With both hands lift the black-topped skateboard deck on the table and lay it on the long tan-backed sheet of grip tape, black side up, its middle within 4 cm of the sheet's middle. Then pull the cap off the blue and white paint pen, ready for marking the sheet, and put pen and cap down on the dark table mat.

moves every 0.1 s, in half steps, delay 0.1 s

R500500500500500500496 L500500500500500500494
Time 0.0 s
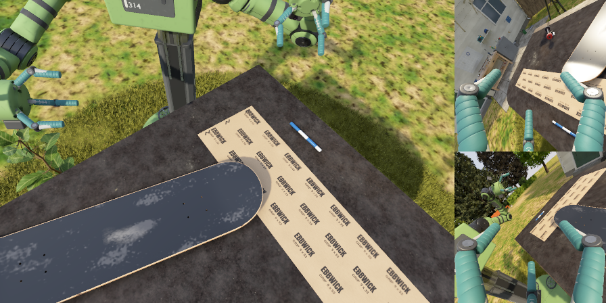C561 R420615343599507510509509401102e358635403 L547587366496532405405529514102e572631440

R501504496499502504500 L504514489501498503500
R504512489497504509493 L509534473503496505485
R507522479494508517500 L517560451506494508500
R512532470494512523493 L522584434509492511491
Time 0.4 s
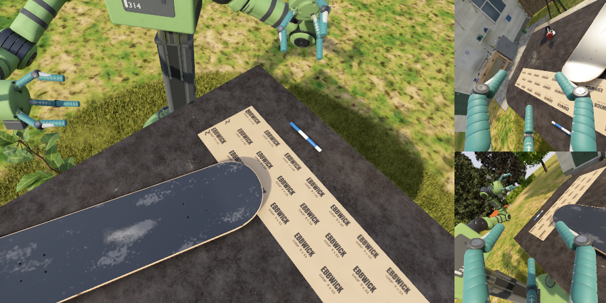C561 R420616342599511508507508401092e358634402 L548591363497533406405527513087e571634440

R514538465492514529500 L522600421510488514500
R517542463491516533494 L518610415511486516492
R517544461489516534500 L510612413513484519500
R517546463489516534494 L503612410512484521493
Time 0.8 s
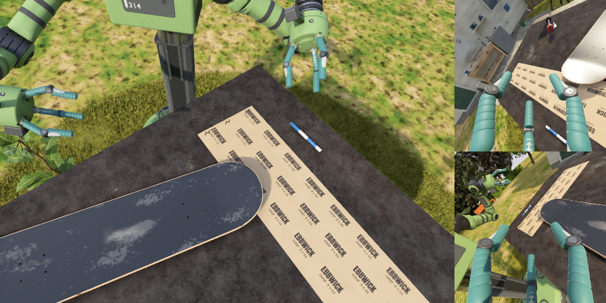C561 R423622336596527500499504400079e358632401 L551607350500539408402518508071e568639442

R517546461490516535500 L497610408514482522500
R519546462491518533494 L492608404516482522495
R520548465491518533500 L484602402516482522500
R522550465491518533496 L479600398518480523496
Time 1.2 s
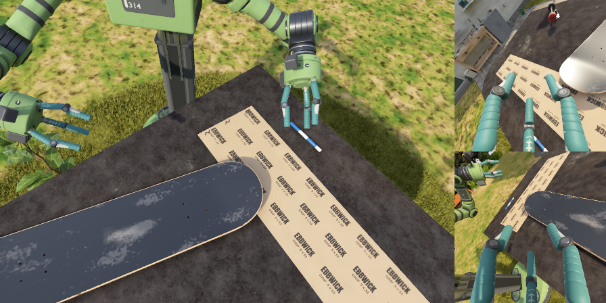C561 R426630330589544489489497401066e358630400 L550624335504547412400506499059e568639438

R522552467490516535500 L473594398518480523500
R524554468490516535495 L470590395520478523500
R525554468490518535500 L464586393521478526500
R527556471491518533497 L459580391521478526497
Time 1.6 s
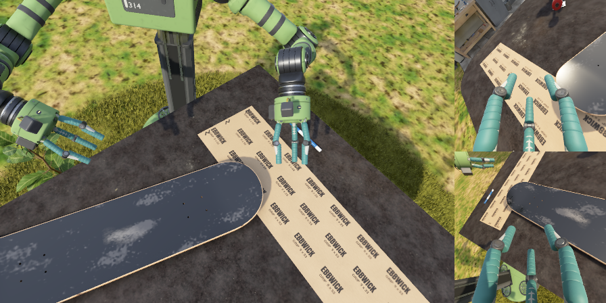C561 R429637326580557480483490402057e359629398 L546637321506555417401496489055e567637428

R530558472493518533500 L450576390521478526500
R532560475493518533500 L442570390521478526500
R535564478493518533500 L436566390523478527500
R539566479493520533497 L432560388523478527500
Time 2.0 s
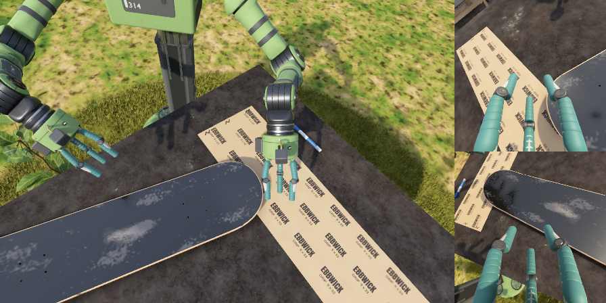C561 R434647321564571469475481405054e363628396 L538651301507567426405482475052e552642405

R541570484494520532500 L427558391523478527500
R544572487494520532500 L425554390523478527500e396444389
R542566493495518528500 L431548403521480524500e409426402
R537556496495514521500 L443538418516482520500e422420417
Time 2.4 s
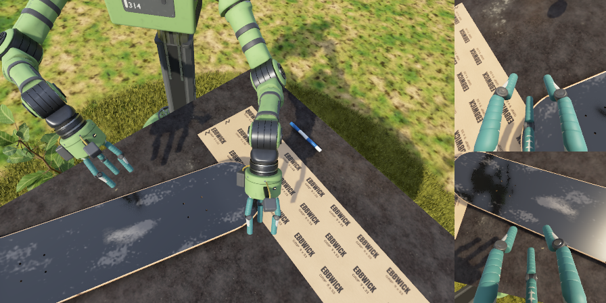C561 R441659319547579461469474409051e370628393 L527660284505577436412473461052e535636387

R526538498497510514500 L464524444512486515500e441436444
R515522501497506508500
hold
hold
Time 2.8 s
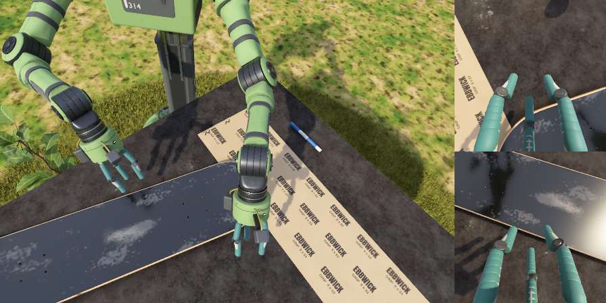C561 R444664319540581458467470411051e373630392 L522664277504580440416470455052e527628380

R500500500
hold
R499504497 L498504499
R499522497 L494524500
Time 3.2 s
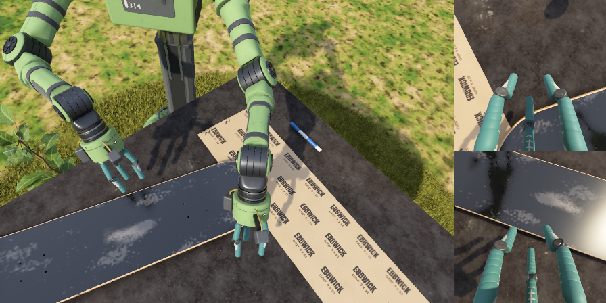C561 R444664319540581458467470411051e374630392 L522663277504580440416470455052e527627380

R500542494 L487544502500502500500
R502558488 L480558508
R505558479 L478556514500504500500
R508544471 L478544522
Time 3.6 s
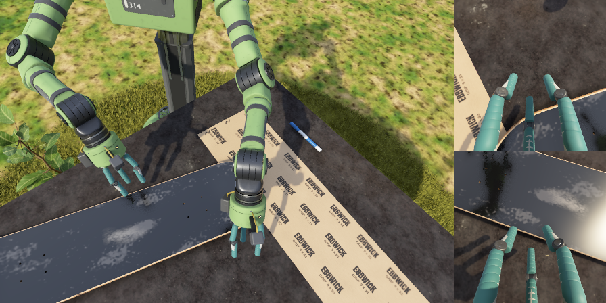C561 R444670317540581458467470411051e374631393 L520670278503580440416470455052e527629381

R509528467 L480528529500504500500
R502514475500502500500 L485514539
R491504482500506500500 L490506549
R476500490500508500500 L488504568502504501500
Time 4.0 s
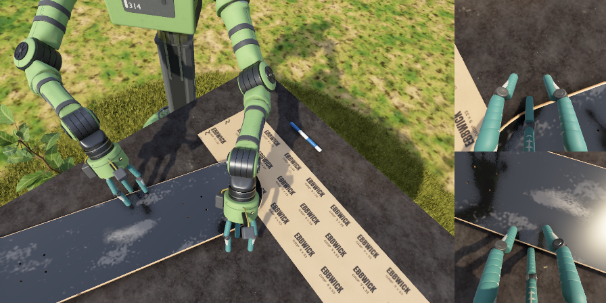C561 R445675313540582458466471411051e379632392 L517674283502580440415470457050e530636385

R463498490498512499500 L483506587
R451498488498516499500 L475508606504508499500
R445498488498518499500 L467508618504508499500
R444498485498518499500 L459506621504512499500
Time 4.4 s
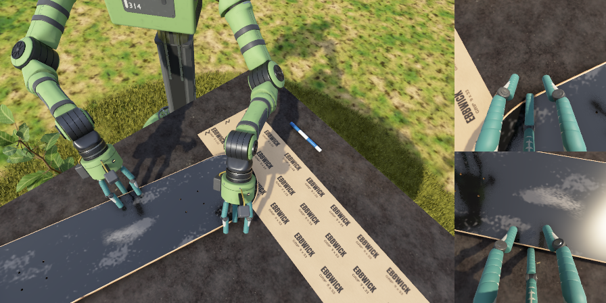C561 R439674311537581455459470414051e376632393 L514674297501580440414470459047e540642395

R444500485498518499500 L452506619504512501500
R445500481500518500500 L445504614504516501500
R446500478500518500500 L438504610504518501500
R448500474500518500500 L429504605504520501500
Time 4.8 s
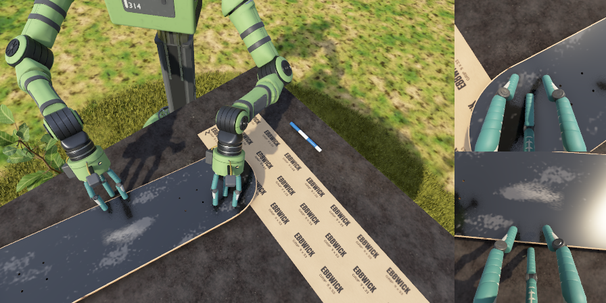C561 R430674308532581451451470418051e372632394 L506674315496580440411470466047e547646404

R448500472498518499500 L421504602504522501500
R451500471498516499500 L414504598504526501500
R451500469498516499500 L410502592503528499500
R455500466501516498500 L404502586504530499500
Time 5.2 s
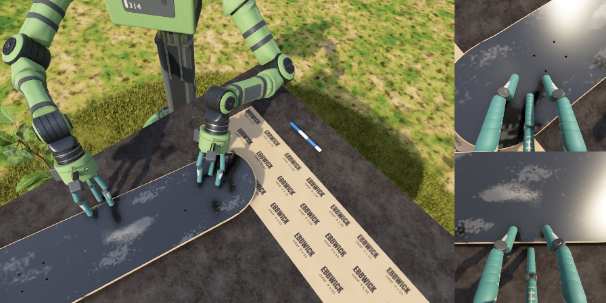C561 R422674304528581448444470423051e371632394 L494674330489581442407471477047e549648409

R457500464501516498500 L399502580503532499500
R460500461500516500500 L393504574504534501500
R463500460498514499500 L390502569502536501500
R467500461498514499500 L394500559502536501500
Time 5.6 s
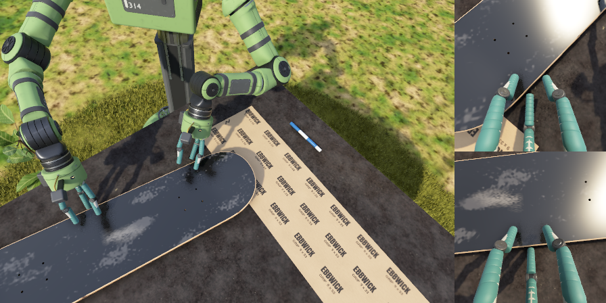C561 R417674299524581446438471427051e372630393 L480675341480582446405471491048e547650409

R471498461498512499500 L401498549502534501500
R475500462497510501500 L416502535502528501500
R483500469497508501500 L435502524502522501500
L459502514
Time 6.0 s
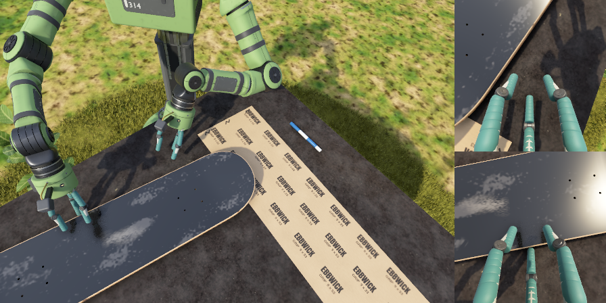C561 R412674294521581445433471432051e376628390 L463674349471582451405471509051e539654406

R496500486
R501500492
hold
hold
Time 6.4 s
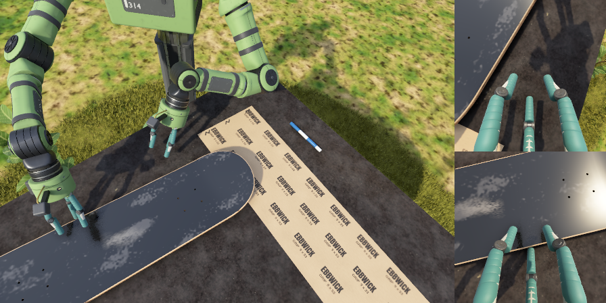C561 R411674292520581444432470433051e377627390 L461675350469582452405471512052e537655405

hold
hold
L501502496
hold
L501502496
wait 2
R504494506498496499500 L516482484502498501492
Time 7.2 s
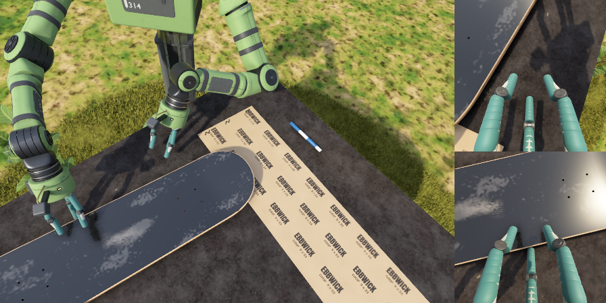C561 R411674292520581444432470433051e377627390 L461675350469582452405471512052e537655405

R506488515498494499500 L531464470506494502481
R509482528498492499500 L553440450507490504500
R513482538500490500500 L568428436511488506491
R519482542502488501500 L580428426511486506500
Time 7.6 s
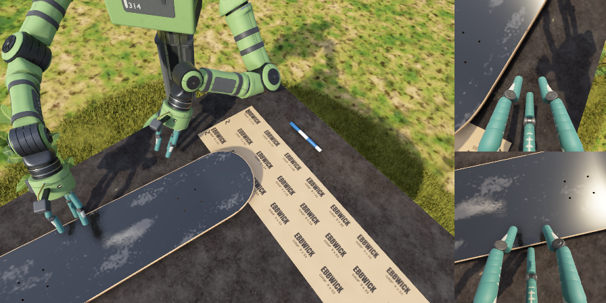C561 R412672295521580444434470431051e372628392 L466669345470583453405470508030e540650402

R528484543502484501500 L589438416513484506494
R537490540502482501500 L595456412513484506500
R545494536502482501500 L599474407512484508495
R552498534502480501500 L601488405510486508500
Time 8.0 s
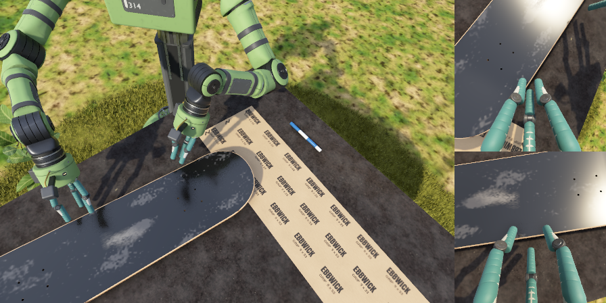C561 R415670301525580446439470427051e369629393 L478660334471585456406467499018e543644399

R554498533502480501500 L602496404510486508496
R557500532502480501500 L605500402511486506500
R557500532500480500500 L603502402511486506500
R555500531500480500500e513512500 L602506404511486506500
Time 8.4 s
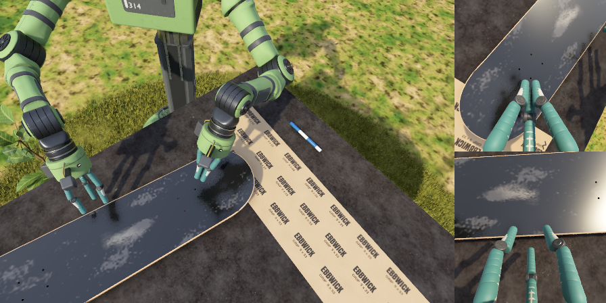C561 R424670306531581450448470420051e369630394 L496659317470586459408463489007e545638395

R555500531502480501500 L600512405509486505493
R551500530502482501500 L596524408509486505500
R548500527502484501500 L592536415507486504500
R541500522500486500500 L577546429507488504500
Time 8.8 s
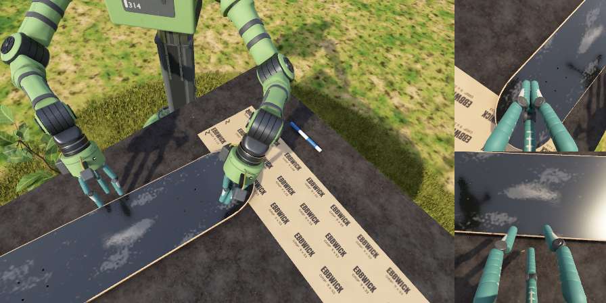C561 R433670311535581454457470415051e372631394 L512661302470588462410460480002e541631388

R534500518500488500500 L558546446
R523500514 L534536467
L516520484501498498500
hold
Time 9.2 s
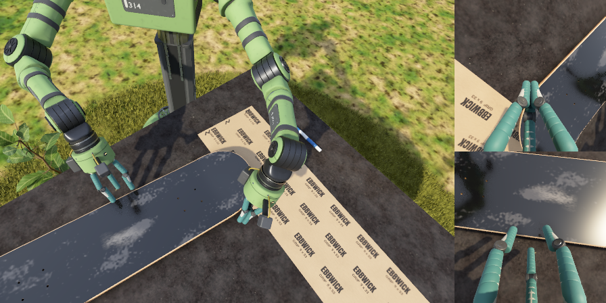C561 R438670314538581456462470412051e373632393 L521668294469588464412459475002e536627384

hold
hold
hold
hold
hold
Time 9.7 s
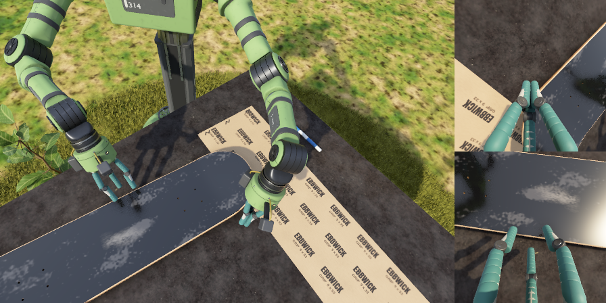C561 R438670314538581456462470412051e373632393 L521668294470588464412460475002e536627384

L499500502
hold
L499500502
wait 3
R501510498 L499520502
R503520497 L498540506
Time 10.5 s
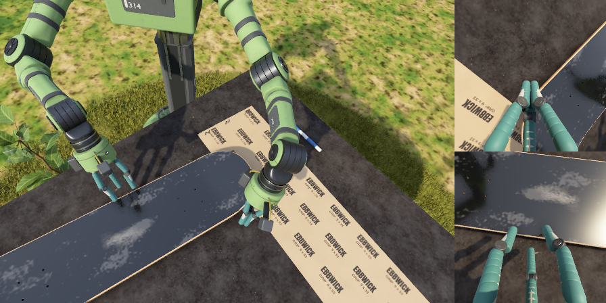C561 R438670314538581456462470412051e373632393 L521668294470588464412460475002e536627384

R506528494 L494554511
R510528489 L490554516
R513520481500498500500 L489542521500502500500
R514512477 L487528527
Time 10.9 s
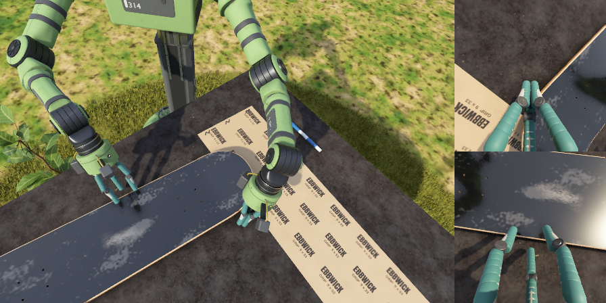C561 R439674313538581456462470412051e375633393 L520676295470588464412460475002e537632386

R509504480 L486514529500500500500e516532527
R499500485500502500500 L487506533500496500500e521532532
R488500492500506500500 L486502542500494500500e527534539
R479498493500508500500 L482500553499492502500
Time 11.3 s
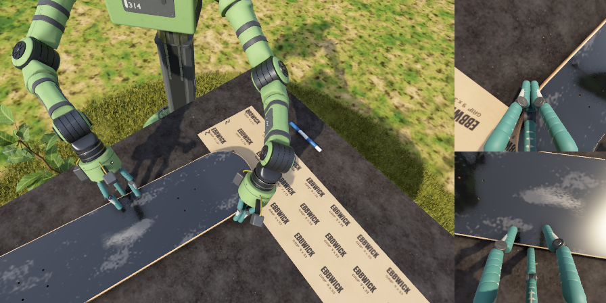C561 R440675310538582457463471412051e378632392 L519678300471588463412460474002e540637391

R471496492498510499500 L475500568499490502500
R466496489496512499500 L469500580499486502500
R463496485496514499500 L462502588499486502500
R461496483496514499500 L456502593499486502500
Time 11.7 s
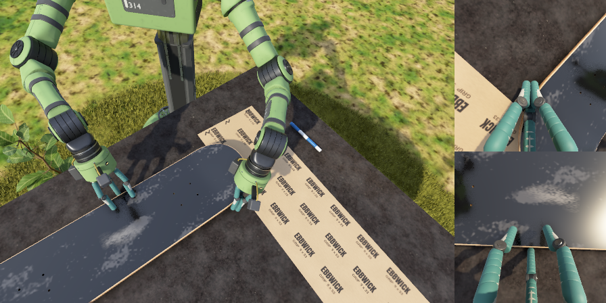C561 R436675310535582455458471414052e375632393 L516678309473588460414460469002e547642401

R460496480496514499500 L449502595499486502500
R460496480497514497500 L443502593498488499500
R461496476497514497500 L437502593499490502500
R463498477499516497500 L435502588499490502500
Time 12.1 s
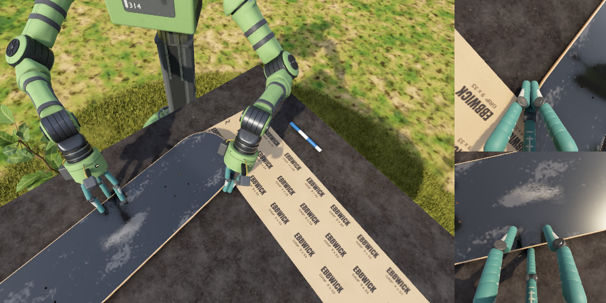C561 R429675307532582452452470418052e372632394 L509678323477587456416459463002e553645410

R464500475499516497500 L429504586499494502500
R467498474497514497500 L426504583499496502500
R467496472497514497500 L422502581499498502500
R467496472496514499500 L417502578499500502500
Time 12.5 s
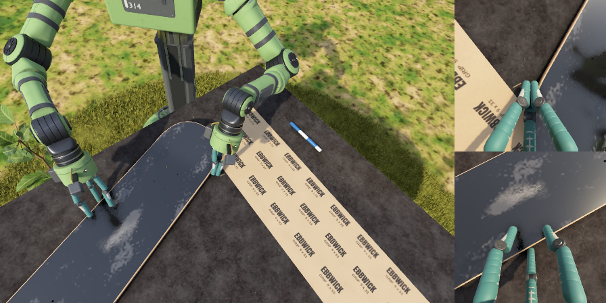C561 R423675304528582449445470422052e372631394 L499678336480586453418459460002e553649415

R470498469497514497500 L414502572
R473496468497514497500 L409504569501504503500
R475496466497512497500 L409502562499506502500
R478496465497512497500 L409500558497506501500
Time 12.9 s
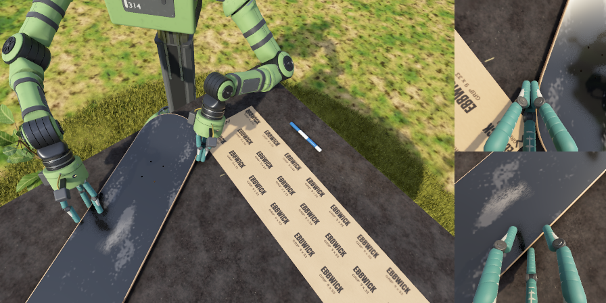C561 R416675300524581447439470426052e373630393 L487678347480586453418459460002e548654416

R480496466497512497500 L406500553497508501500
R482496466499512497500 L408500547499508502500
R487496470499510497500 L417498540497508501500
R492496474499508497500 L430498531
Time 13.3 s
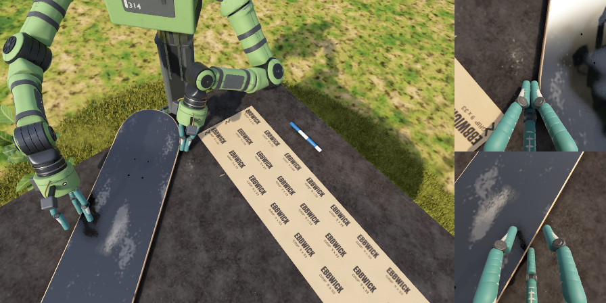C561 R412675295521581445435470431051e375628391 L474678355479585452417459463002e540659414

L453498520
hold
hold
hold
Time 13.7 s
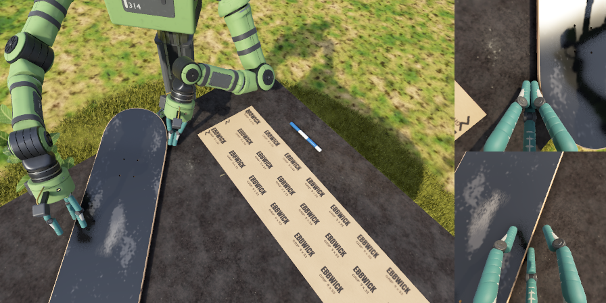C561 R410675292519581444433470433051e377627390 L467678358478585452416458464002e536661413

hold
hold
R496476513496496492500 L507484492498502506500
R482456528492492487500 L519468481496500511510
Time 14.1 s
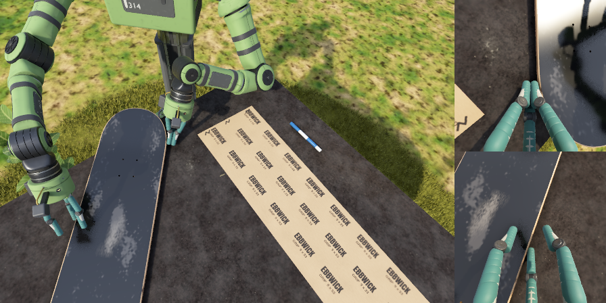C561 R410675292519581444433470433051e376628390 L467678358477585452416458465002e536661413

R473440554487486477500 L530450460494500519507
R466440581485482470500 L537446441492498523522
R474454603483478463500 L529454415489498528500
R483466614482476458500 L519468393487496532530
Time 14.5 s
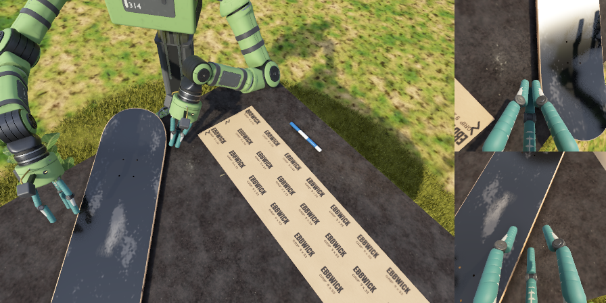C561 R406665302535572440434474429051e359632400 L471670350468580449422447466019e542657413

R491476620483476456500 L511480379486496535500
R495478623481476456500 L509484374485496537509
R497480628481476456500 L509486374485496539500
R499482635481474458500 L509486374483496539504
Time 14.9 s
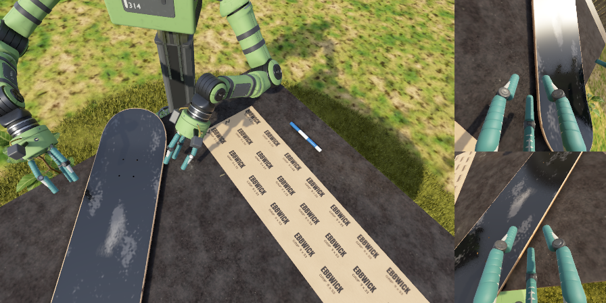C561 R405662321558555440438481424051e343638419 L473668331455569443434431469047e541657412

R503484642480474459500 L510490377483496539500
R507488648479476461500 L509492379483494539500
R514492652479478468500 L512494382484494541500
R520496654480480472500e477518636 L511496386484494541500
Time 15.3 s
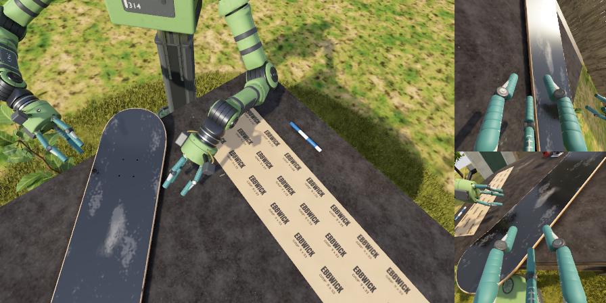C561 R405660340573537443444485418051e336640434 L474666314445555437449418474051e538657409

R527502653479482480500 L510502396484494541500
R531508652480482485500 L505510409484496541500
R536512651480484489500 L499520428485496539500
R538514650482486492500 L495528446485496537500
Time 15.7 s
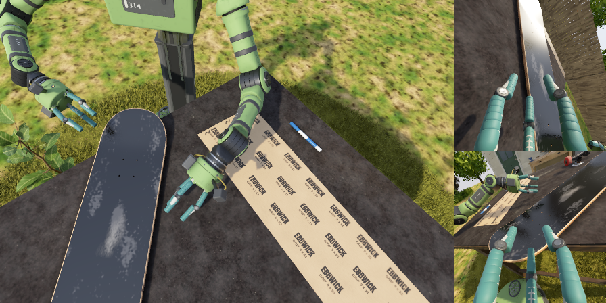C561 R410660367583522448451480415051e333642460 L476667297435534432472406481051e530657403

R541520647481488494500 L493530466487494532500
R542528639483488494500 L492530480491496527500
R543542605487490496500 L492522491494496517500
R538550568
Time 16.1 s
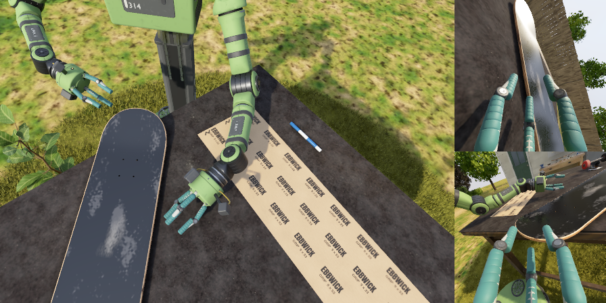C561 R416664389586514451456474414051e337644479 L475671292432519429487402486051e523660402

R528542530
R515528511498498499500 L499502497
hold
hold
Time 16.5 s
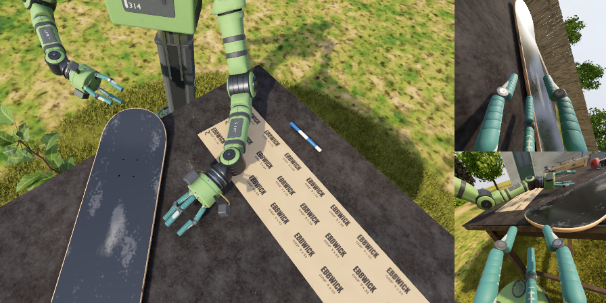C561 R419670393587513452457473414051e342648483 L475672292432518429489402486051e522660403

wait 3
R500500500
hold
hold
R513502487
R524506472
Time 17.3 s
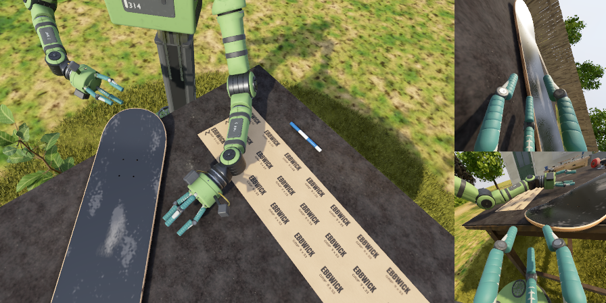C561 R420670393587513452457473414051e342648482 L475672292432518429489402486051e522660402

R536508457
R542510451 L501500498
R545510448
R545508448
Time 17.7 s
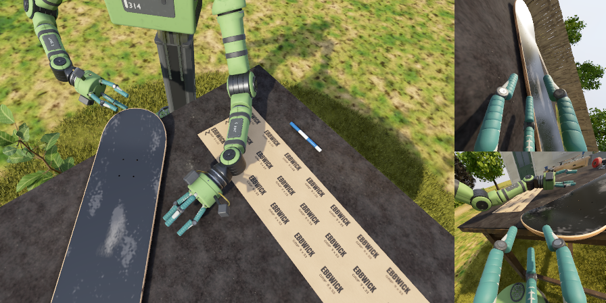C561 R426671386587513453457473414051e343654474 L475672292432518428489402486051e522660402

R542508451
R536508457
R525506470
hold
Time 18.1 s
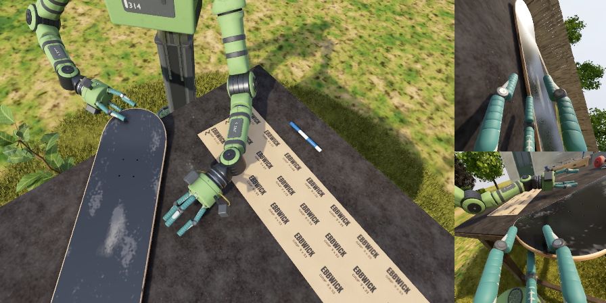C561 R432672378587513453457473414051e346658465 L475672292432518428489402486051e522660402

hold
R502500501500498500460
R501500503500498500460
R500500500500500500460
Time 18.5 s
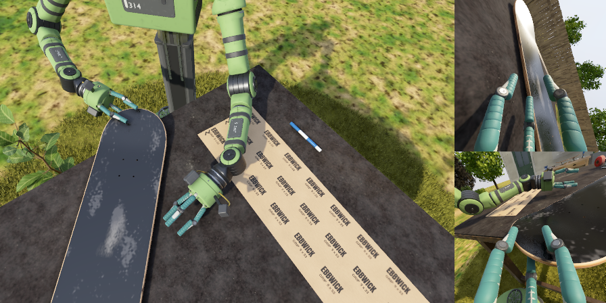C561 R433673378587513453458473414030e346658464 L475671292432518429489402486051e522660402

R500500500500500500470
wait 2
R501492498500500500500
R499474496504500499500
R500450494509500499500
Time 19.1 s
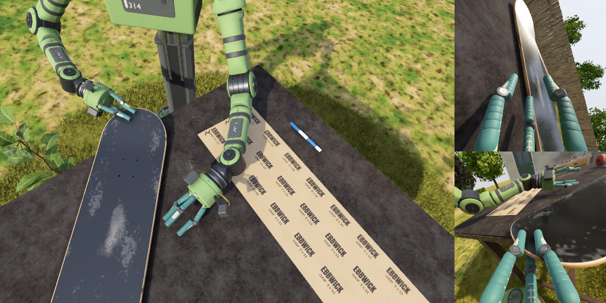C561 R433673378587513453458473413018e345658463 L475671292432518429489402486051e522660402

R499422489513500498500
R499402485517500499500
R499398483517500499500
R499408483515500499500
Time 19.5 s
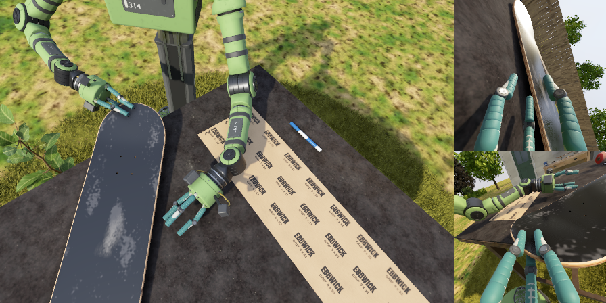C561 R433662377587517454458480412018e337648455 L475671292432518428489402486051e522660402

R500436487
hold
hold
hold
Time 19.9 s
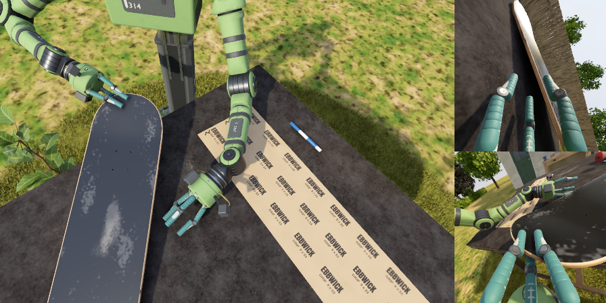C561 R432652375587520455458485411018e334644451 L475671292432518429489402486051e522660402

hold
hold
L484502492
L465502486
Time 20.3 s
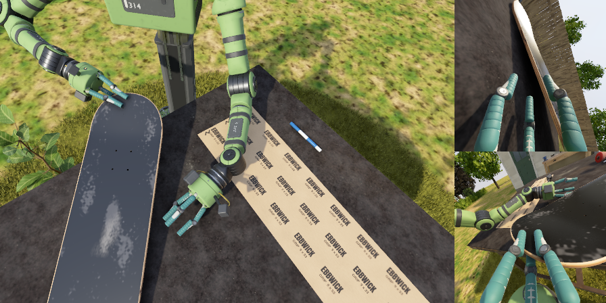C561 R432652375587520455458485411018e334644451 L475671292432518428489402486051e522660402

L444504477
L435504474499500502500
L430504470
L432504471
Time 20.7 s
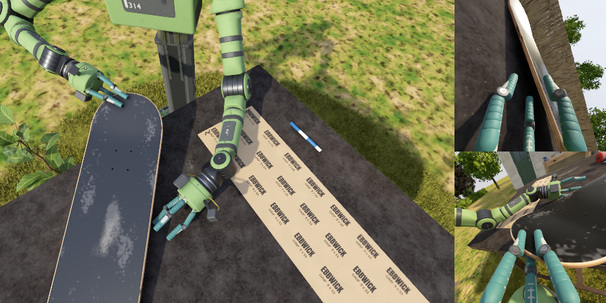C561 R432652375587520455458485411018e334644451 L467672289432517429489402487051e517659399

L436504472
L444504477498498499500
L461502485
hold
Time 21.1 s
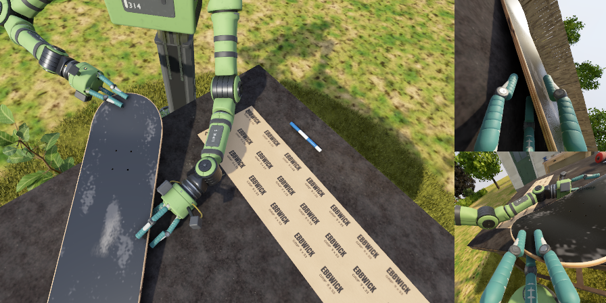C561 R432652375587520455458485411018e334644451 L456673284432516428489401487051e507655394

L492500497500500500500
L498500499500500500460
L500500500500500500460
L500500500500500500460
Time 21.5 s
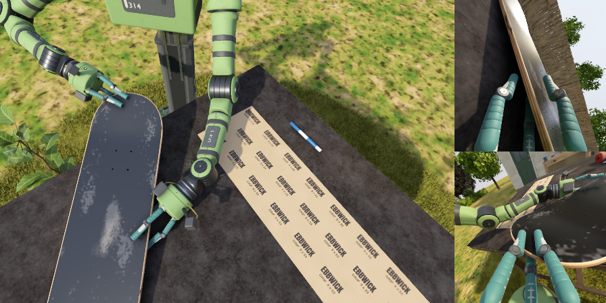C561 R432652375587519455458485411018e334644451 L455673284433516428489401488034e506655393

L500500500500500500466
hold
hold
R501496498 L502496501
R503490503492500499500 L506474500494500500500
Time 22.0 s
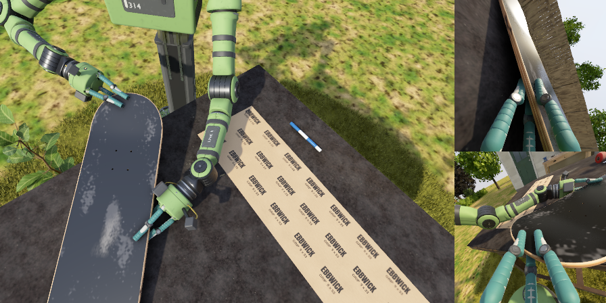C561 R432652375587519455458485411018e334644451 L455673284433516428489401487018e506655393

R508484509486500497500 L512446502487498500500
R512478515477498499500 L521412505479498499500
R519474519472496501500 L533384509472496501500e534512518
R535474522472492501500 L557382517471492505500
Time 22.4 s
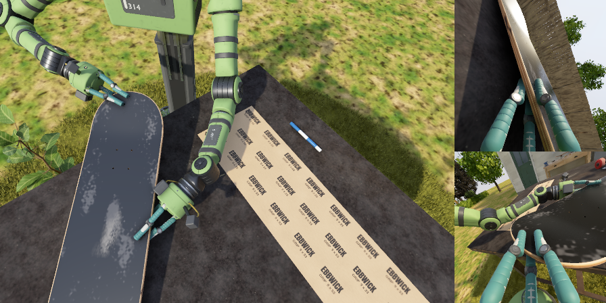C561 R434649376588514455457480412018e334645452 L458665284434514426487401493018e511656395

R548478520478488503500 L585402522477490505500
R564486515487484502500 L614434526484486503500
R576490511491482501500 L632458528491484503500
R582494508495480503500 L642474529492482504500
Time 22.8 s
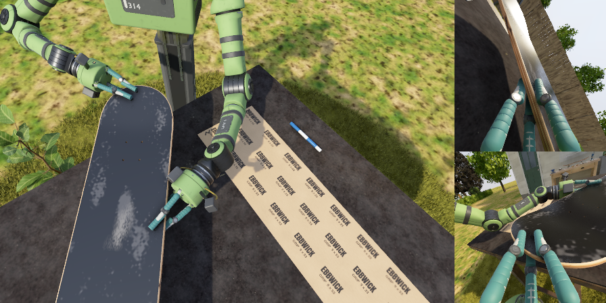C561 R443647378591510460464473411018e339650448 L473654287439508421487401501018e521659400

R583494509495480503500 L643480531494482504500
R582494507495480503500 L643480531494482504500
R583494505496480501500 L643480531494482504500e556506553
R585494503496480501500 L645484532496482505500
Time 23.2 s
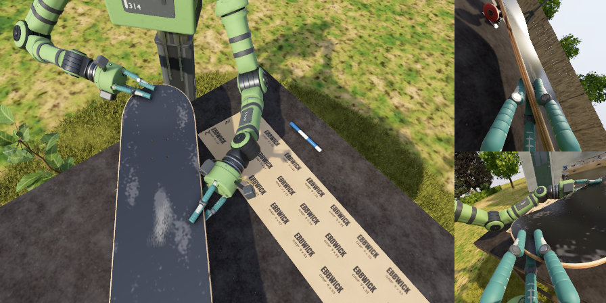C561 R456646379595510470474473407018e348657438 L496653291448507415487401500018e533660409

R586494502497480501500 L645486532496482505500
R587496500497480501500 L645492532496482505500
R585496499499480502500 L643496531499480504500
R585498497501480503500 L643502533499480504500
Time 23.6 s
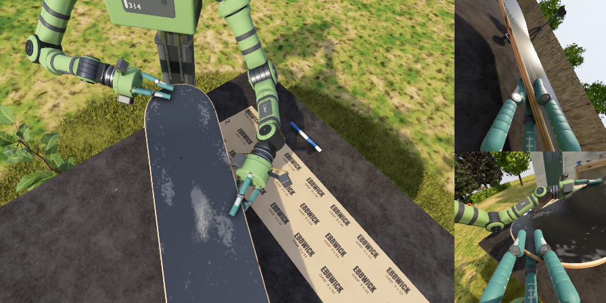C561 R470645378597511480484473405018e359660428 L519653296458507410487401498018e542659417

R586498495501478503500 L641508533501480504500
R585500493503480505500 L641512533502480507500
R585500491503480503500 L641516533502480507500
R588500490503480503500 L640518535502480507500
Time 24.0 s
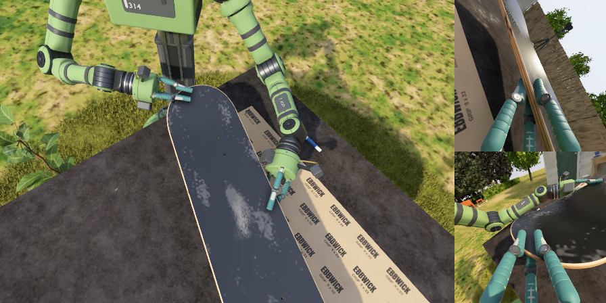C561 R483645377599513492495476403018e371660418 L541656300468510406489401493018e548658423

R589502488503480503500 L642520535503480505500e512498521
R589500486505480504500 L640520535504480506500
R590500484505480504500 L638522534504480506500
R588500483504480506500 L632524534504480508500
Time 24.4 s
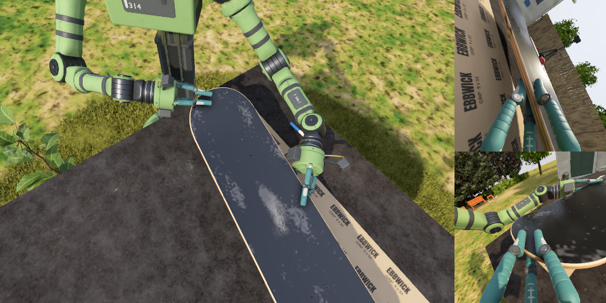C561 R498646374599514504507481402018e385658409 L563661305478514403492401488018e551656426

R584502484504482506500 L624524533504480508500
R574500487504486506500 L606522531502484507500
R560500491503488505500 L586518527502486507500
R537498496 L553508518
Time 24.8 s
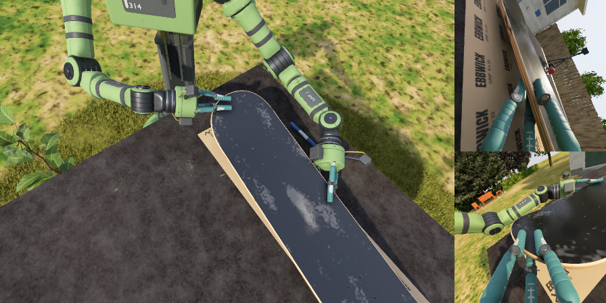C561 R510647371598516514517486402018e399653403 L582666310486517402496402483018e554653426

L526498511
hold
hold
hold
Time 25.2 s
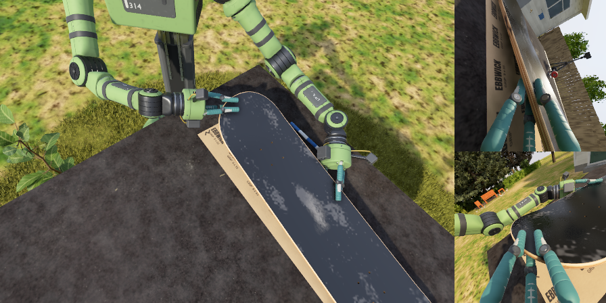C561 R513647371597517516518486403018e402652402 L585667311488518402497402482018e554653426

L499490504
hold
L499490504493498502500
R494496504 L496488505
R494496506 L496486507
hold
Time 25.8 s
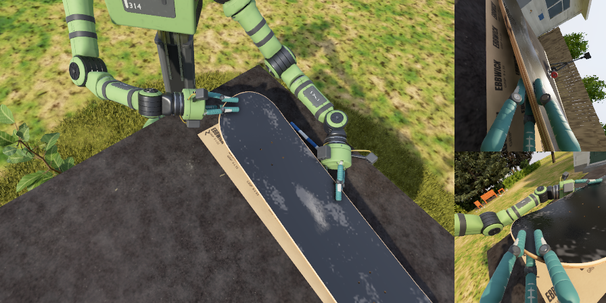C561 R513647371597517516518486403018e402652402 L585667311489518402497402483018e554653426

hold
L497488503493500502500
hold
hold
R497506503499500502500 L497502503494500504500
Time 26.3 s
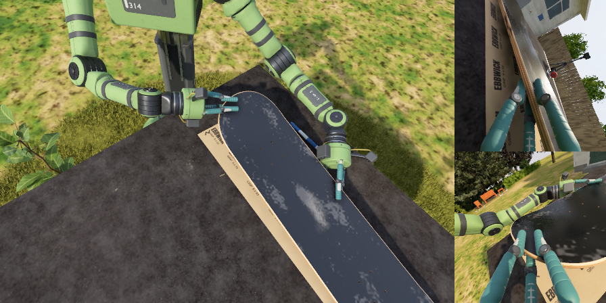C561 R513646371597517516518486403018e401652402 L585667311489517402497401483018e554653427

R497514501 L498516506
R497522501501500503500 L498526506496498505500
R498522499 L499530504501500503540
R497516501 L497520503501500503540
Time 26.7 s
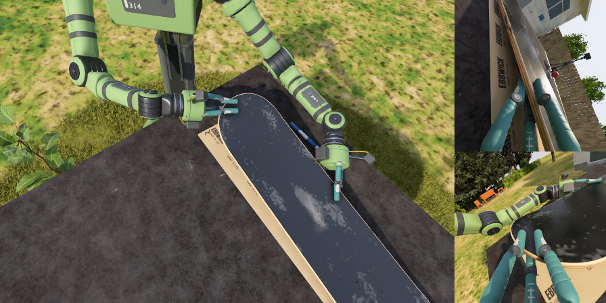C561 R513649371597518516519487403018e402653403 L586670311489518402499402483022e553654426

L494512504500500500540
L492514504502502501524
R500496500503500499500
hold
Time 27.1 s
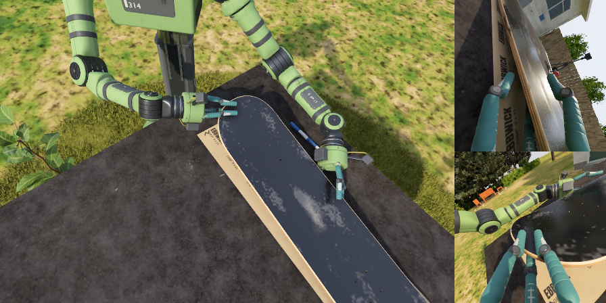C561 R512651371597519516519486403018e402653403 L585672311489518402499402482063e553654425

L500502506500500500500
L511502523
L526502547
L543502572
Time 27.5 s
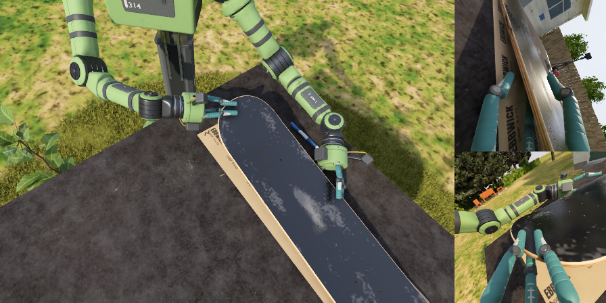C561 R512651371597519516519486403018e402653403 L587672314489518402499402482063e553655427

L552498589e515504562
L550490597502500494500e517502573
R499500502 L542482594504498489500e519498582
R497518503499500497500 L520474578511494479500e524488592
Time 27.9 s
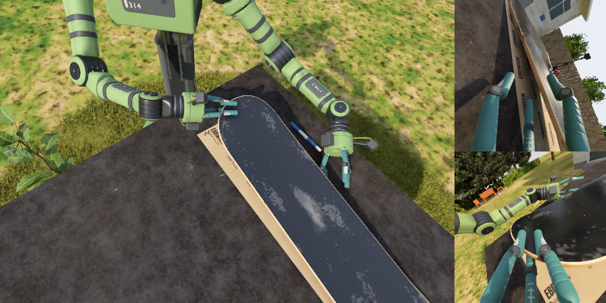C561 R512651371597519516519486403018e402653403 L594671328490519402497402481063e556655438

R496540507496500494500 L499468559517490474497e531474597
R492566510490500492500 L487468538524482485500e541452590
R492580512489500490500 L485476525525474500500e553432575
R492582510489500490500 L489484515525468515500e552426551
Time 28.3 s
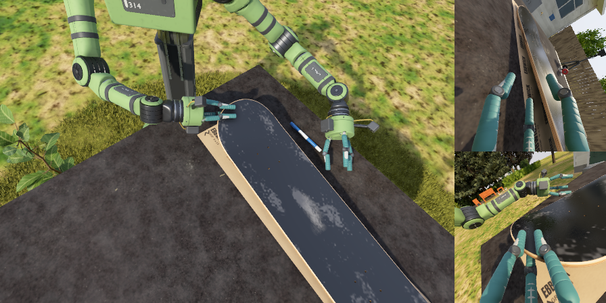C561 R512659372597516515518481403018e402657407 L595667336500531405490405469060e562649452

R494580511489500490500 L490492511523466525497e540438530
R495566509492500493500 L493494508522466529500
R496550507494500494527 L497496508521466530500
L501496509521464530500
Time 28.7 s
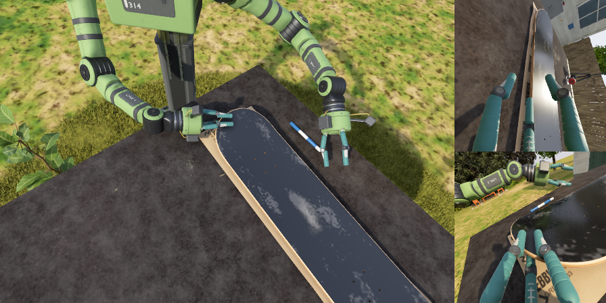C561 R511671373598513515518475405019e404662413 L593666338511544411508410457057e566642456

L505498510521462530497
R499502502 L505500510521462530500
R496502501 L506500508521464532500
R480498504 L504502506521464532500e506494468
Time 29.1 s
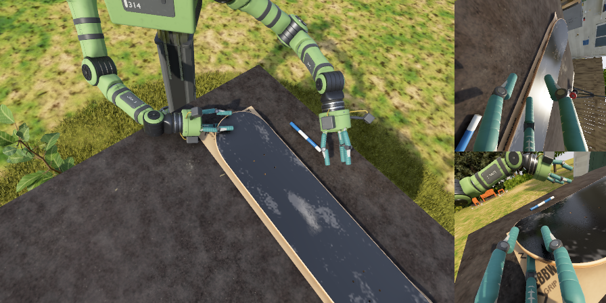C561 R511672374598512515517474405045e404662414 L594666339520556420532419451054e565644452

R459494507 L504500508521464532497
R439492513 L501500509521464530500
R425490515 L498500512523466531500
R421488516499500502500 L498502512523466531500
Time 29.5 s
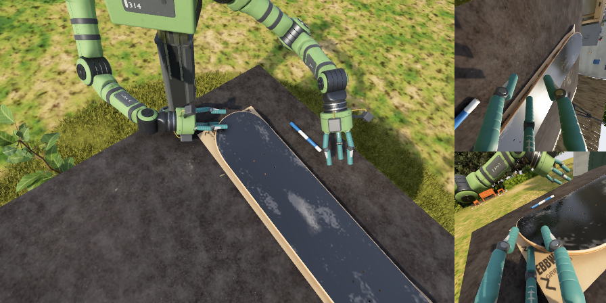C561 R503671375598512514517474405045e396664415 L594666341524568431555432451051e567642447

R423486516499502504497 L497504514525468532497
R433476517497506514500 L497506516526468530500
R447466518494512523496 L496504520526468530500
R462454519494516532500 L494504523528470529500
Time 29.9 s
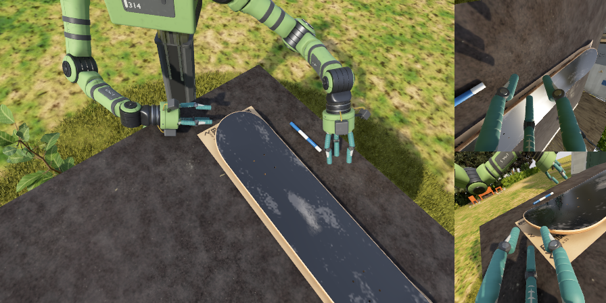C561 R492668378598518511516474405040e384664417 L593667343522581445573449455048e569638441

R471450518492520535500 L491504527530470529500
R477448518492522535500 L489506532533472528500
R480450514492522535497 L488506536535474527497
R483458513494520532500 L483508543538478525500
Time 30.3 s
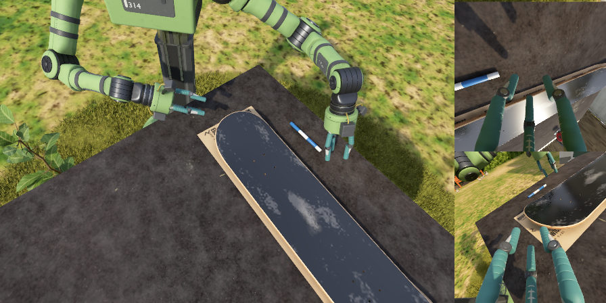C561 R487660380593537500511472405037e374657412 L592668347516591463586469460048e571633435

R484466509495516526500 L481508551540482524500
R490478505 L476508557543486523500
R494488500499506508500 L473508563544490521500
L474508559539494517500
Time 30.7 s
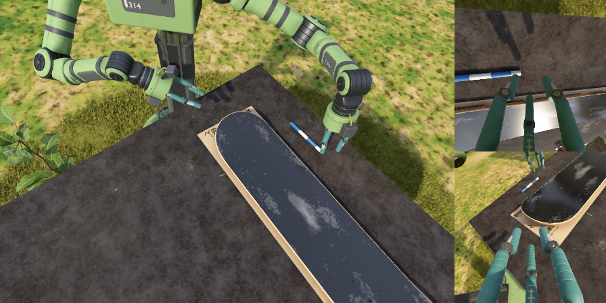C561 R485655382588547492507471405037e374653408 L588669356506599485592489464045e572628431

L476508551532498513500
L486504535520500509500
hold
hold
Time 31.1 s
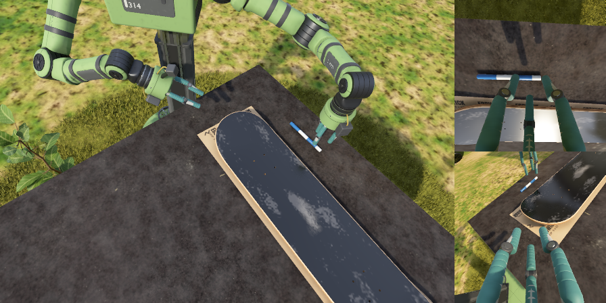C561 R485655381588548492507471404037e374653408 L586670362500600499593499464045e572627430

L499500502502500501500
hold
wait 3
L501502498
R503502499 L501504496
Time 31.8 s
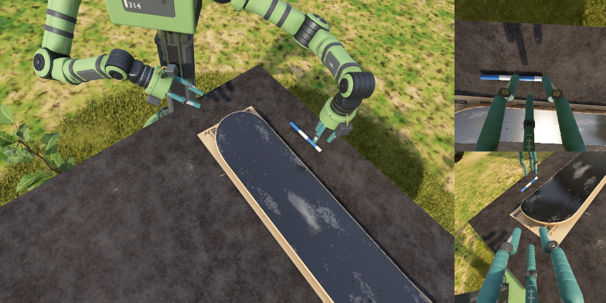C561 R485655381588548492507471404037e374653408 L585670363500600500593500464045e572626430

L501506496
R503502497
hold
hold
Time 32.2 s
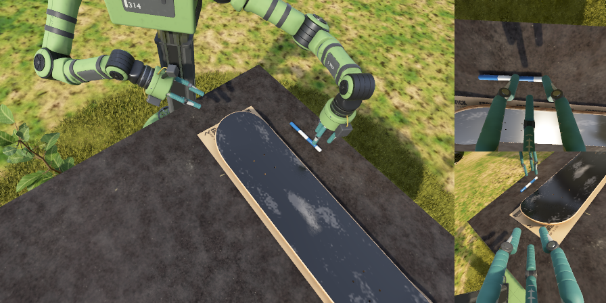C561 R486656381588548492507471404037e374653408 L586670362500600500593500464045e572627430

R500500500
hold
L500502500
L497518501
L494540500
L493554502
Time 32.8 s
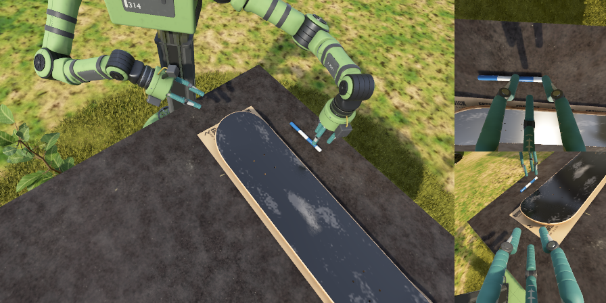C561 R486656381588548492507471404037e374653408 L585672362500600500593500464045e572627430

L496558501
L498544499
hold
hold
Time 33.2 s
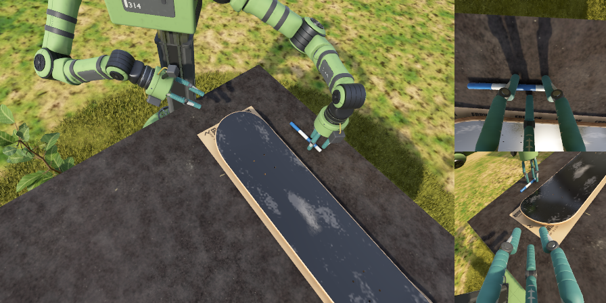C561 R486656381588548492507471404037e374653408 L585680362500600500593500464045e571631430

L500504500500500500490
L500504500500500500460
L500504500500500500460
L503504499500500500471
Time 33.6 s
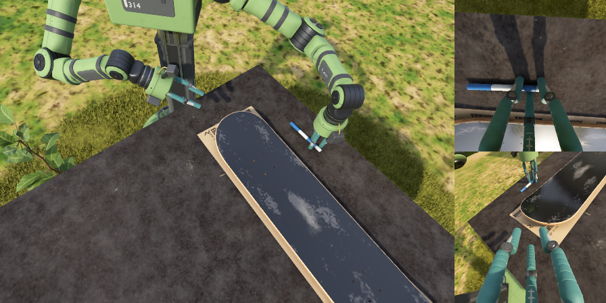C561 R486656381588547492507471405037e374653408 L584680362500600500593500464017e571631430

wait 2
L503502499
R506500494496500505500 L497480497497506501500
R513498487494498511500 L489450494494512504500
R520496477490496518500 L459430484490522509500
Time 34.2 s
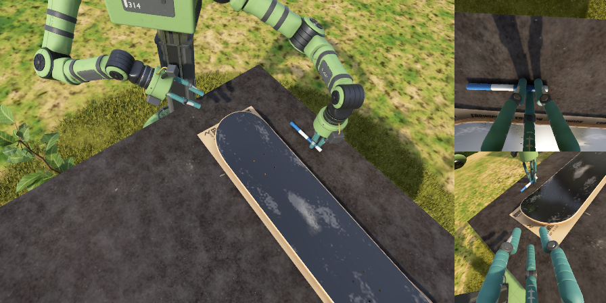C561 R486656381587548491507470405037e375653407 L584679362500600499593500463017e571630431

R525492470488496523500 L421426471487530513500e506480494
R528492467484494528500 L385438459484536516500e504482489
R532492462483496530500 L366452453482538515500e498492480
R532492460483494532500 L357464450482540517500
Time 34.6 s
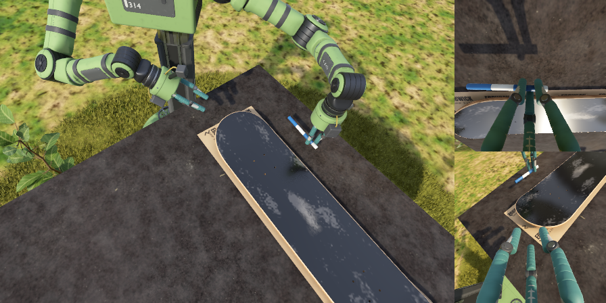C561 R490655377581558490514465407037e383646399 L573668358493600493586502449017e572627429

R534492461483496532500 L353470448481540519500
R532490460482494534500 L351470448481540519500
R532490460483496532500 L351468448481540519500
R532490460483494532500 L351468448482540517500
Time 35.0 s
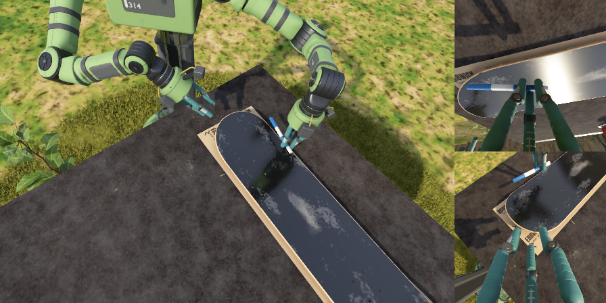C561 R495653370570570486523460411037e393637391 L550663350482597486572503431017e568630422

R532490460483494532500 L351468448482540517500
R532490462483494532500 L353468448482538517500
R529490463483496530500 L355468449482538517500e438532426
R525492468485496527500 L371472457482534515500e439528435
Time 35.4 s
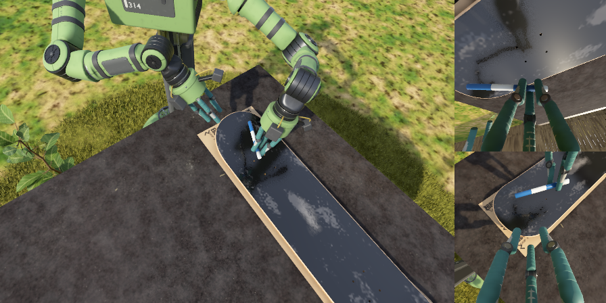C561 R500652364557580481533457416037e404626387 L527658341470594482556501417017e561635411

R521494475487498521500 L390476463485530512500
R514496484491498514500 L426484475490520509500
hold
L485496495
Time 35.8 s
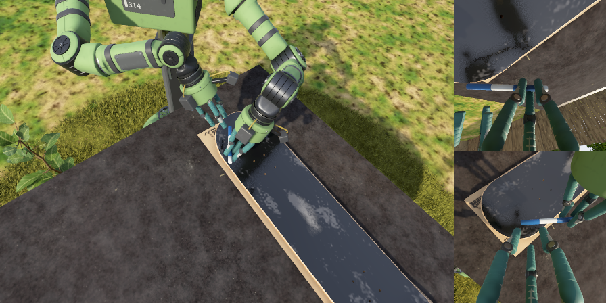C561 R504651360548585477539456419037e410621387 L510655336462590480542498409017e553638404

hold
hold
R506510496
R513522494
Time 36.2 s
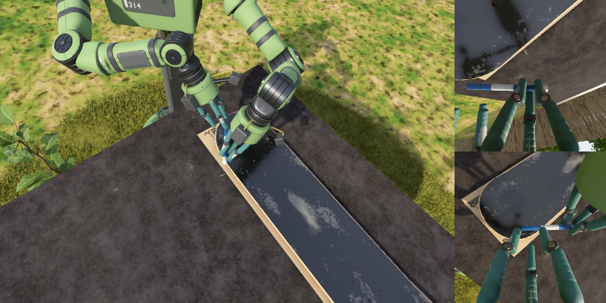C561 R504651360547585476540455420037e411621387 L509654335460590480541498409017e553638404

R518534491
R520538490
R520538490
R518534491
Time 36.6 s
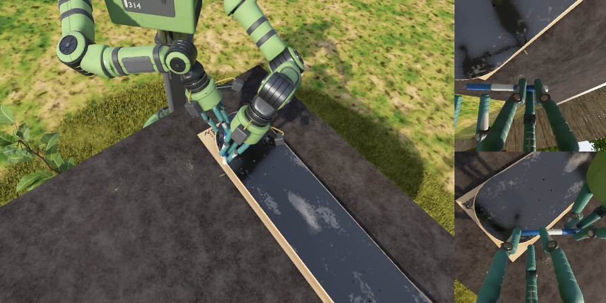C561 R507656358547585477540456420037e413623388 L509654335460590480542498409017e553638404

R513522494
R508512496
hold
R502502501500500500463
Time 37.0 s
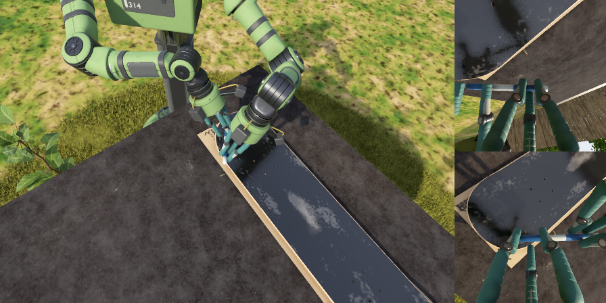C561 R509659358547585476540456420037e415624388 L509654335460590480542498409017e553638404

R500500500
hold
hold
hold
hold
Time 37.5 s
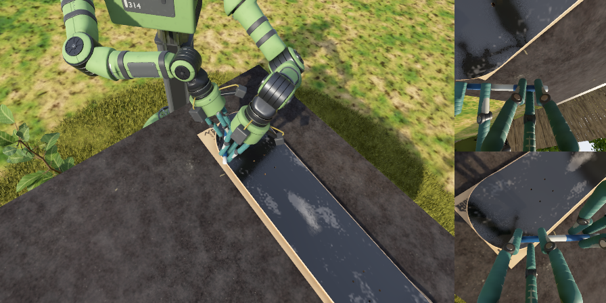C561 R509659358547585476540456420018e415624388 L509655335460590480542498409017e553638404

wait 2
R499500502
R499502508 L500498494
R500504519 L500496487
R501508530 L501494479498500499500
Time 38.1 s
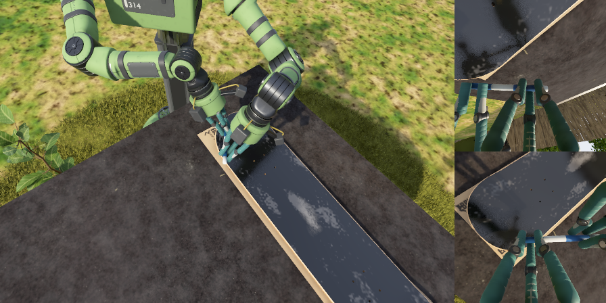C561 R509659358547585476540455420017e415624388 L509655335460590481541499409017e553638403

R502510537 L500492475
R502510537 L498494474
R502510537 L496494473
R501506528 L499494478
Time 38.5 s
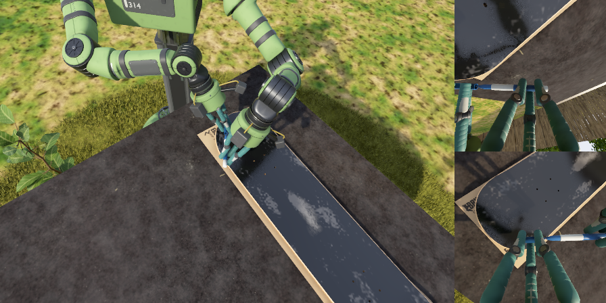C561 R509661363547585476540455420017e414625389 L509653331460590480541498409017e551636400

hold
hold
hold
hold
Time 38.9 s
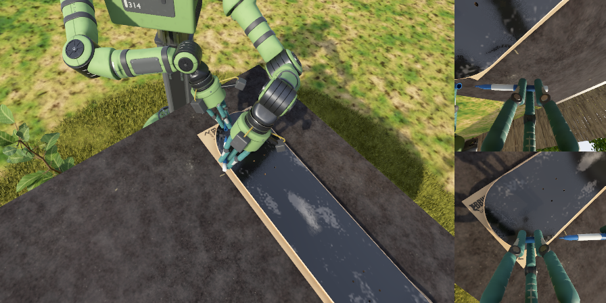C561 R509661366547585476540456420017e414626389 L509653329461590480542498409017e550636399

R477508494506500508500 L487512487504500493500
R452514486509500518500 L474526470508500484500
R418522474515500530500e480488491 L457544452513500473500
R397528467519500538500 L445556437516500465500
R383532465523500544500 L439562431520500460500
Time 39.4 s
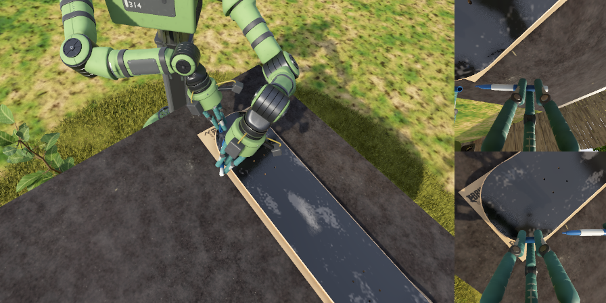C561 R501664364539590480544464418017e411624388 L505657325468593484541499409017e542634391

R379534465523500546500 L438564428520500460500
R379532465523500546500 L441566430518500460500
R384536467523500546500 L446568435517500463500
R403544474519500538500 L460566451512500470500
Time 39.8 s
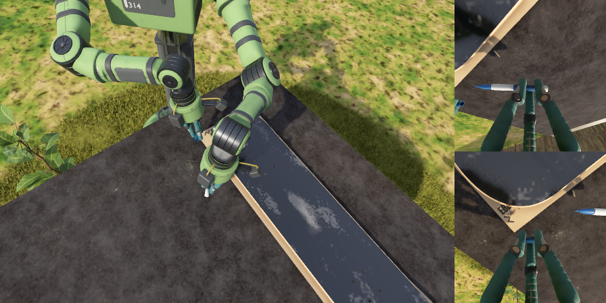C561 R483669358516598492550485415017e408621386 L496668314488599496541501409017e523627379

R429554480514500528500 L473564468507500479500
R459558490 L489556484
R480552496504500508515 L496548494499500496516
R494536500 L501532498
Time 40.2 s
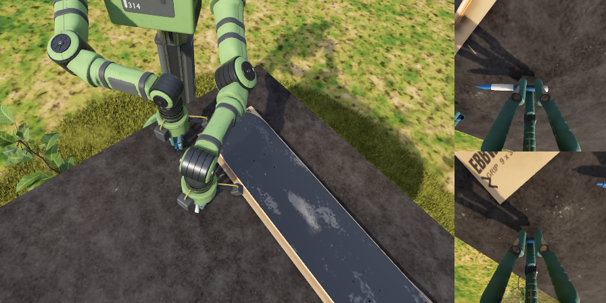C561 R471677355501600500551499414017e408622387 L491677308500600500541500409017e511624375

hold
hold
R500502500 L500500500
R500482500498500499500 L500482500498498499500
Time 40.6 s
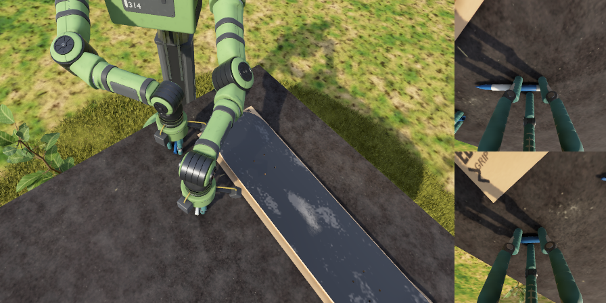C561 R471680355500600500551500414032e409623387 L491680308500600500541500409033e511625375

R499458502495500496513 L499458502494498500512
R497434503486500491500 L499434504482500502500
R496424507476500483520e440486490 L499424508472500503513
R495424509469500479500e428496495 L502424513463500504500
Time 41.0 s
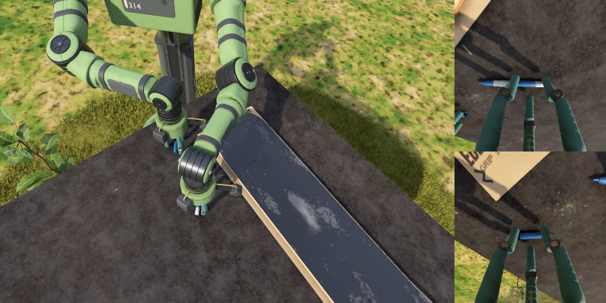C561 R471674355503600496551495414048e404620386 L491674308500600495541495409048e517626377

R494428511466500476511e425498498 L502428513459500503511
R493432508465500473500 L502432513458500505500
R493436508467500474506 L501436511458500505506
R493444508472500478500 L501444511465500505500
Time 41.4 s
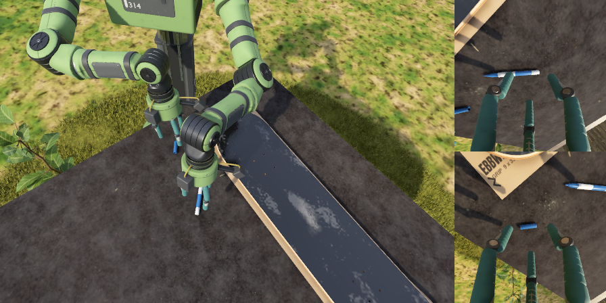C561 R470662357516596478549473417069e392620385 L491662310498596473542476412069e529631382

R496454507478500484500 L499454508472500503500
R498472506486500491500 L500472506483502501500
L499486502
hold
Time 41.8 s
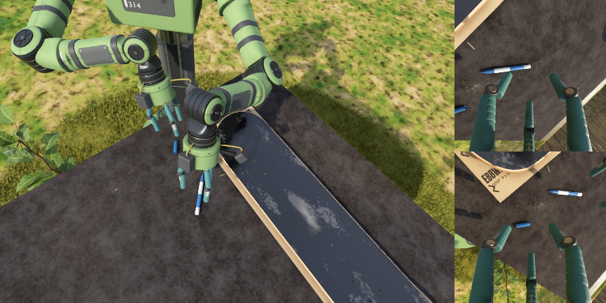C561 R469655358524591466546459421071e388619385 L491655312497591459542464417071e534632385

hold
hold
hold
hold
R500500500
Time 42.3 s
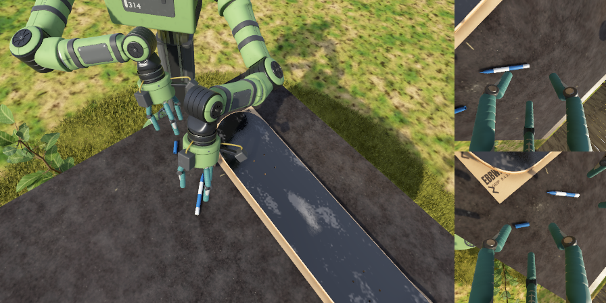C561 R469655358524591466546458421071e387619385 L491655312496591458541463417071e534632385

hold
hold
hold
hold
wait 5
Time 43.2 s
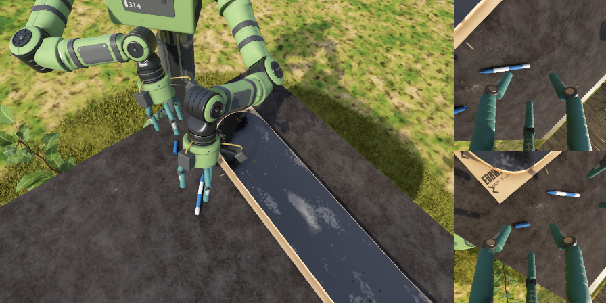C561 R469655358524591466546458422071e388619385 L491655312496591458541463417071e534632385

hold
hold
hold
hold
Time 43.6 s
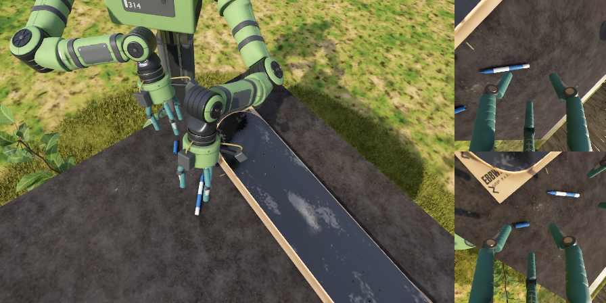C561 R469655358524591466546458422071e388619385 L491655312496591458541463417071e534632385

done
